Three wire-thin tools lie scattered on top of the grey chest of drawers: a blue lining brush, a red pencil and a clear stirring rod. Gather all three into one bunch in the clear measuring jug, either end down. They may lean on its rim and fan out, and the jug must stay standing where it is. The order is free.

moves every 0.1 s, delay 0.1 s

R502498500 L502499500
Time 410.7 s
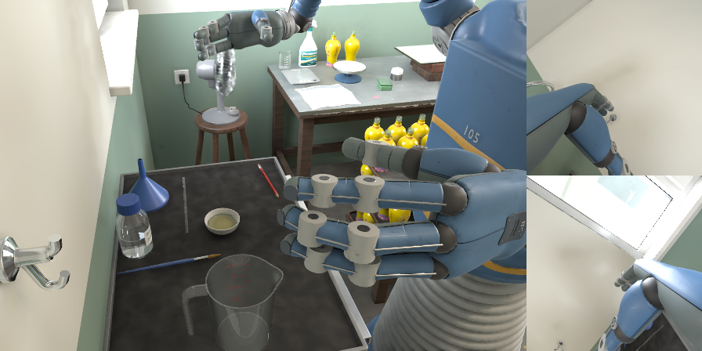C533 R481575533482501402402507518154t526483696i537667699m507668700r478668694e567489558 L521562349411503546546519587154t526517696i537333699m507332700r478331694e613480394

Ri499500500m500497500
Ri496500500m500469498r500484502
Ri493500499m501431477r500434490
Ri492500499m503416440r502407454
Ri494501499m503441434r504423417
Rm503476454r504466428
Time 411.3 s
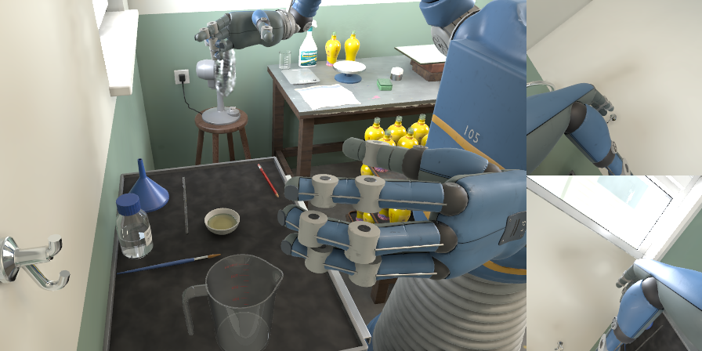C533 R481575533483501402402508517122t526483696i530667698m508594672r478598679e568488558 L521562349411503546546519587154t526517696i537333699m507332700r478331694e613480394

Ri499500500
Rm500498490
Rt500501500i500499500m500499493r500500498
R502502499501500500500t500509502i499491503 L502498494
R503507498503499500500t500514502i499486502 L504498487
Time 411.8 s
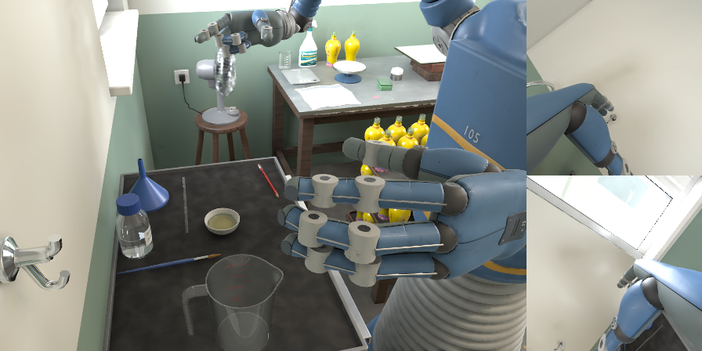C533 R481575533482501402402507518110t527482696i527667698m511570621r482564607e568488558 L521562349411503546546519587154t526517696i537333699m507332700r478331694e613480394

R504512497507498499500t500514501i500482501 L507498476
R504515495509496499500t500508500i500488500 L509499466e497507475
R505518494512496499500i500489500 L511499459e497508472
R505521494514495499500i500487500 L511499457e497509471
R506524493516495499500t500503498i500488500 L510499462e499509474
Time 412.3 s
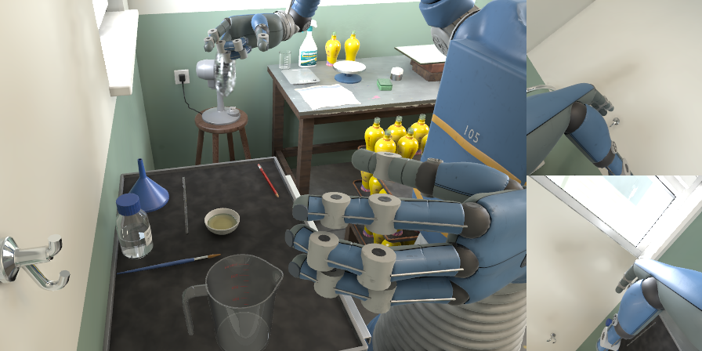C533 R482582532487513402401507514081t527499699i526643700m511570620r482564607e565490553 L523562338412503547546519587154t526517696i537333698m507332700r478331694e613482384

R506526494517494499500t500510500i500489500 L509499469e499508479
R507526494517494499500t500512500i500488499 L507499480
R507526494517494499500t500512500i501488495 L504498490
R507527494518494499500t500511500i502488487
R506527494518495500500t500511500i504488480
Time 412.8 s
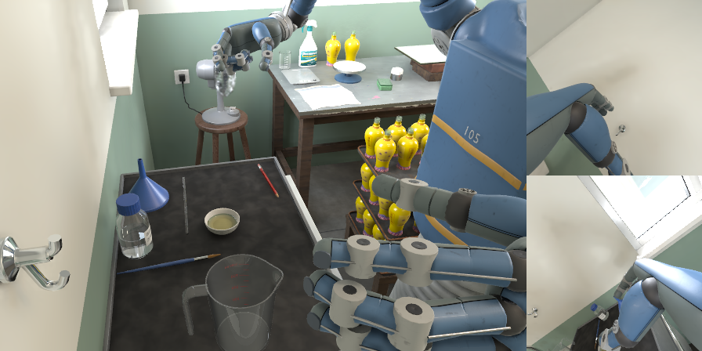C533 R484594529494534406400506508060t527511698i527623698m511570620r482564607e564492544 L526562327412503547547519587154t526517696i537333698m507332700r478331694e614483378

R506527493518495500500t500511500i503490485
R506527492518495500500t500510496i502491493e495512463
R507528492518494500500t501510490i501491499e495514461
R507528492518494501500t502511484i501490500
R507528492517494501500t502511482i500495500
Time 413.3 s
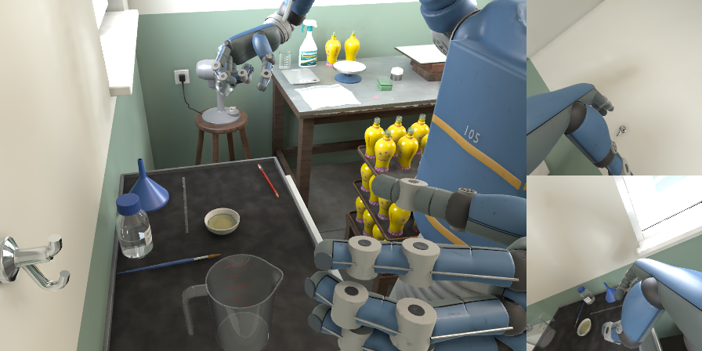C533 R487607527501556417400505501033t528529694i531605679m511570620r482564607e563495530 L526562327411503546546519587154t526517696i537333698m507332700r478331694e614483378

R507528492517494501500t501510488i500496500e501511467
R507528492518495501500t500508494e505505475
R507528492518495502500t500507499e508499482
R507528492518495502500t500506500e509496487
R508528492518495503500t500506500e509497488
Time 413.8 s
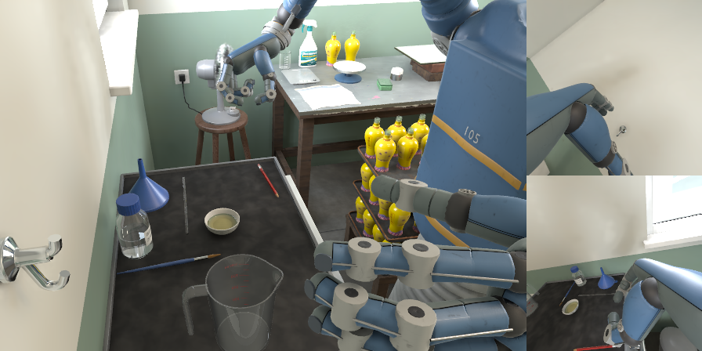C533 R490621524507575434400504494014t529544676i532599679m511569620r482564607e565497518 L526562327411503546546519587154t526517696i537333698m507332700r478331694e614483378

R508529492518495503500e508498487
R508529492518495503500t500504500e508499486
R508529491518495503500t500500499i500498499r500500499e507501485
R508529491518495503500t501502498i501495498m500500496r500501496e507503484
R508529491517495504500t501500500i500499500m500501500r500500499e506505482
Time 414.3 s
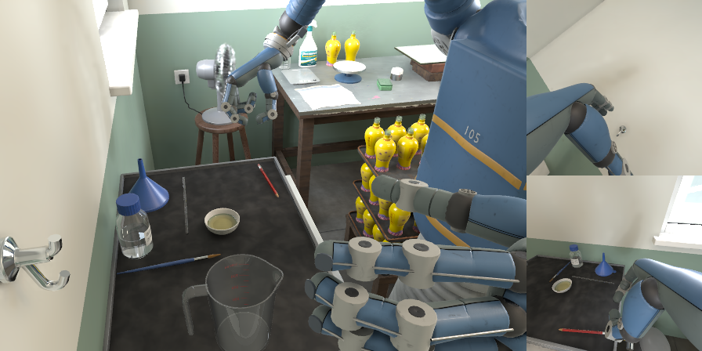C533 R492634521508590456401502487007t529551676i532598679m511569620r482564607e569495513 L526562327411503546546519587154t526517696i537333698m507332700r478331694e614483378

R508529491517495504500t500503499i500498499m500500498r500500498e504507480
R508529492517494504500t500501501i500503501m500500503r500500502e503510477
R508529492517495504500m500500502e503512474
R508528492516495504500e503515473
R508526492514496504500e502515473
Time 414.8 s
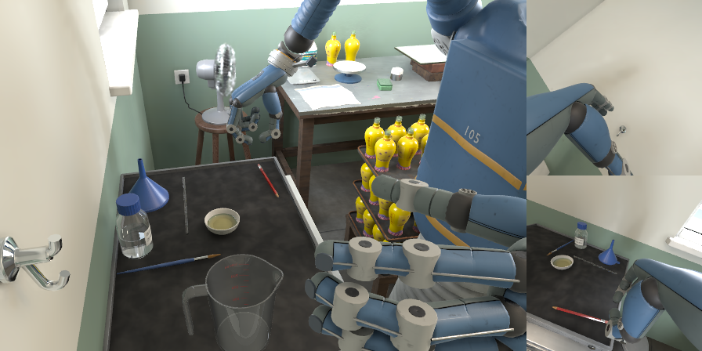C533 R495649518505598482402501480006t530552676i532598678m511570620r482565606e573498502 L526562327411503546546519587154t526517696i537333698m507332700r478331694e614483378

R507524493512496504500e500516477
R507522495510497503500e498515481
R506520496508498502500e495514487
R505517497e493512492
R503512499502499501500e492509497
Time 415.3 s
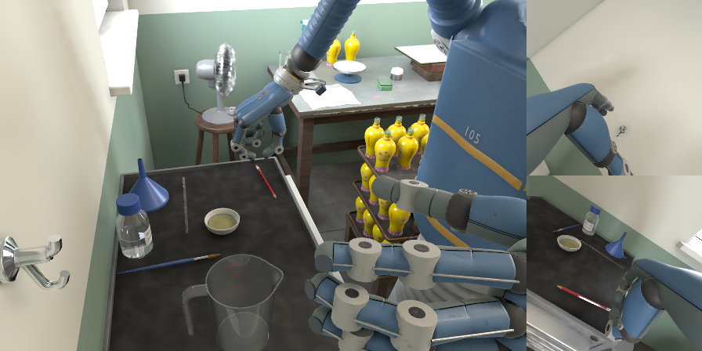C533 R497658516501600498403500475006t530552676i532598678m511570620r482565606e574502495 L526562327411503546546519587154t526517696i537333698m507332700r478331694e614483379

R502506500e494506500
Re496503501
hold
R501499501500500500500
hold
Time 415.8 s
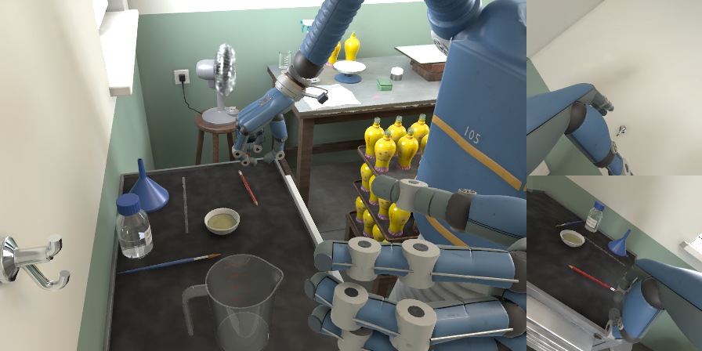C533 R498661516500600500403500475006t530552676i532598678m511570620r482565606e573504494 L526562327411503546546519587154t526517696i537333698m507332700r478331694e614483379

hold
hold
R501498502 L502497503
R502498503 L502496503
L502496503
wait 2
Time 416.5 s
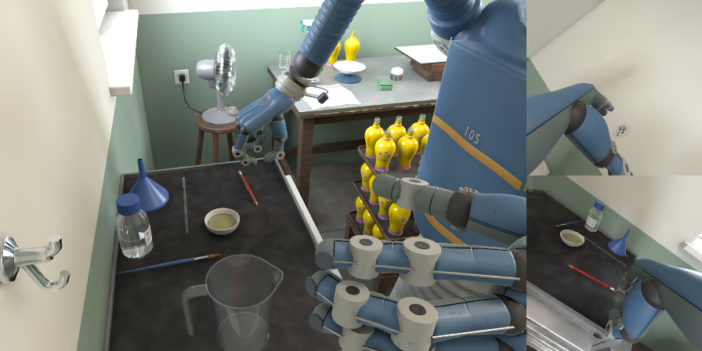C533 R498661516500600500403500475006t530552676i532598678m511570620r482565606e573504494 L526561327411503546546519587154t526517696i537333698m507332700r478331694e615483379

L501498502
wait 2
R496498498499500500500e492496514
R489498495498500500500e486491529
R480497490495500499500e478487549
R474497487493500498500e474488558
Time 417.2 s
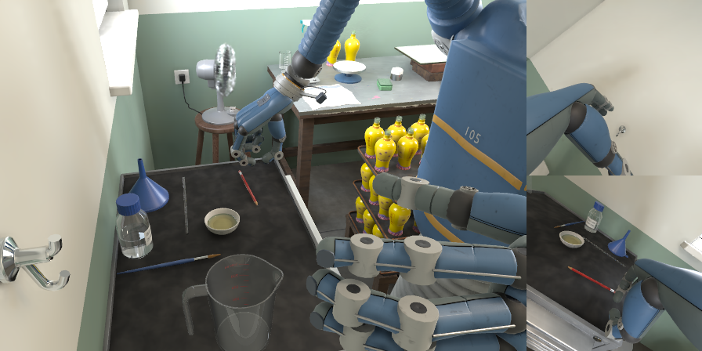C533 R496661515500600499403500475006t530552676i532598678m511570620r482565606e572503497 L526561327411503546546519587154t526517696i537333698m507332700r478331694e615483379

R472497485493500498500e475494554
R473497485493500499500e477500542
R478498487495500500500
R483499490
R490500494
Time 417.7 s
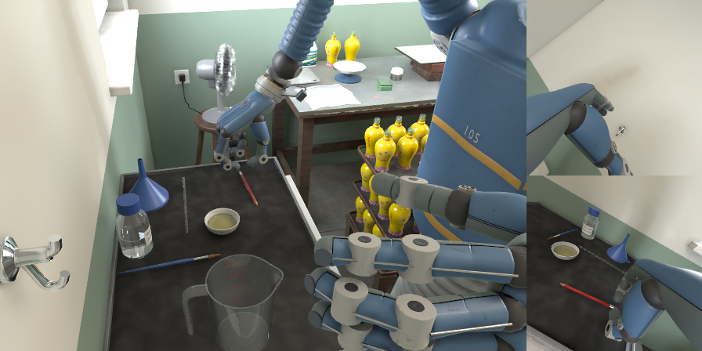C533 R484661508504599491403501475006t530552676i532598679m511570620r482565606e562499518 L526561328411503546546519587154t526517696i537333698m507332700r478331694e615483379

hold
hold
hold
hold
hold
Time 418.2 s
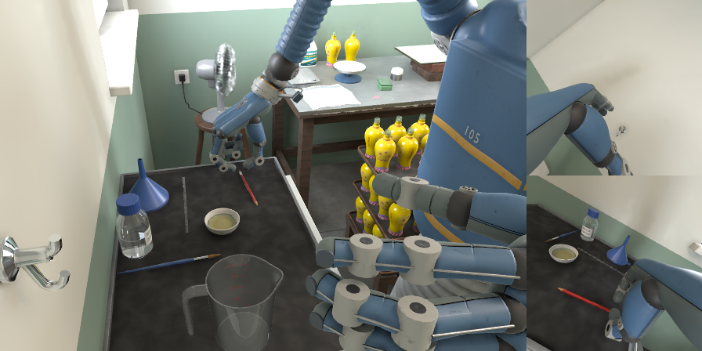C533 R483661507503599490403500475006t530552676i532598679m511570620r482565606e562500517 L526561327411503546546519587154t526517696i537333698m507332700r478331694e615483379

R501500501
R501502501
R502503500
R502504500
R502505500
R502505501
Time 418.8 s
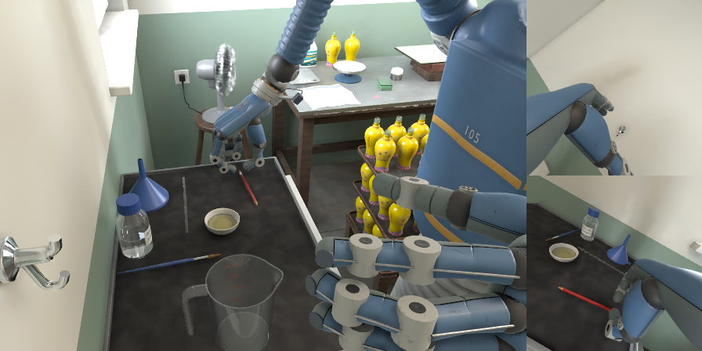C533 R483663507503599490403500475006t530552676i532598679m511570620r482565606e561502516 L526561327411503546546519587154t526517696i537333698m507332700r478331694e615483379

R501506501
R501506502
R501507502
R501506502
R501506501
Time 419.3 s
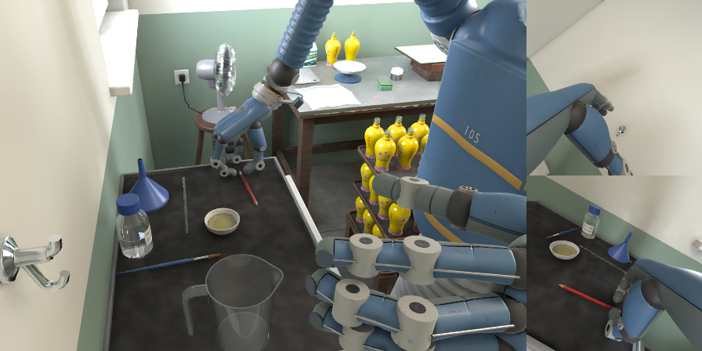C533 R483666507503599490403500475006t530552676i532598679m511570620r482565606e560504515 L526561327411503546546519587154t526517696i537333698m507332700r478331694e615483379

R501506501
R501498501i499500501
hold
Ri499501501
hold
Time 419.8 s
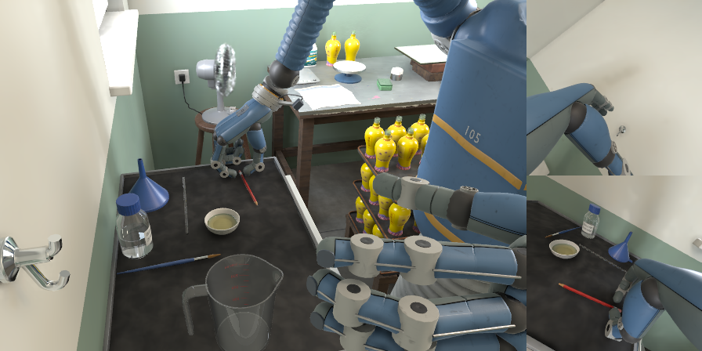C533 R483666507503599490403500475006t530552676i532597678m511570620r482565606e559504514 L526561327411503546546519587154t526517696i537333698m507332700r478331694e615483379

hold
hold
R502500501
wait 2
Rt500504500i500496500
Rt500505500
Ri501495500
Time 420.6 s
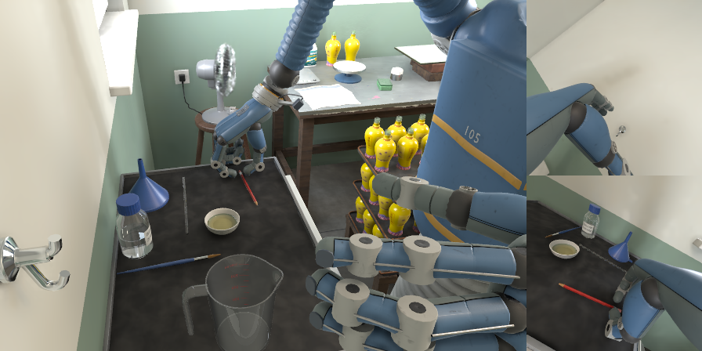C533 R483666507503599490403500475005t530553676i532597678m511570620r482565606e559504514 L526561327411503546546519587154t526517696i537333698m507332700r478331694e615483379

Rt500503500i501496500
Rt500502500i501496500
Rt500503500i500496500
Rt500503500i500496500
Rt500504500i500496501
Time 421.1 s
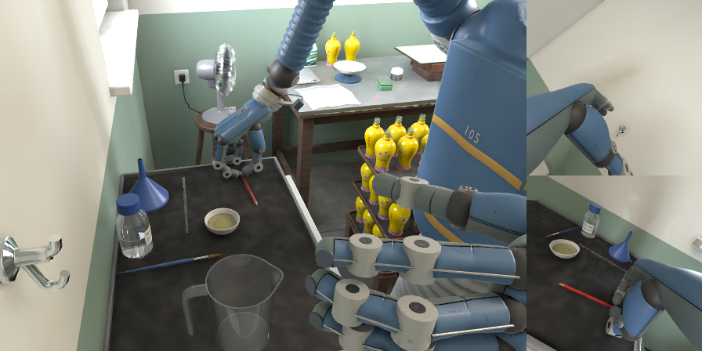C533 R484666507503599490403500475000t530559676i533590678m511570620r482565606e559504514 L526561328411503546546519587154t526517696i537333698m507332700r478331694e615483379

Rt500504500i500496501
Rt500504500
Rt500500499i500499499m500500499
Rt500501498i500498498m500500496r500500497
Rm500499495r500500495
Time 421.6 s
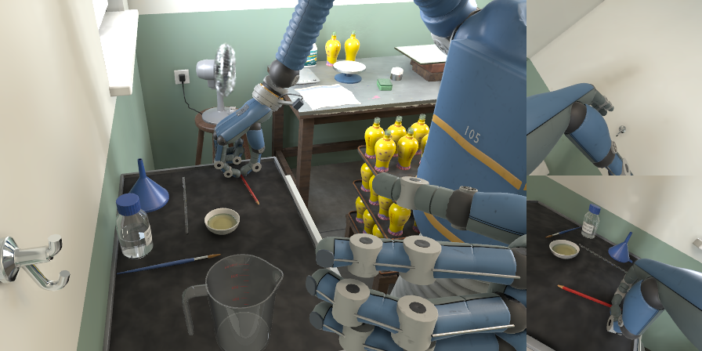C533 R483666507503599490403500475000t530562676i533587679m511570619r482565606e559504514 L526561327411503546546519587154t526517696i537333698m507332700r478331694e615483379

Rt500503499i500497499m500499495r500500495
Rm500500495r500500495
Rt501504499i501496499m500500495r500500495
Rm500500495r500501495
Rt501505499i501495498m500500495r500501496
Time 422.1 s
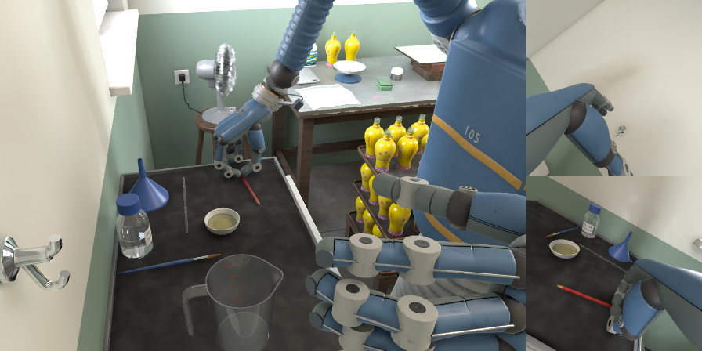C533 R484666507503599490403500475000t530562676i533586678m511570611r482565599e559504514 L526561327411503546546519587154t526517696i537333698m507332700r478331694e615483379

Rt501505498m500500495r500501496
R501497501
R501492501m500501496r500501497
R501485500
R500476499m500502497r499502498
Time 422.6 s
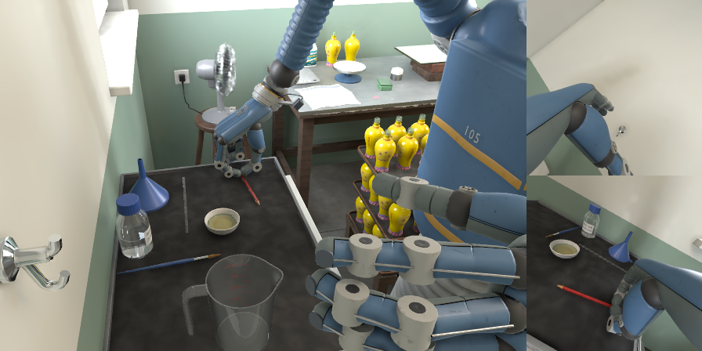C533 R484666507503599490403500475000t530562676i534586679m511570604r482566593e560504515 L526561327411503546546519587154t526517696i537333698m507332700r478331694e615483379

R501469496501499500500
R501461493502497501500
R501455487505493501500
R501448481508488503500
R501444473511485504500
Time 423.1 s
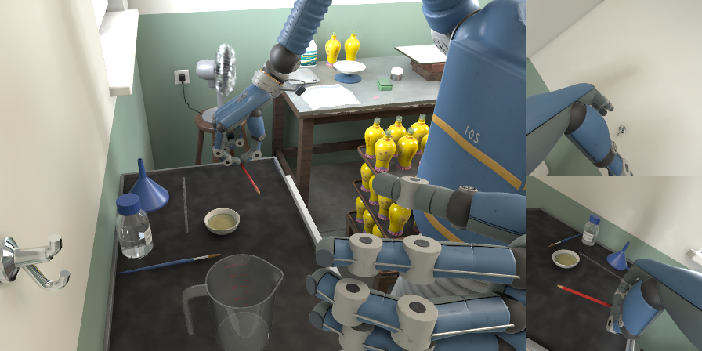C533 R484651504502600494404500471000t530562676i534586679m511572601r481568591e570491520 L526561328411502546546519587154t526517696i537333698m507332700r478331694e615483379

R501442466512482505500
R502442460513481506500
R501443456512481506500
R502446452511481507500
R502449450511481508500e502492533
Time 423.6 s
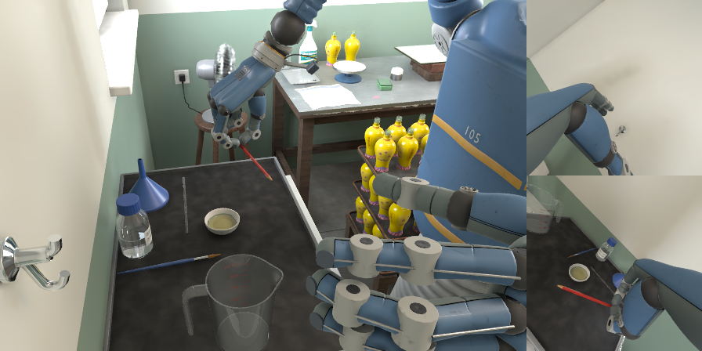C533 R483631491494599511413500450000t530562676i534586679m511572601r481568591e582481527 L526561327411502546546519587154t526517696i537333698m507332700r478331694e615483379

R502452447510480509500e499496522
R503455445509480509500e497500513
R503457443509480510500e497501502
R504461442508481510500e497503494
R504464441508481511500e498504486
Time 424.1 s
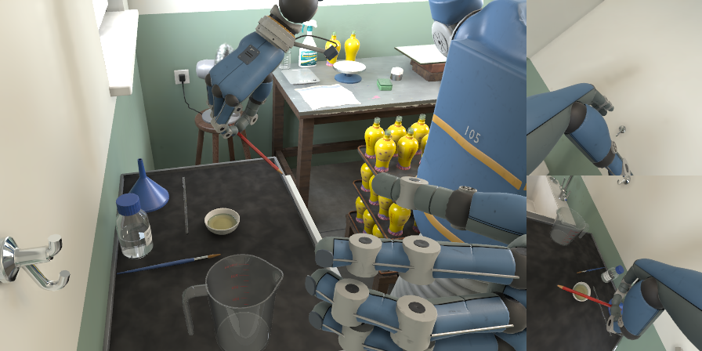C533 R483611469477595523430501428000t530562676i534586679m511572601r481568591e586477534 L526561327411503546546519587154t526517696i537333698m507332700r478331694e615483379

R504466441507481512500e499505480
R504469440506480512500
R504471439505480513500
R503473439505481513500
R503475438505481514500
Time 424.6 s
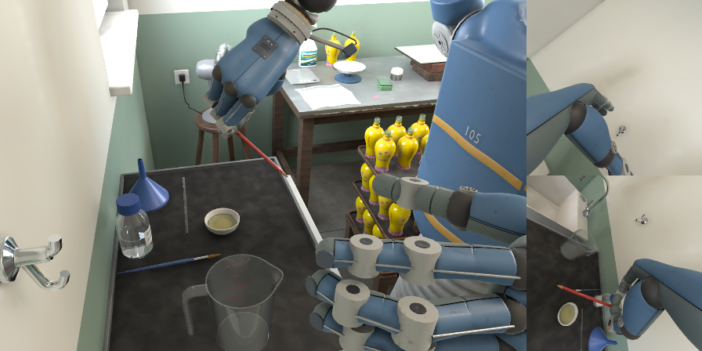C533 R483595441453585525455501411000t530562676i534586679m511572601r481568591e589478524 L526561327411503546546519587154t526517696i537333698m507332700r478331694e615483379

R503477438504481514500e507509460
R504480437503480514500e501512466
R504484437502480515500e490515474
R503487437501480515500e475520485
R502490436500480515500e459526494
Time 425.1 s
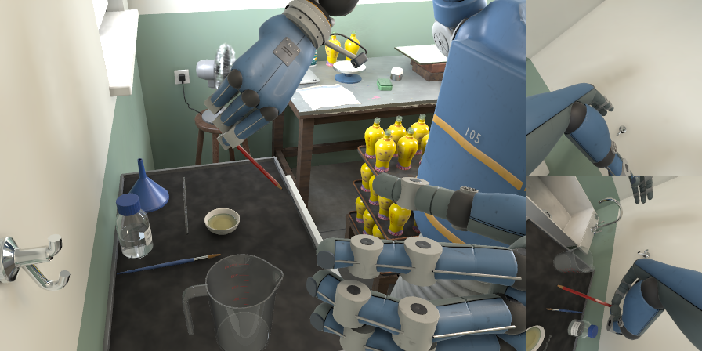C533 R483586414432572515480501402000t530562676i534586679m511572601r481568591e589482513 L526561327411503546546518587154t526517696i537333698m507332700r478331694e615482379

R502492436499480515500e452531496
R501495435499480515500e448536496
R501499436498480515500e446542494
R501503440497482513500e448545491
R501507446497485511500
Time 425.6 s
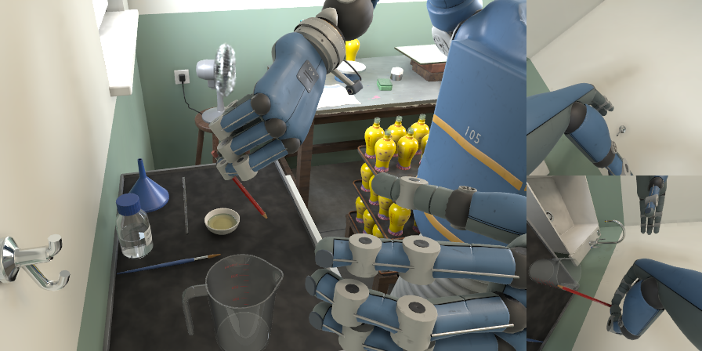C533 R482584386417556495507502400000t530562676i534586679m511572601r481568591e574493509 L526561327411503546546519587154t526517696i537333698m507332700r478331694e615482380

R500509455497489507500
R501510465
R502508476498496502500
R502504488
hold
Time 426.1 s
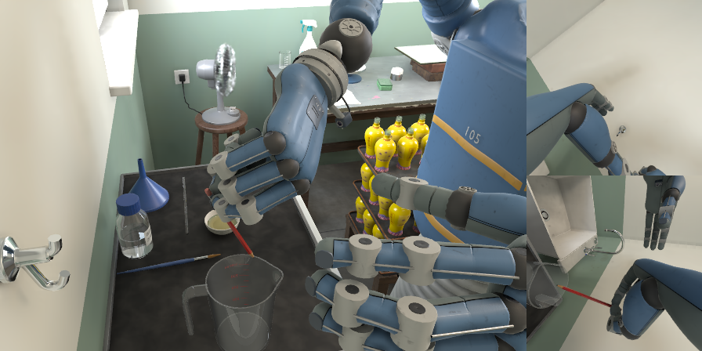C533 R482586369414549485517501401000t530562676i534586679m511572601r481568591e568502503 L526561327411503546546518587154t526517696i537333698m507332700r478331694e615482380

hold
hold
R501500502
R501501502
R501508502
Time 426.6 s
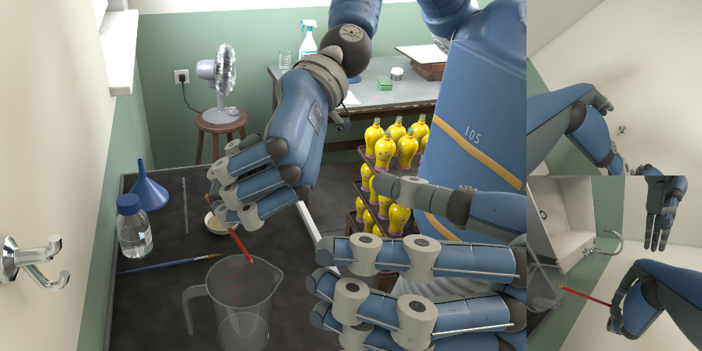C533 R482587367414549484518500402000t530562676i534586679m511572601r481568591e565504504 L526561328411503546546519587154t526517696i537333698m507332700r478331694e615482379

R500517503500500499500
R501531504
R501540505500500499500
R504548506500500499500
R505550506e474538496
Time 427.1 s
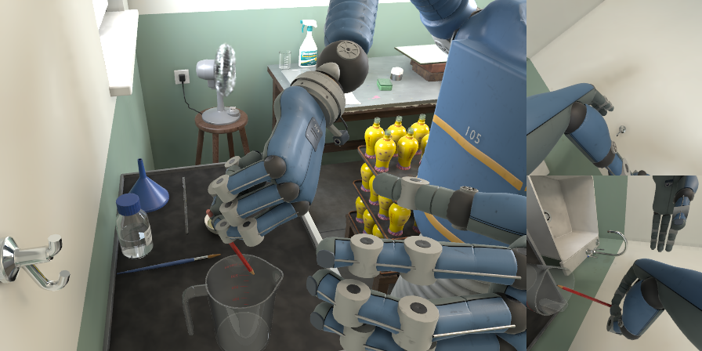C533 R482598368415550484518500402000t530562676i534586679m511572601r481568591e558512505 L526561327411503546546519587154t526517696i537333698m507332700r478331694e615482380

R507550506
R507545505
R506540505
R505535504
R503529504
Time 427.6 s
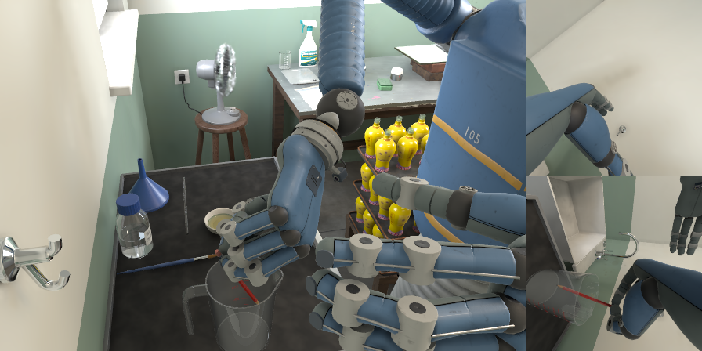C533 R484618369415550484518500402000t530562676i534586679m511572601r481568591e549525505 L526561327411503546546519587154t526517696i537333698m507332700r478331694e615482380

R503524503
R502518502500500499500
R502513502
hold
hold
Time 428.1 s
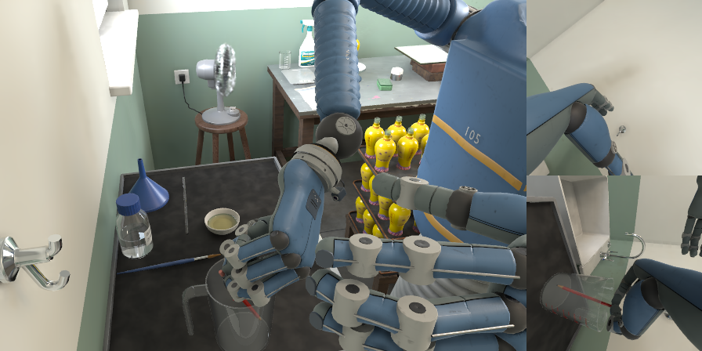C533 R484627370415550484518500402000t530562676i534586679m511572601r481568591e546531505 L526561327411503546546519587154t526517696i537333698m507332700r478331694e615482380

R501499502
hold
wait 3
R501497502
hold
hold
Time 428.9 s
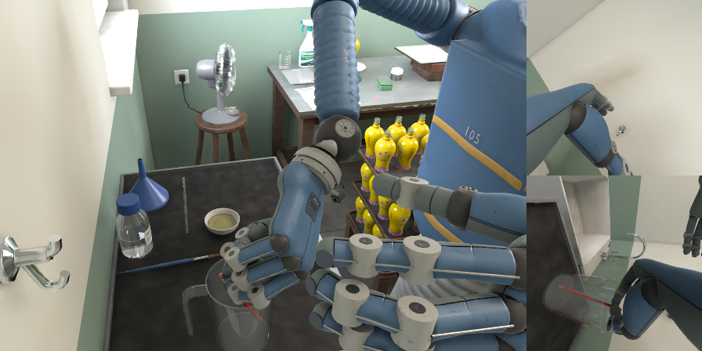C533 R484628370415551484518500402000t530562676i534586679m511572601r481568591e546531505 L526561327411503546546519587154t526517696i537333698m507332700r478331694e615482380

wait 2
Li499500500m500502500
Li497500500m500523499r500513502
Li493500499m500564480r500559493
Li492500499m502584444r502597452
Li493500499m504565427r503581421
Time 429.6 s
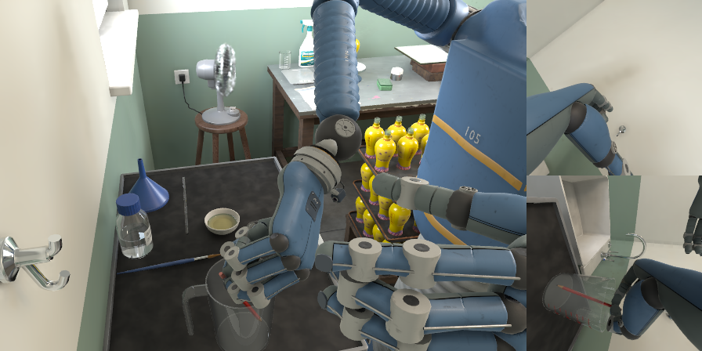C533 R484627370415551484518500402000t530562676i534586679m511572601r481568591e546531505 L526561327411503546546518587124t526517696i530333698m508401675r479399681e615482380

Lm503529446r503537432
Lr502507466
Lm500502493r501500487
Lr500499493
Rt501504498i501495497r500501499 L501498502t500498501i500506502m500500499
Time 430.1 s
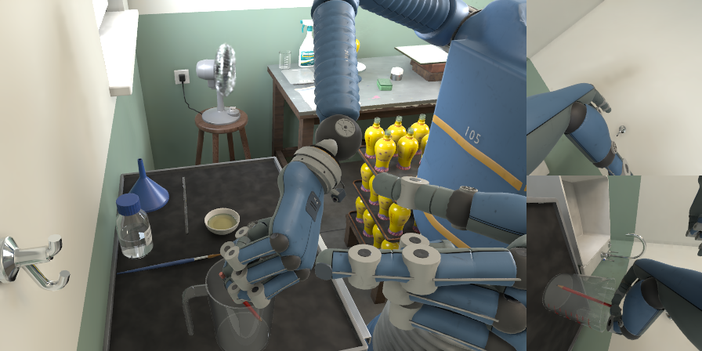C533 R484627370415551484518500402000t530562676i534586679m511572601r481568591e546531505 L526561327411503546546519587110t526518696i526334697m510430620r482436609e615482380

Rt500502500i500498499 L499501506499499499500t500490502i500518503r500500498
Rt500499500i500501500r500499500 L496506511499498497500t500489502i500518502
R505493505t500498500i500502500r500499501 L491512519498496495500t500487501i500512500
R510486511t500497500i500503500 L487517526497494492500t500489500i500509500
R514479524t500493500i499508500m500499504r500499504 L483521533497491489500t500491500i500511500e479502549
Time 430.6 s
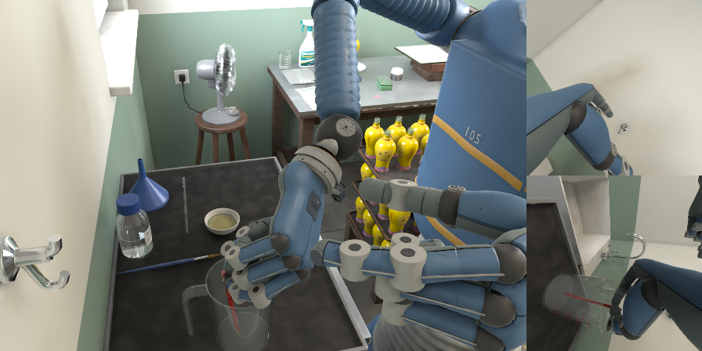C533 R485627370415551484518500402000t530561676i534588679m511572601r481568591e546531505 L524564330410506544544518588085t527503699i527354700m511430620r482436607e613482383

R515475538500502500500t500492500i499510500m500498511r500498508 L480523539496490487500t500490500i500511500e478503565
R511474552500503499500m500497512r501497510 L477525543496489485500t500490500i500510500e479505577
R508475561501504498500m500500510r501498510 L475527545496488484500t500491500i500511500e491502572
R504477567501505497500m499501507r500499507 L474527545496488484500t500491500i500511498e506496557
R501479569501505497500r500500504 L473527544496488483500t500491500i501511491e516492543
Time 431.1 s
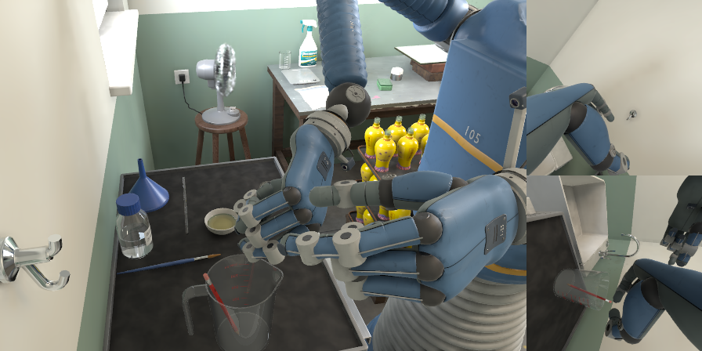C533 R490617388415551486516499401006t530552676i532598679m511569615r482565603e546520518 L514576345408525529533515593061t527488698i527372700m511430620r482436606e607482409

R499481570501506497500m500500503r500500502 L474526544497489483500t500491499i503511483e519492536
R498482570502506498500 L473526545498489482500t499490499i503511482e515496536
R496483571502506498500 L473526546498489482500t500490494i502510488e510501538
R495484572502506498500 L472526547498490482500t502490489i502510496e503507542
R494485567501506497500 L474524544499491484500t502490482i501510499e498512543
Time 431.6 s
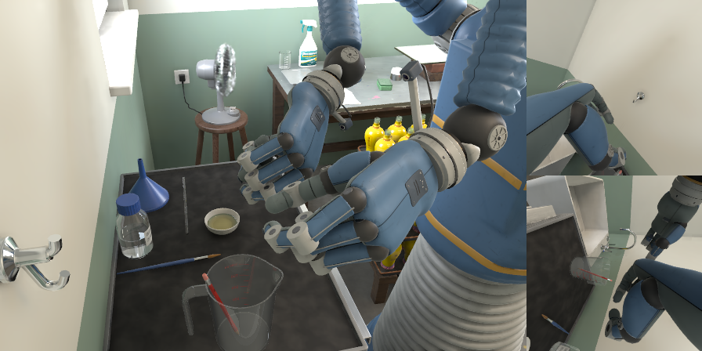C533 R489609419416553491510499400006t530552676i532598679m511570619r482565606e548508548 L501591363414549510518513597033t528470692i531393679m511430620r482436606e615480431

R495487559 L477521539500492486500t502489484i501505500e494515540
R496489552502505498500 L480519534500493488500t501490490i501505500e492513528
R497490547502505498500 L482517530500494489500t500491496i500504500e491510514
R497490545 L483517528500494489500t500493499e488508503
R496491544501504498500 L483517526501494489500t500495500e486508497
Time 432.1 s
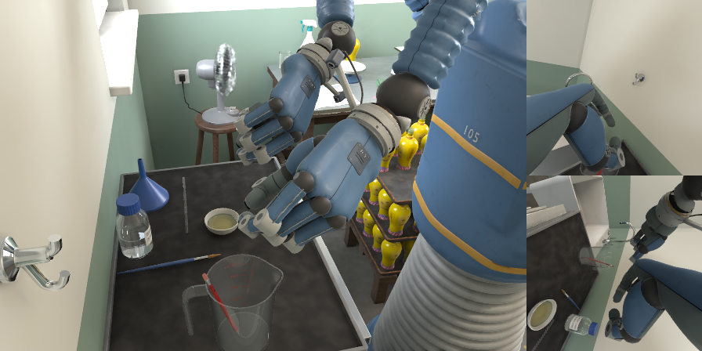C533 R487605440417555495505499400006t530552676i532598679m511570619r482565606e552504564 L493600376422563501510511599014t529456676i532401679m511430620r482436606e614484443

R496491545501504498500 L482518527501494489500t500498500e482509492
R495491547501505498500 L481519528501495489500t501497498i501504498m500500498r500499498e478508481
R496490548 L481520528501494489500t500498500i500501500m500500501r500499500e472507465
R494489553501505499500 L480523530502493488500t500498499i500502499m500499500e464510445
R494488559501505498500 L478528533503492487500t500495499i500505499m500500496r500500497e453519431
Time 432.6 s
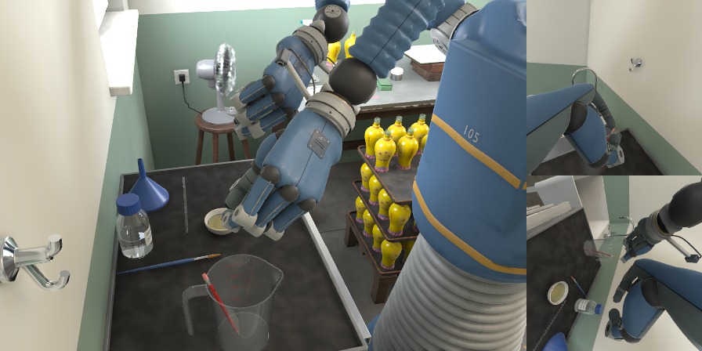C533 R485601460418557499501499400006t530552676i532598679m511570619r482565606e559502580 L485608387434575494501509600008t530450676i532403678m511430619r482435606e609486440

R493487565501506498500e526502552 L475532535504492485500t500499500i500501500m500500499r500501500e444532427
R493487569501506497500 L473533535504491485500t500499501i500497501m500500502r500501501e440544442
R492487571501506497500e530508555 L473535534504491485500
R492487571501506497500e534507550 L474536534505492485500
R492486571501506497500e537503543 L475539533505492485500
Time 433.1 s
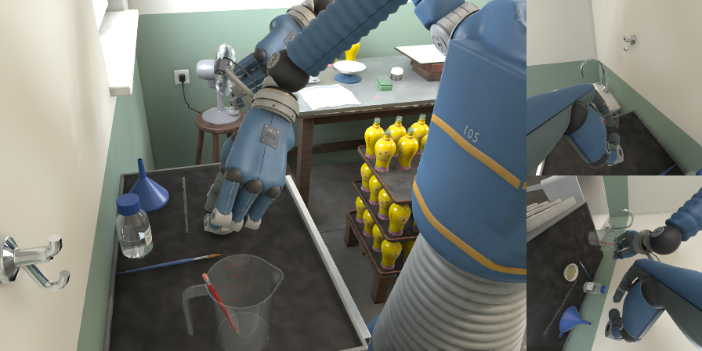C533 R481597487419559503495499400006t530552676i532598679m511570619r482565606e571503604 L475623402454588489488506599006t530448676i532402678m511430620r482436606e589498418

R493486570501506498500e541495532 L476540531506492486500
R493485568501506498500e543488523 L477542528506492487500
R493486567501507498500 L479543525506492488500
R494487559 L483539520505494490500
R495490545502506498500 L489529514504496493500
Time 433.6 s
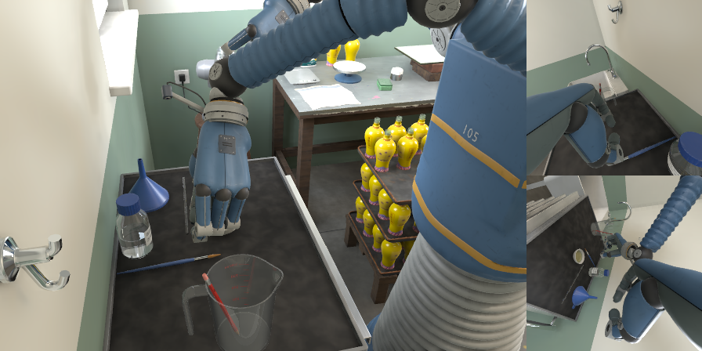C533 R477591518421561507489498401006t530552676i532598679m511570619r482565606e593504624 L466642416478597492474503597006t530448676i532402678m511430620r482436606e567532421

R497492532502505498500 L494519507502498497500e485544503
R498492524e510487492 L497512503502499499500e489534499
R498492521502504499500e502509510 L499511501502499499500e490533499
R498494521e497529525 L498511502502499498500
R498495522501503499500e494541533 L498511503502498498500
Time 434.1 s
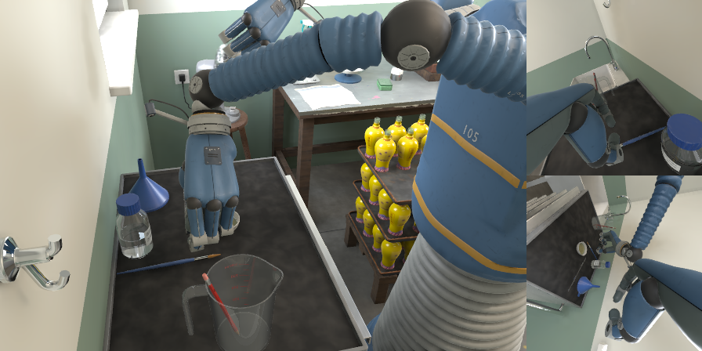C533 R476589529422562511485499401006t530552676i532598679m511570619r482565606e600501626 L464649419484598494471501596006t530448676i532402678m511430620r482436606e563543421

R498495527e494553539 L497512504501498498500
R498493532500503499500e496564543 L499514503501498497500
R498491537500503499500e498571542 L500516502501498497500
R498490541500503499500e500574538 L501516501502499498500
R497489546500503499500e501576533 L501516500502499499500
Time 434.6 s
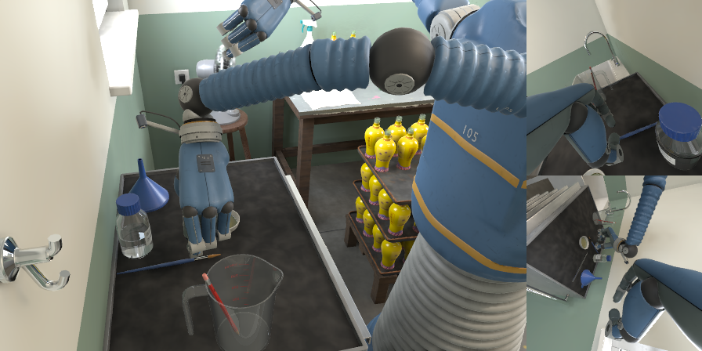C533 R474587542424563514482500402006t530552676i532598679m511570619r482565606e601524643 L462655421489599495468501595006t530448676i532402678m511430620r482436606e560554424

R497488546500504499500e500571526 L502513499
R498490542e500558518
R499492531500503499500e499537509 L503503499500500500500
R500494518e499515503 L503499498
Re497501499
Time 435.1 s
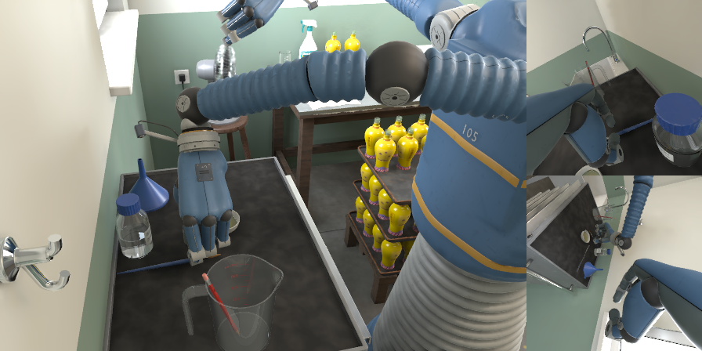C533 R473584559425564515480499402006t530552676i532598679m511570619r482565606e602554655 L462660421490599497468500595006t530448676i532402678m511430620r482436606e560560424

hold
R501497499501502500500
hold
hold
hold
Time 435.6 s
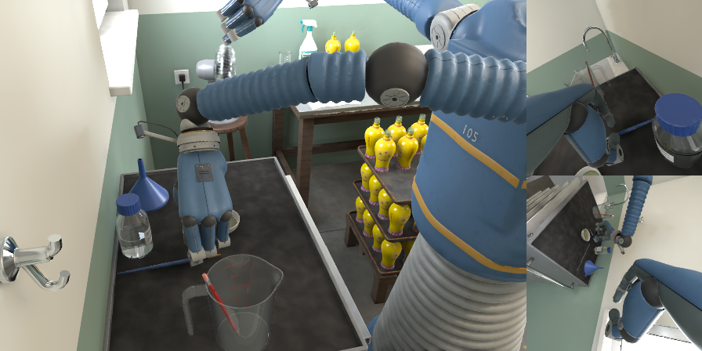C533 R473583560426565517478500402006t530552676i532598679m511570619r482565606e602555655 L462660421490599497468500595006t530448676i532402678m511430620r482436606e560560424

L503498499
R502498499
R502498498
R503498497
hold
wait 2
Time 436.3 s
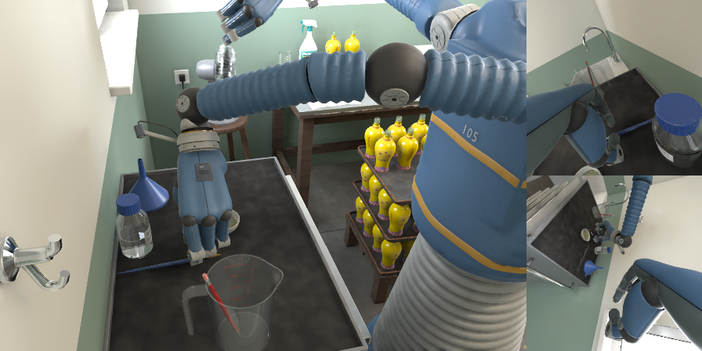C533 R473583560425565517478500402006t530552676i532598679m511570619r482565606e602554655 L462660421490599497468500595006t530448676i532402678m511430620r482436606e560561425

hold
L503499498
L503501498
L504503497
R502498498 L504504497
L504505497
L503505498
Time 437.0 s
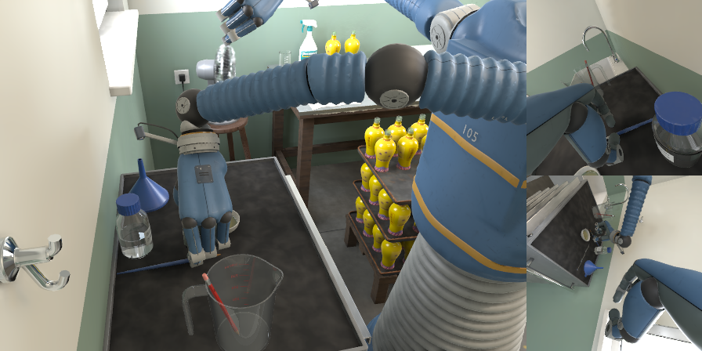C533 R473583559425565517478500402006t530552676i532598679m511570619r482565606e602554655 L462661421490599497468500595006t530448676i532402678m511430620r482436606e559561424

L503506499
L503506499
L503506499
L503505498
L503505498
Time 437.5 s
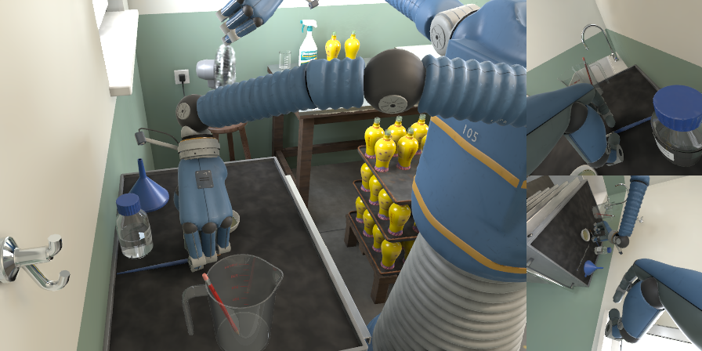C533 R473583559425565517478500402006t530552676i532598679m511570619r482565606e602554655 L462664421490599497468500595006t530448676i532402678m511430620r482436606e559564425

L504505498
L504506499
L504506499
L504506499
L504498498
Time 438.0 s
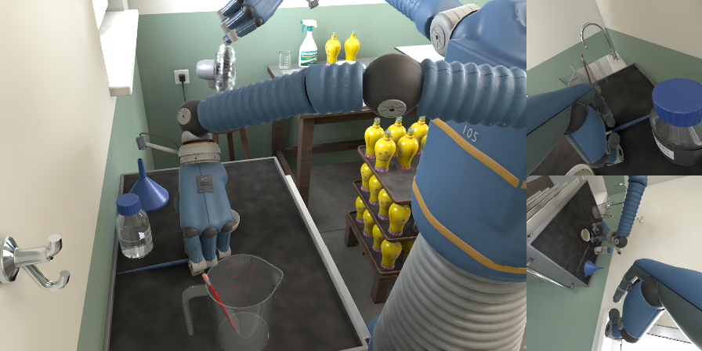C533 R473583559425564517478500402006t530552676i532598679m511570619r482565606e602554655 L462666420490599497468500595006t530448676i532402678m511430620r482436606e559565425

hold
Li499500501
hold
hold
hold
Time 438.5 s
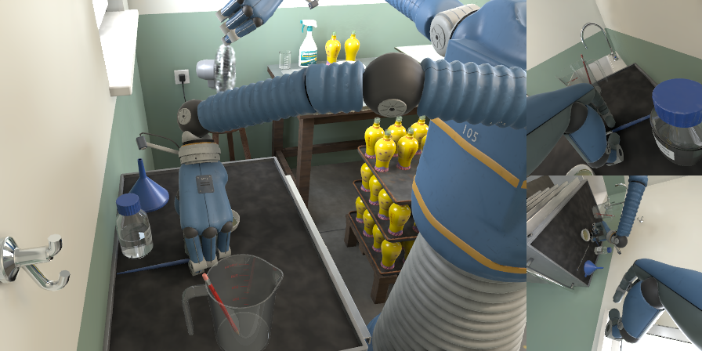C533 R473583559425565517478500402006t530552676i532598679m511570619r482565606e602554655 L462666420490599497468500595006t530448676i532403678m511430620r482436606e559565424

L503499499
hold
hold
hold
Lt500496500i500504500
Lt500495500i501505500
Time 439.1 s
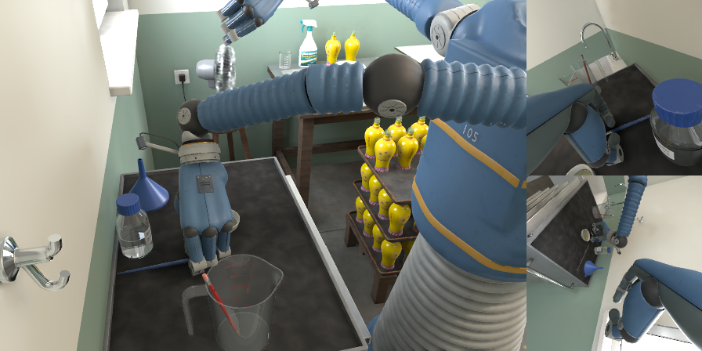C533 R473583559425564517478500402006t530552676i532598679m511570619r482565606e602554655 L462666420490599497468500595006t530448676i532402679m511430620r482436606e559565425

Li501505500
Lt500497500i501505500
Lt500497500i500505500
Lt500497500i500505500
Lt500496500i500505500
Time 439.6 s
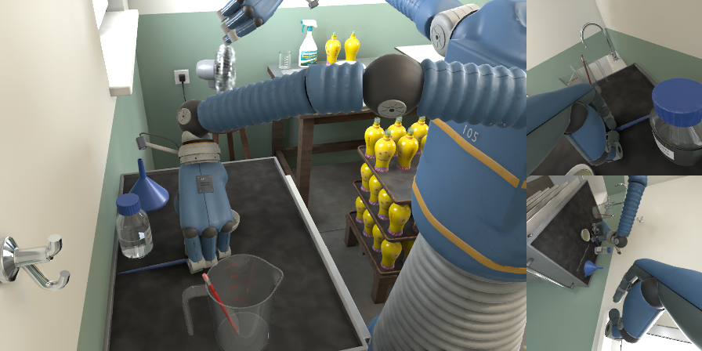C533 R473583559425565517478500402006t530552676i532598679m511570619r482565606e602554655 L462666420490599497468500595000t530441676i533411678m511430620r482436606e559565425

Lt500496500
Lt499496500i500503500
Lt500500499i500501499m500500499
Lt500499498i500503498m500500496r500499497
Lm500501495r500500495
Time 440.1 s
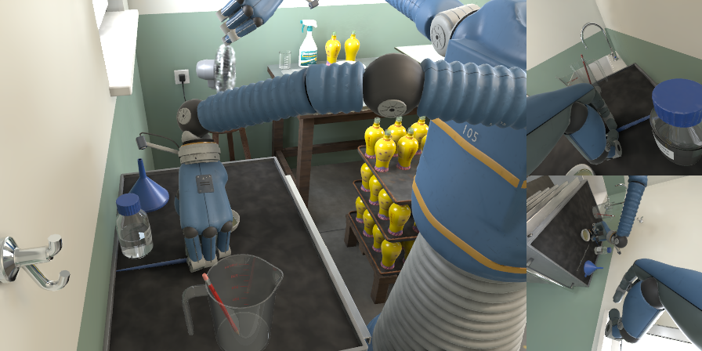C533 R473583559425564517478500402006t530552676i532598679m511570619r482565606e602554655 L462666420490599497468500595000t529439676i533413678m511430619r482436606e559565425

Lt500497499m500501495r500500495
Li500503499m500500495r500500495
Lm500500495r500499496
Lt501497499m500500496r500499497
Lm500500497r500499498
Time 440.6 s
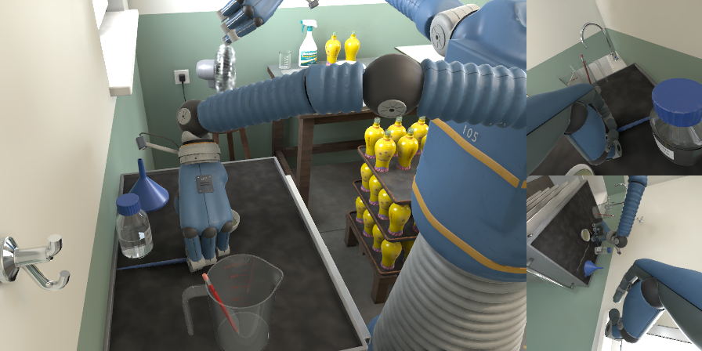C533 R473583559425565517478500402006t530552676i532598679m511570619r482565606e602554655 L462666420490599497468500595000t529439676i534414678m511430610r482435598e559565425

hold
hold
L504494498
L504488498
L504479497
L504471495t501496499m500499499r500499498
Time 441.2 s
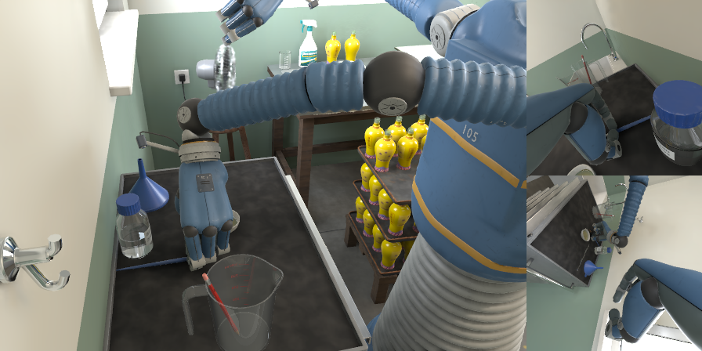C533 R473583559425565517478500402006t530552676i532598679m511570619r482565606e602554655 L462665420490599497468500595000t530439676i533415678m511430609r482434597e559564424

L505463492i501504498m500499497r500499497
L506457488
L507450482500501499500t501495498i501505498m500499496r500499497
L508446478501502498500
L508450477501508495500m500499497r500498497
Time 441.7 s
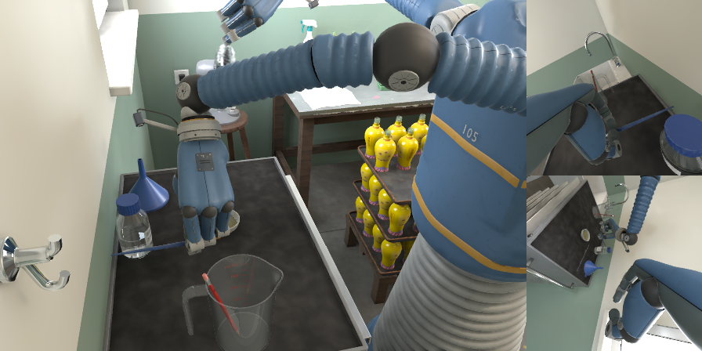C533 R473583559425565517478500402006t530552676i532598679m511570619r482565606e602554655 L463649417490599496469500595000t530439676i534415678m511428604r481432593e561551420

L507458478502514492500
L505467480502519490500
L504473483502521489500e504488490
L503476484501522490500
L504478485500521490500
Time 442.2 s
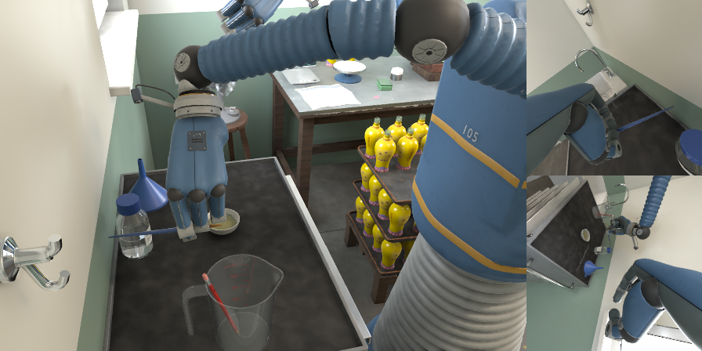C533 R473583559425564517478500402006t530552676i532598679m511570619r482565606e602554655 L466634409501600500491500600000t530439676i534415678m511428602r481431591e565537411

L504477485499521490500
L505478485499521490500
L505478484498521490500
L505479484498521490500
L505479485497521490500
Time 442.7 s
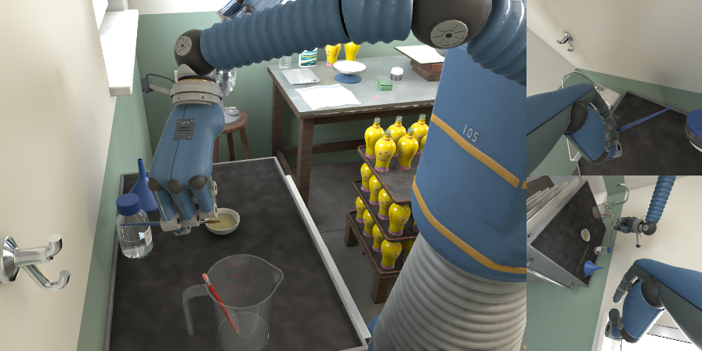C533 R473583559425564517478500402006t530552676i532598679m511570619r482565606e602554655 L468624402518598495525500597000t530439676i534415678m511428602r481431591e568528404

L505479485496521491500
L505480485496521491500
L505480485495521492500
L506480485495521492500
L506481485494521492500
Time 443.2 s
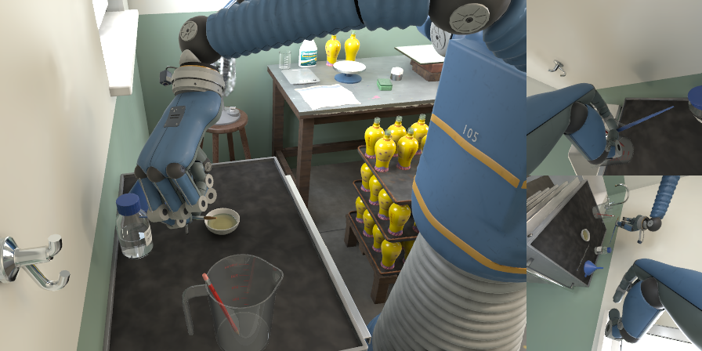C533 R473583559425565517478500402006t530552676i532598679m511570619r482565606e602554655 L470616395528594482554500584000t530439676i534415678m511428602r481431591e572521399

L507481485494522492500
L507482485493521492500
L508481484493521493500e509486494
L508482485493521494500
L508481484492521494500
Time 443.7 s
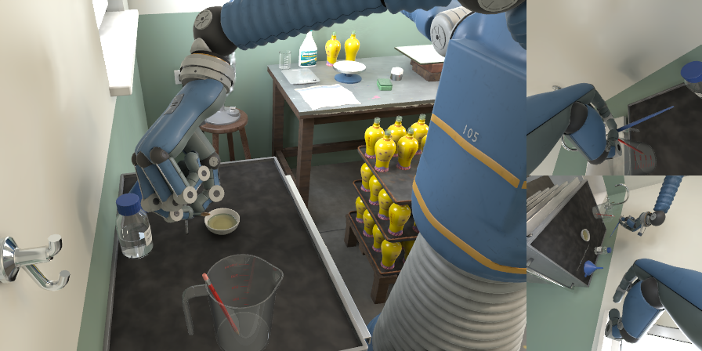C533 R473583559425565517478500402006t530552676i532598679m511570619r482565606e602554655 L472609388530588464577500563000t530439676i534415678m511428602r481431591e578513395

L509482484492521494500
L509483484491521495500
L509483484491521496500
L510483484491521496500
L510483484491521496500
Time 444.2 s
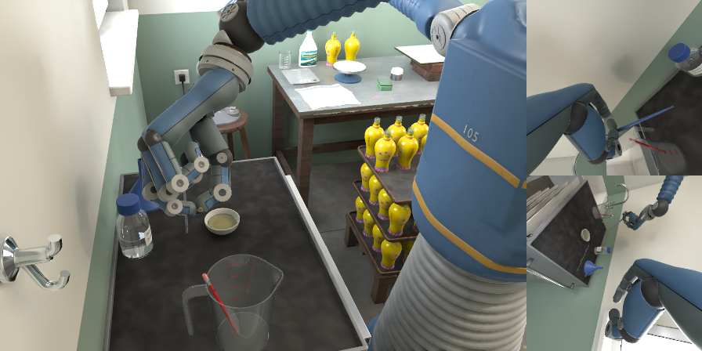C533 R473583559425565517478500402006t530552676i532598679m511570619r482565606e602554655 L474602382522581446592501539000t530439676i534415678m511428602r481431591e584505390

L510483483491521497500
L511484483491521498500
L511484482490521498500
L512484482490521499500
L512484481490521499500
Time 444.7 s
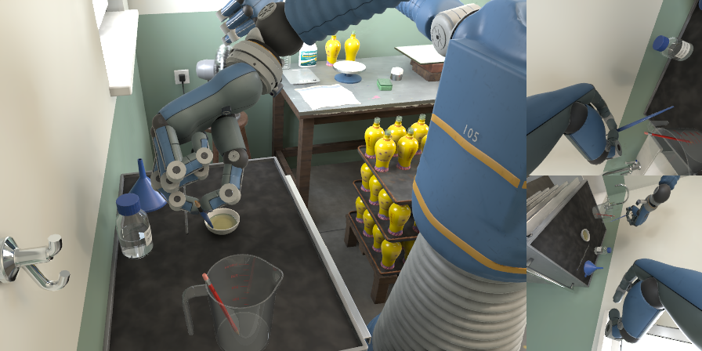C533 R473583559425565517478500402006t530552676i532598679m511570619r482565606e602554655 L477595373503570429600500505000t530439676i534415678m511428602r481431591e598494381

L512485480490521500500
L512486480490521501500
L512487480491520501500
L511487481492519502500
L511488482493516501500
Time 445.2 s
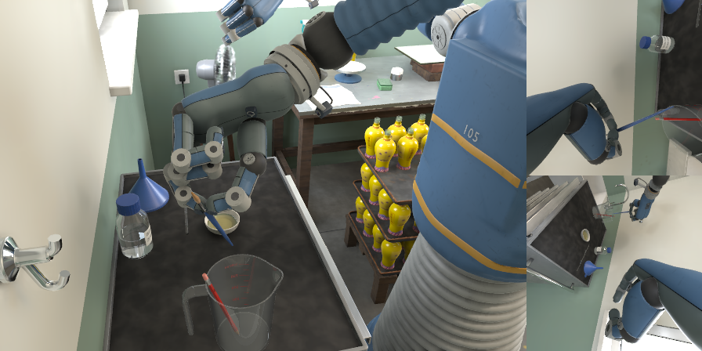C533 R473583559425565516478500402006t530552676i532598679m511570619r482565606e602554655 L480589366481560422597500477000t530439676i534415678m511428602r481431591e609489372

L509490485494513501500
L508492487496510501500
L505495491
hold
L502498498499500500500
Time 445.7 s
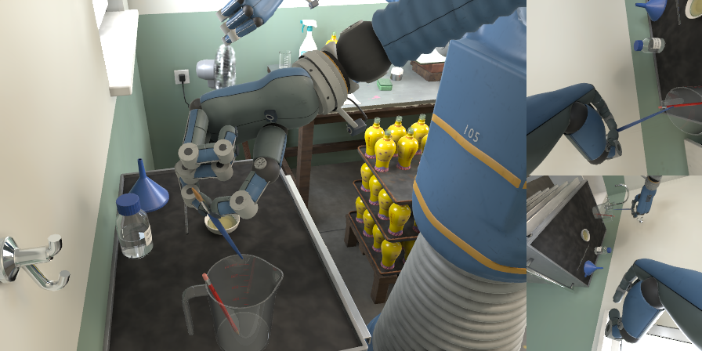C533 R473583559425564517478500402006t530552676i532598679m511570619r482565606e602554655 L481585361467553422592500461000t530439676i534415678m511428602r481431591e619488362

hold
hold
hold
L503508499
L504519500499500500500
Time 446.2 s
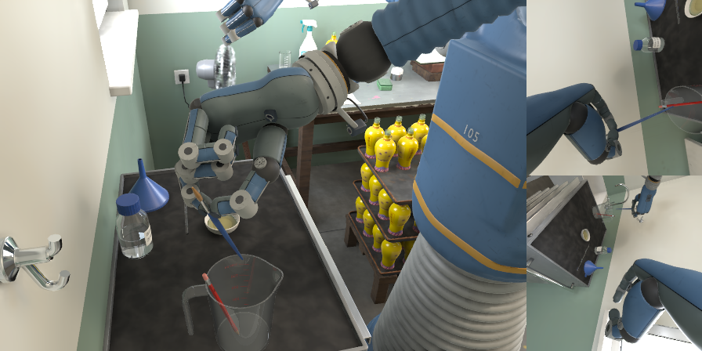C533 R473583559425565517478500402006t530552676i532598679m511570619r482565606e602554655 L482585361467553422592500461000t530439676i534415678m511428602r481431591e619487362

L506534502498500501500
L507543503497500501500e471522496
L508551505497501501500
L508553505
L508552505
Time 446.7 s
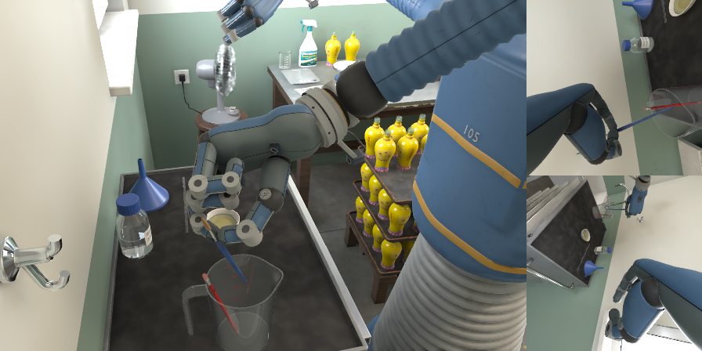C533 R473583559425565517478500402006t530552676i532598679m511570619r482565606e602554655 L484603362466550420592500461000t530439676i534415678m511428602r481431591e609495360

L507548505e467528499
L507543504500500500500e471527498
L505537503e474526498
L504531501
L503525501
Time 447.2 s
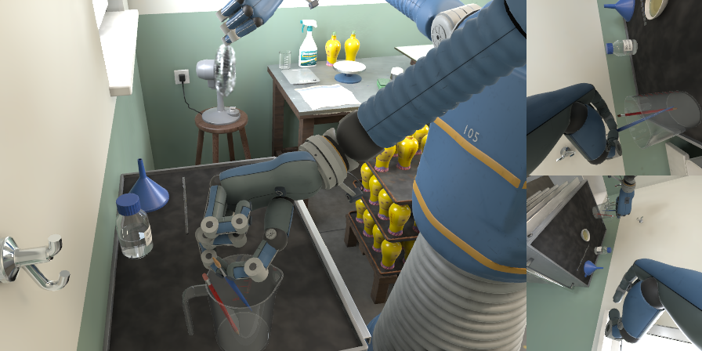C533 R473583559425565517478500402006t530552676i532598679m511570619r482565606e602554655 L485620364466549420592500461000t530439676i534415678m511428602r481431591e600503359

L503519500
L502514500
L502508499
hold
hold
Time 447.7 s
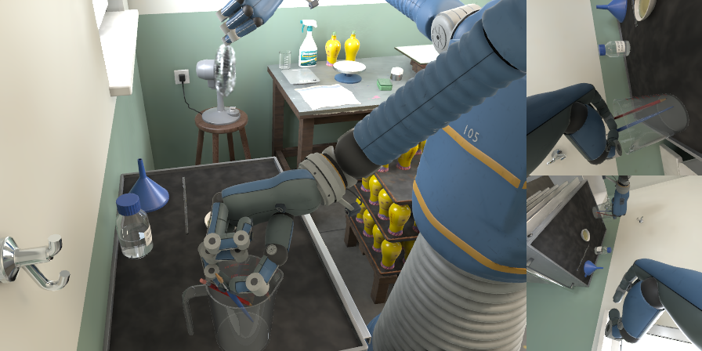C533 R473583559425564517478500402006t530552676i532598679m511570619r482565606e602554655 L486627364466549420592500461000t530439676i534415678m511428602r481431591e595508359

hold
hold
hold
L502499497
L502499496
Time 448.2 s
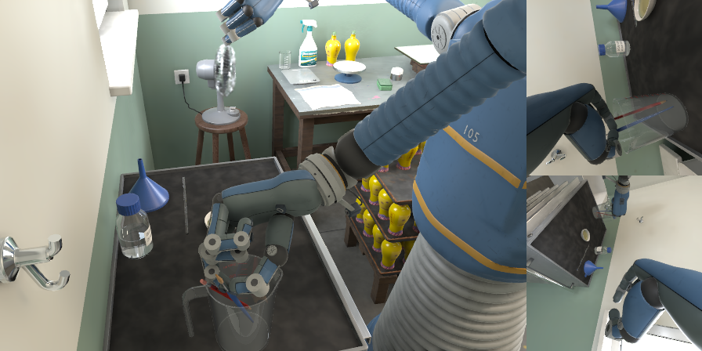C533 R473583559425565517478500402006t530552676i532598679m511570619r482565606e602554655 L486627364466549420592500461000t530439676i534415678m511428602r481431591e595508359

hold
hold
hold
hold
hold
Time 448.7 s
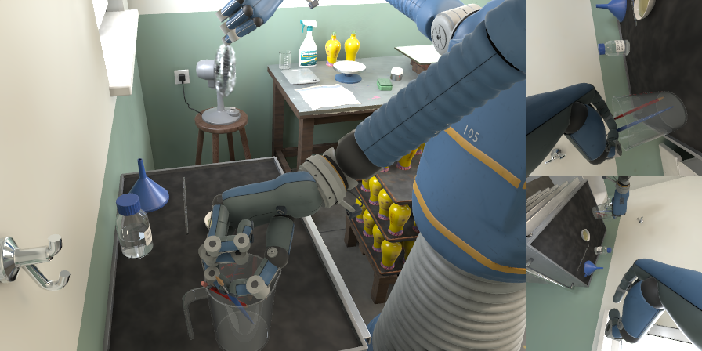C533 R473583559425565517478500402006t530552676i532598679m511570619r482565606e602554655 L486627363466550420592500461000t530439676i534415678m511428602r481431591e596508359

hold
hold
hold
hold
hold
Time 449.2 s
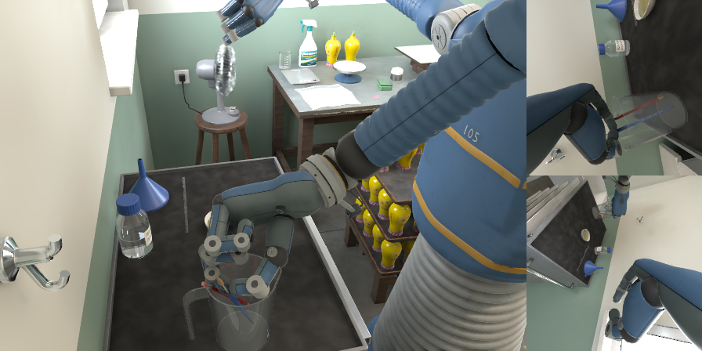C533 R473583559425565517478500402006t530552676i532598679m511570619r482565606e602554655 L486627363466550420592500461000t530439676i534415678m511428602r481431591e596508359

hold
Lt501497499i500503499m500500499
Lt500499500i500501500m500500499
Lt500501500i500499500m500500501
Lt500503500i500497500m500500501
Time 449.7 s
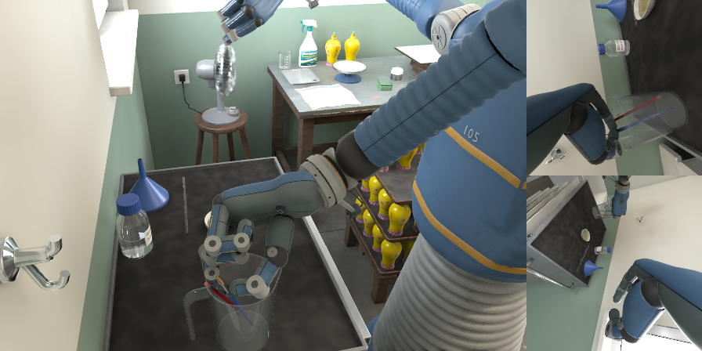C533 R473583559425565517478500402006t530552676i532598679m511570619r482565606e602554655 L486627363466550420592500461000t530439676i533414679m511428602r481431591e596508359

Lt500504500i500496500
Lt500506500i499491500m500501502r500501502
Lt500507500i498488500m500501508r500502508
Lt500504500i498489500m500500509r500504510
Lt500502500i499492500m499500510r500503511
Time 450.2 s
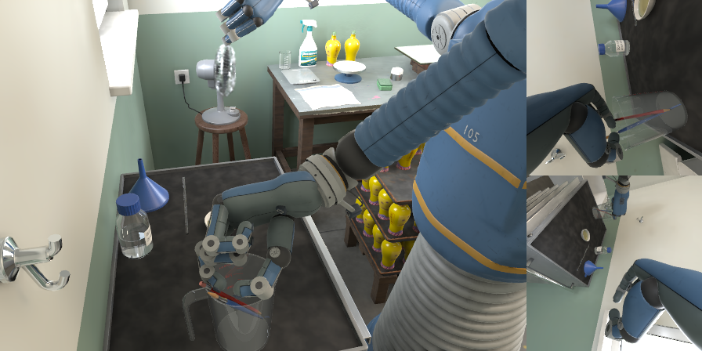C533 R473583559425565517478500402006t530552676i532598679m511570619r482565606e602554655 L486627363466550420592500461005t530447676i532403678m511429608r482433596e596508359

Lm499501508r500502507
L502496502m500500503r500500505
L503491510i500501500m500500503
L502485522m500500503e495495515
L499481536i500502500e491492525
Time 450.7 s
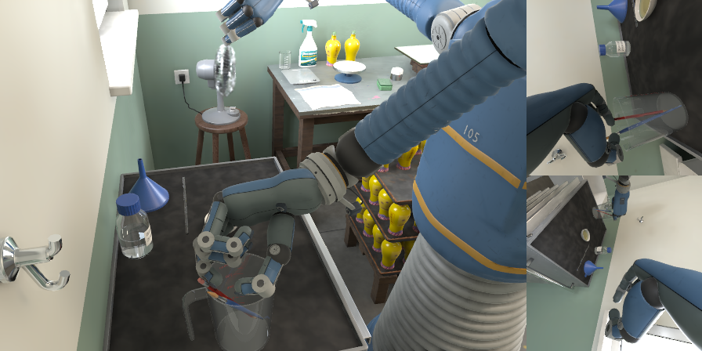C533 R473583559425565517478500402006t530552676i532598679m511570619r482565606e602554655 L486626365466550420592500461008t530448676i532398678m511429617r482435606e596508359

L494479547502499499500i500503500e488491534
L488477556507496497500i500503500m500500501e487491540
L482477561512492496500e486493539
L479479563517490495500e485499536
L477482564519489494500e482505532
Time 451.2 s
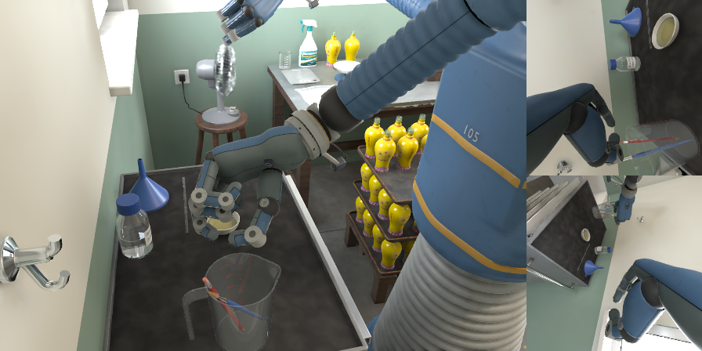C533 R473583559426565517478500403006t530552676i532598679m511570619r482565606e602554655 L482618386473557422594499466006t530448676i532401679m511430619r482435606e593503372

L476486563521489495500e479512528
L475489563521489496500e476518525
L474494562522489497500
L474498561522489498500
L473503560522489499500
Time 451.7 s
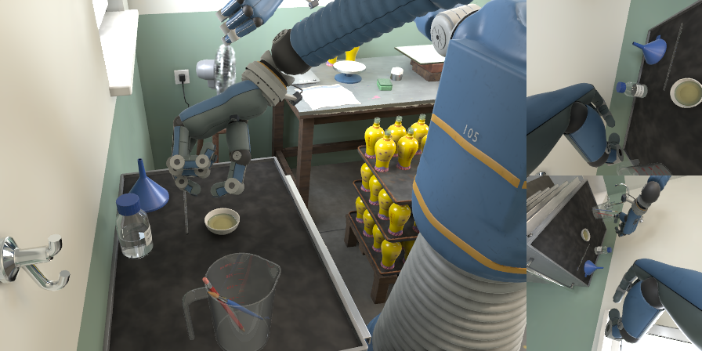C533 R473583559425565517478500403006t530552676i532598679m511570619r482565606e602554655 L471615417493581441599498485006t530448676i532401678m511430619r482435606e583508386

L473508558522489500500
L474515556522489501500
L475522553522489501500
L477530550521489502500
L478538545521489503500
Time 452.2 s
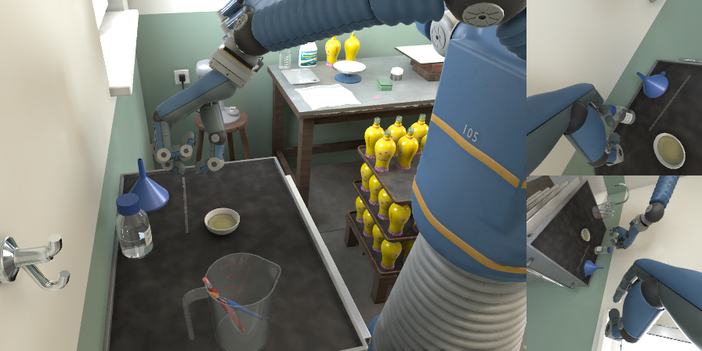C533 R473583559425564517478500402006t530552676i532598679m511570619r482565606e602554655 L460623442503595468600498502006t530448676i532401678m511430619r482435606e572522395

L481547539521489504500
L485554530521488505500
L489559522521488506500
L493558514520489506500
L497554506517491505500
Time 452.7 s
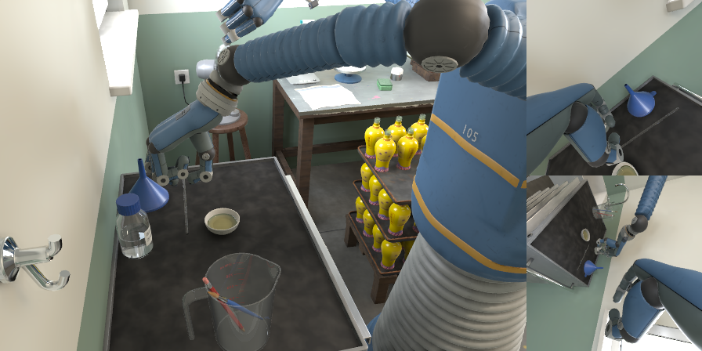C533 R473583559425564517478500402006t530552676i532598679m511570619r482565606e602554655 L453642457502600494598499518006t530448676i532401678m511430619r482435606e566535398

L499546501513493504500
L501536499509495503500
L502525499
L502514498502499502500
L502505498
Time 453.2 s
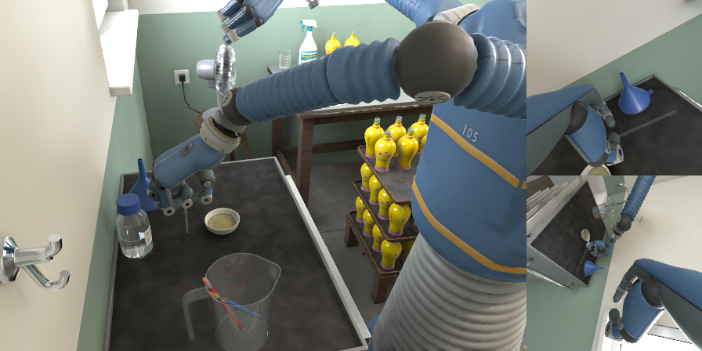C533 R473583559425564517478500402006t530552676i532598679m511570619r482565606e602554655 L451660460498599510597499526006t530448676i532401678m511430619r482435606e563545394

hold
hold
hold
L502504499
L502510499
L502515499
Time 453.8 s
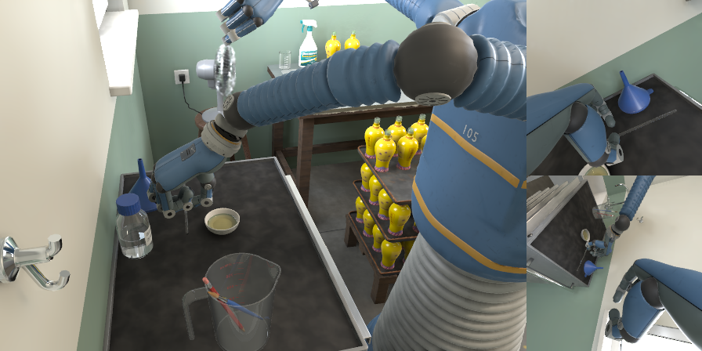C533 R473583559425564517478500402006t530552676i532598679m511570619r482565606e602554655 L451661459497599510597500526006t530448676i532401678m511430619r482435606e563546394

L502515499
L502511499
L502508499
hold
hold
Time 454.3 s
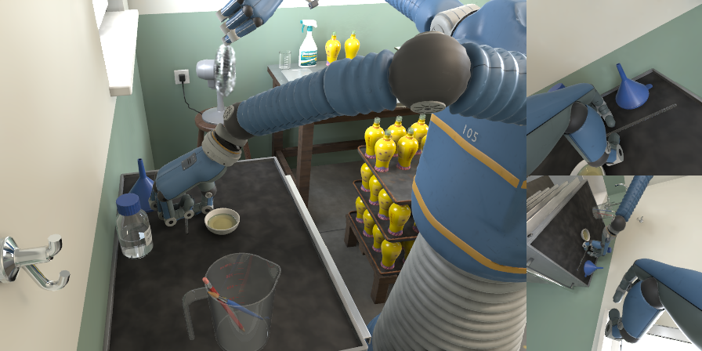C533 R473583559425565517478500402006t530552676i532598679m511570619r482565606e602554655 L451666459497599510597500526006t530448676i532402678m511430619r482435606e562549395

Li500501500
Lt500498499i500503499m500500496r500500496
Lt500497499m500501495r500500495
Li500503499m500501495r500500495
Lt500497499i500503499m500500495r500500495
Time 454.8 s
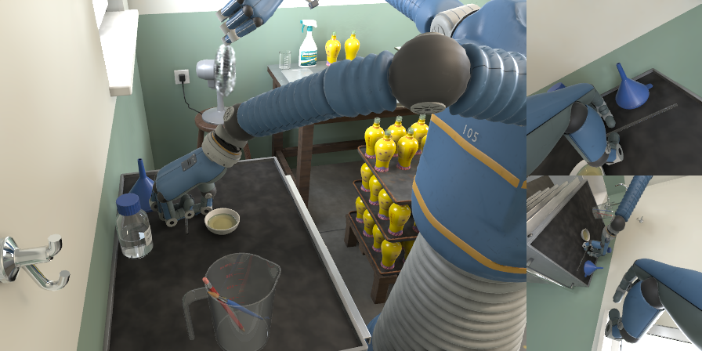C533 R473583559425565517478500402006t530552676i532598679m511570619r482565606e602554655 L451667459497599510597500526002t530445675i532405677m511430615r482435601e562549395

Lt500497499i500503499m500500495r500499495
Lm500500495r500499496
Lt500497500i500502500m500500495r500499496
Li500502500m500500495r500499496
Li500502500m500500495r500499496
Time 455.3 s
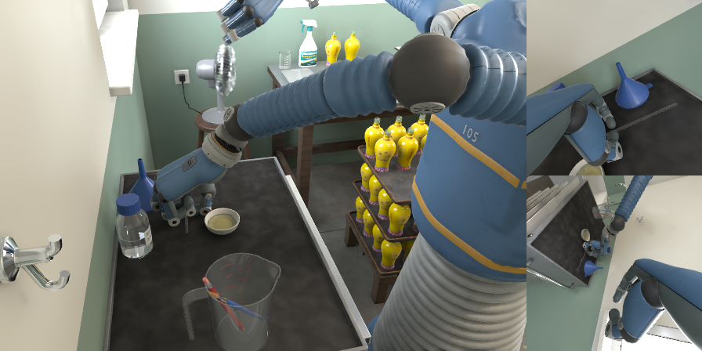C533 R473583559425565517478500402006t530552676i532598679m511570619r482565606e602554655 L452667459497599510597500526000t530441674i533408676m511430606r482433594e562549395

Lt500498500i500502500m500499496r500499497
Lt500498500i500502500r500498497
Lt500497500i500502500m500498498
Li500502500
Lt500498500i500502500
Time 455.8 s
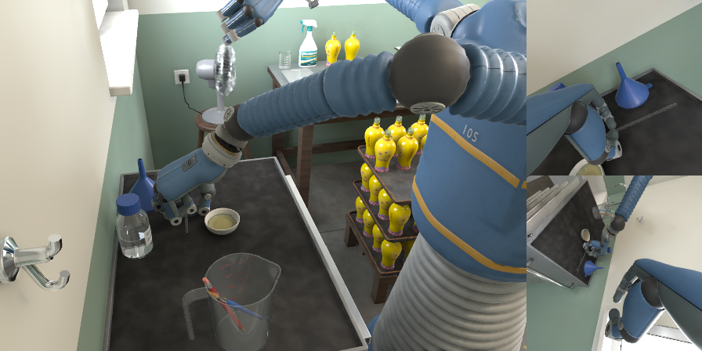C533 R473583559425565517478500402006t530552676i532598679m511570619r482565606e602554655 L452667459497599510597500526000t530438674i533411676m511428602r481431590e562549395

Lt500498500i500502500
Lt500499500i500501500r500500501
Li500500501m500501503r500501503
L502494499m500501504r500502504
L502489499i500501500m500501505r500502504
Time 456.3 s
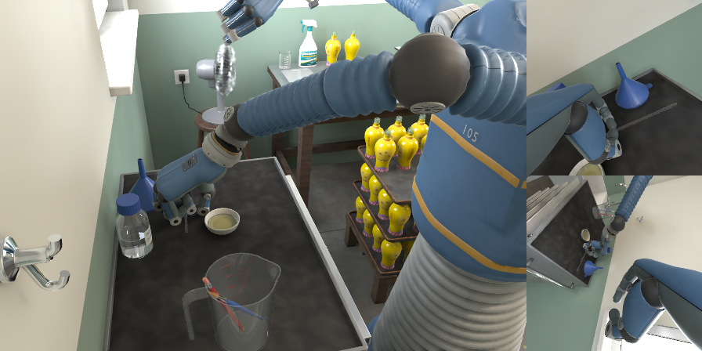C533 R473583559425565517478500402006t530552676i532598679m511570619r482565606e602554655 L452667459497599510597500526000t530438674i533412677m511429603r482432592e562549395

L502480499t500499500i500501500
L502472498500501500500t500498500i500502500
L502463498498502499500m500500498r500499499
L502456497496504499500t500499500i500501500r500499498
L503448496491508498500t500498499i500502499m500499498
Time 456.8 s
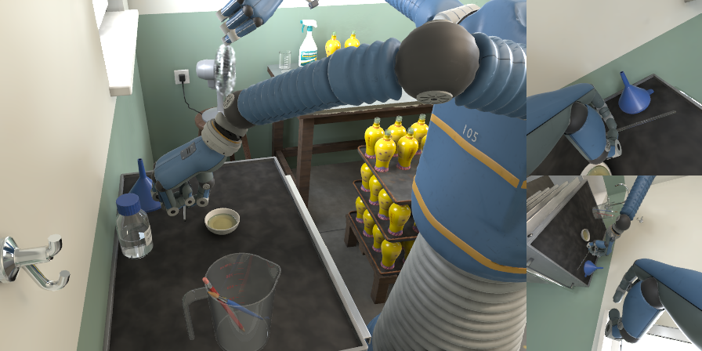C533 R473583559425564517478500402006t530552676i532598679m511570619r482565606e602554655 L452656459498600508597500524000t530437675i533413678m511429605r481432594e564543393

L503441494487511497500m500499498r500499498
L505436491484514497500t500497499m500499498r500499498
L506433488483515497500t501497499i501503499m500500498r500499498
L508432483482516498500i501503498m500500498
L509433479482516499500t501496498i501504498r500500499
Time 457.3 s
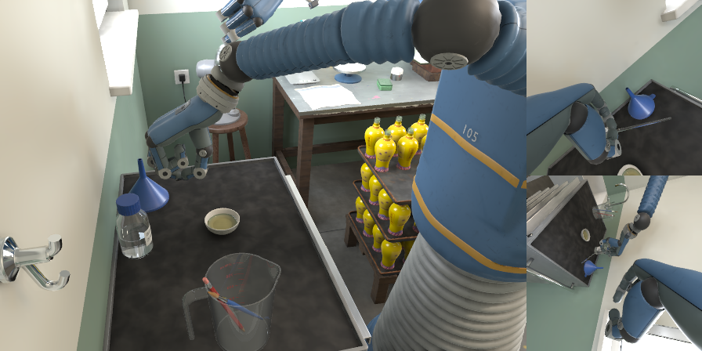C533 R473583559425565517478500402006t530552676i532598679m511570619r482565606e602554655 L453631454500599487600500505000t530437675i534413678m511428602r481431591e568530395

L511435475481516500500
L512437470481515501500
L514440466481515502500
L515443462482515502500
L517447457482516503500
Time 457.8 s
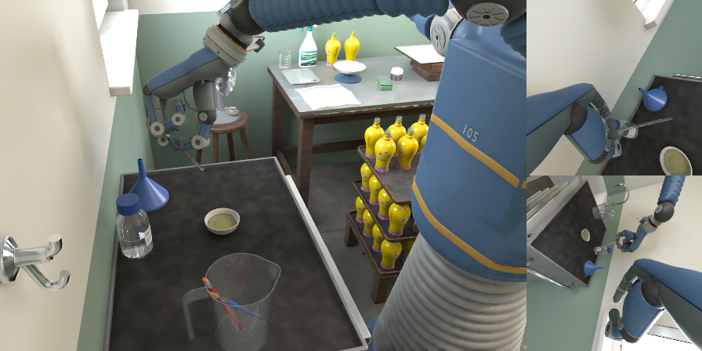C533 R473583559425565517478500402006t530552676i532598679m511570619r482565606e602554655 L457605441492592462598501482000t530437675i534413678m511428601r481431590e578514390

L518451453482516503500
L519456449482515504500
L520460446482515505500
L521465442483515506500
L522469440483515506500
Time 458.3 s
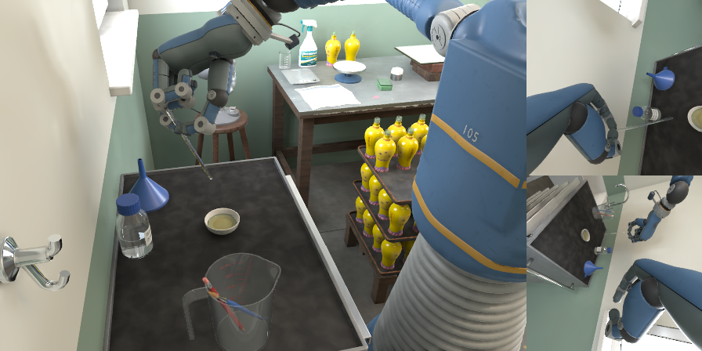C533 R473583559425564516478500402006t530552676i532598679m511570619r482565606e602554655 L464586419474578444591501459000t530437675i534413678m511428601r481431590e593502375

L523475437484514507500
L524480435484514508500
L524487433486513508500
L524492432487512507500e539506447
L523498432491508504500e535512449
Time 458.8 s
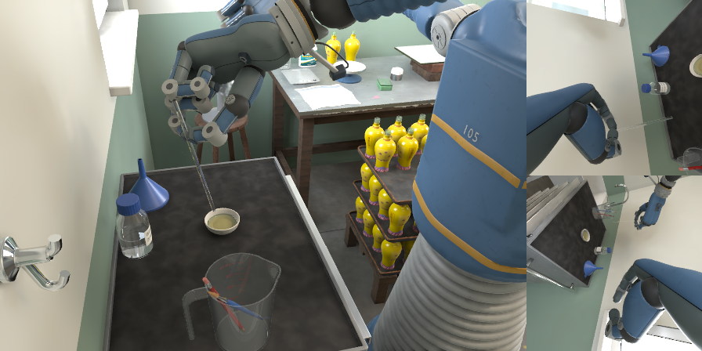C533 R473583559425564516478499402006t530552676i532598679m511570619r482565606e602555655 L472577393452560436580501440000t530437675i534413678m511428601r481431590e612498352

L522502433e531515455
L519507438e526516463
L516511446
L513512457
L510511467
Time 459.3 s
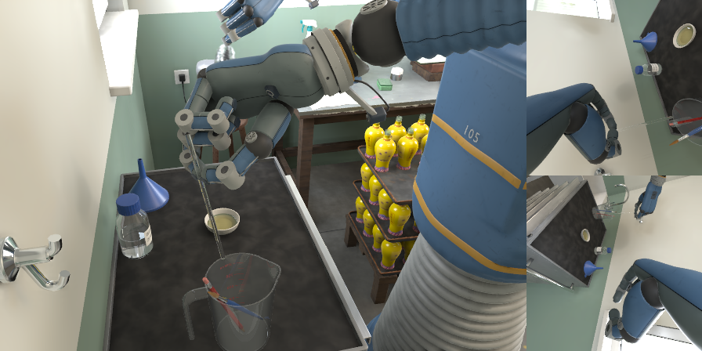C533 R473583559425564516478500402006t530552676i532598679m511570619r482565606e602555655 L479580368448557436578500437000t530437675i534413678m511428601r481431590e626505335

L507508480
L504504490t501497499i500502499
Lt501498499m500500501r500500501
L502499499i500501500m500500503r500501502
Lt500499500m500501504r500501503
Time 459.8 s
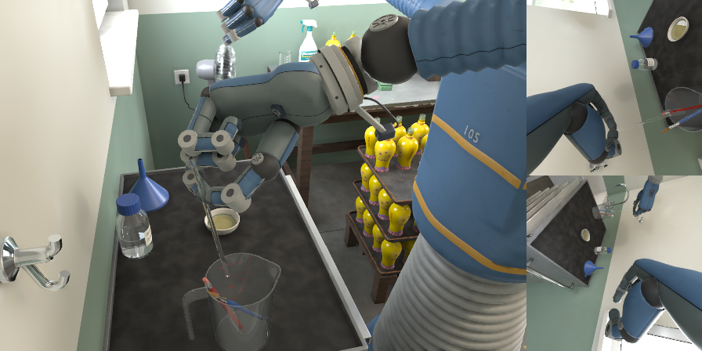C533 R473583559425565517478500402006t530552676i532598679m511570619r482565606e602555655 L480582364449557435578500438000t530437675i533413678m511428602r481432591e628506332

Lm500501504r500501503
L502503498m500501503r500501503
L501512498t500498499m500500502
L502525499e485516494
L503537499m500500501e481524490
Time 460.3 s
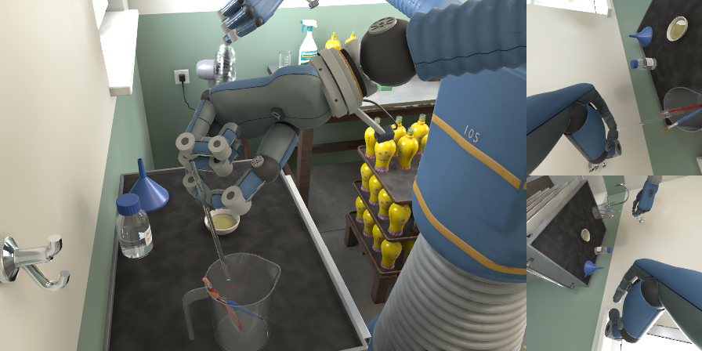C533 R473583559425564517478500402006t530552676i532598679m511570619r482565606e602554655 L480585363449557435578499438000t530437675i533413678m511429607r482433595e628506332

L505546500i500502499
L507552501m500500499
L509554501t501497499i501503499m500499498r500499498e479532489
L510552502t501496499m500499496r500499497e480533490
L509547501t501496498i501504498m500499496r500499496
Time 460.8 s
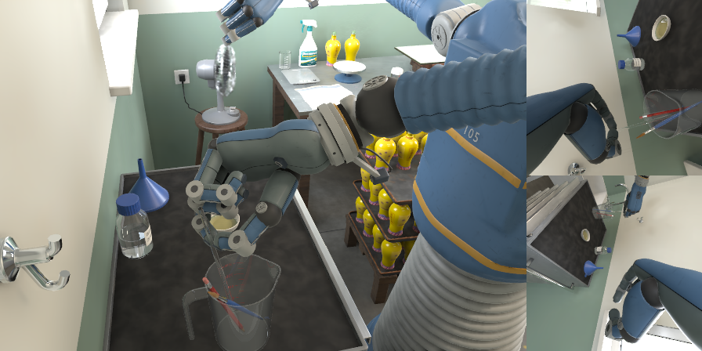C533 R473583559425565517478500402006t530552676i532598679m511570619r482565606e602555655 L482605364449557435579500438000t530437675i534413678m511429606r481433594e621516328

L507541501r500499497
L505535500m500500498
L504529500t500495498i500505498
L504523500e488518497
L503517499e490515498
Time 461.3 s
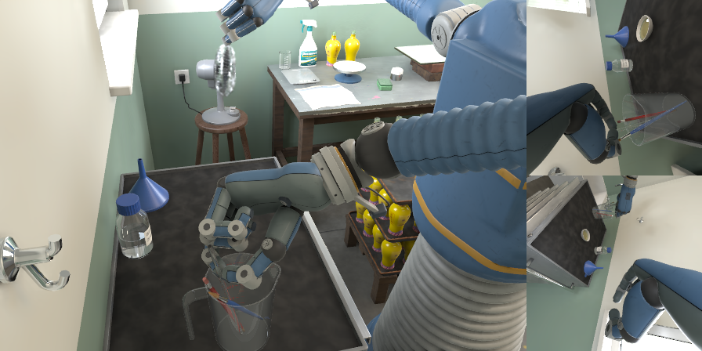C533 R473583559425565517478500402006t530552676i532598679m511570619r482565606e602555655 L484621365449557435579500438000t530437676i533413678m511428602r481431591e616526325

L503512499
Li501504498
Lt502495498
hold
hold
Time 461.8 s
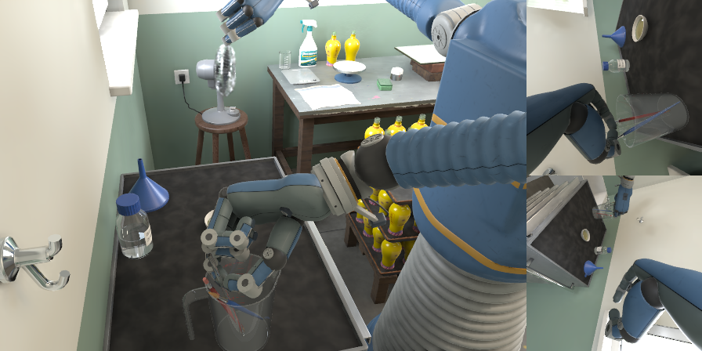C533 R473583559425565517478500402006t530552676i532598679m511570619r482565606e602555655 L484625364449557435579500438000t529437676i534413678m511428602r481431591e614530323

hold
Lt502496498
Lt500498499i500501499
Lt500501500i500499500
Lt500502500i500498500
Lt500504500i500497500
Lt500510500i499490500m500501507r500502506
Lt500517501i497483500m500502511r500504510
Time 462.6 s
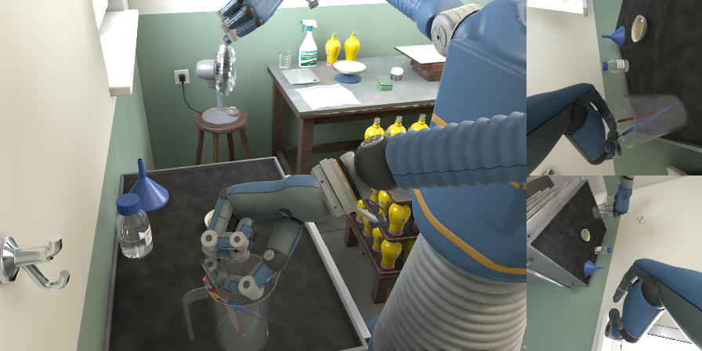C533 R473583559425565517478500402006t530552676i532598679m511570619r482565606e602555655 L484625364449557435578499438000t529440676i533410678m511429602r481431591e614530323

Lt500518503i497483500m500502512r500504510
Lm500500509r500501508
Lt500506501m500499506r500500506
L501498500m500499504
L505494504t501500498r500500502
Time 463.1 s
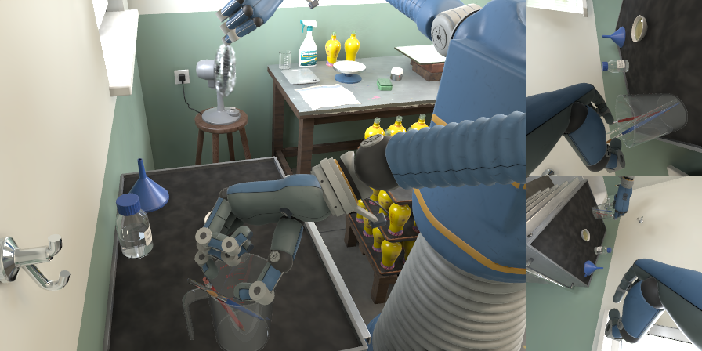C533 R473583559425565517478500402006t530552676i532598679m511570619r482565606e602555655 L484625365449557435578499438023t529460678i531391678m511430618r482435605e614530323

L509489509t501499498
L515482516
L520476522
L526469530m500500501e502479511
L530464535
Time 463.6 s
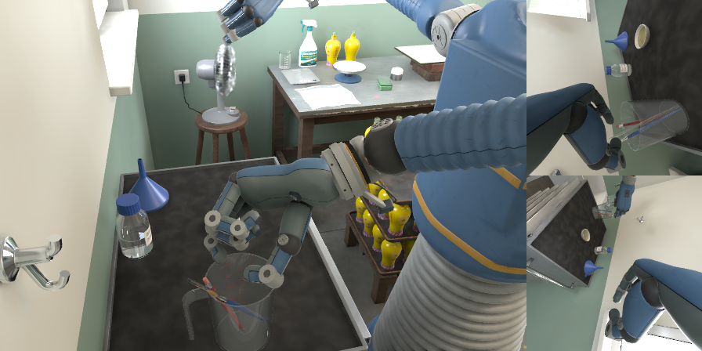C533 R473583559425565517478500402006t530552676i532598679m511570619r482565606e602555655 L490618372449557436578500438023t530459676i531391678m511430619r482435606e616524325

L533461539
L535461540
L533463539e502469522
L530467535e502473520
L524473528
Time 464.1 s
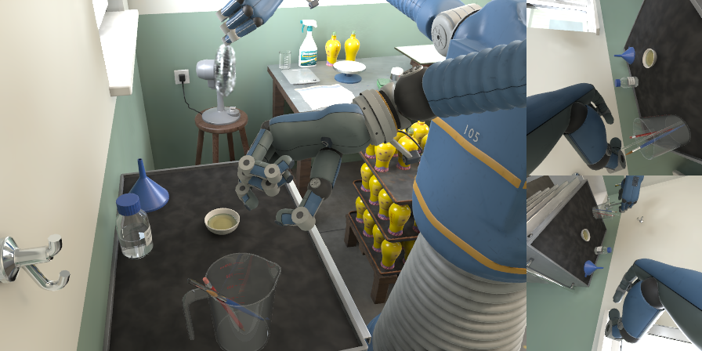C533 R473583559426565517478500402006t530552676i532598679m511570619r482565606e602554655 L501604387448557436578500437023t530459676i531391678m511430620r482435606e619514330

L519479521
L512486512
hold
hold
hold
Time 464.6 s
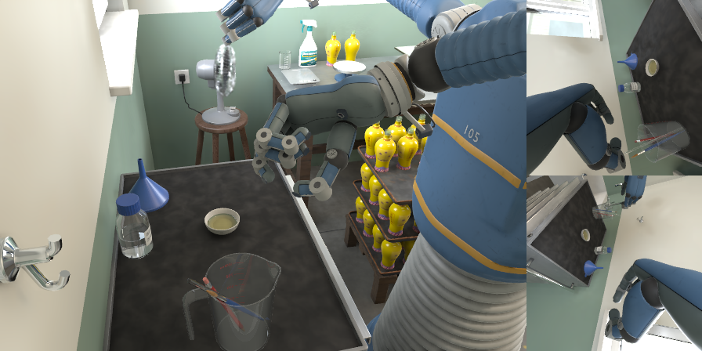C533 R473583559425565517478500402006t530552676i532598679m511570619r482565606e602554655 L507598394449557435578500438023t530459676i531391678m511430620r482435606e621507335

hold
hold
L502498500
hold
hold
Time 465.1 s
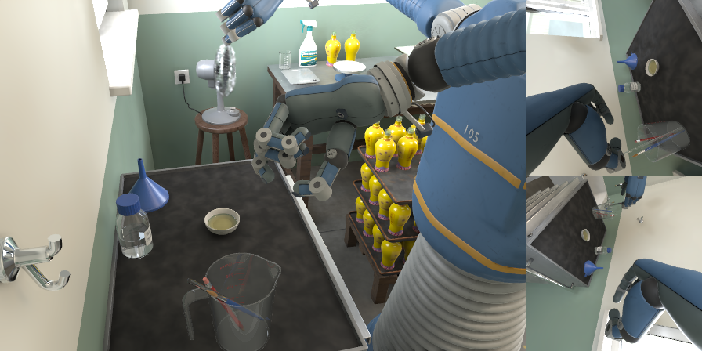C533 R473583559425565517478500402006t530552676i532598679m511570619r482565606e602554655 L507598394449557435578499438023t530459676i531391678m511430620r482435606e621507335

hold
hold
hold
hold
hold
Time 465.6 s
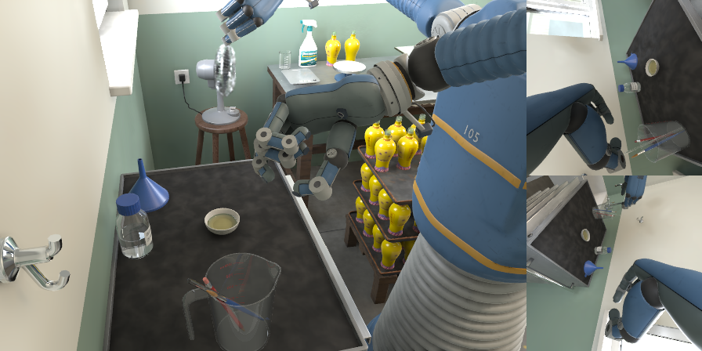C533 R473583559425565517478500402006t530552676i532598679m511570619r482565606e602554655 L507598394449557435578499438023t530459676i531391678m511430620r482435606e621507336

done
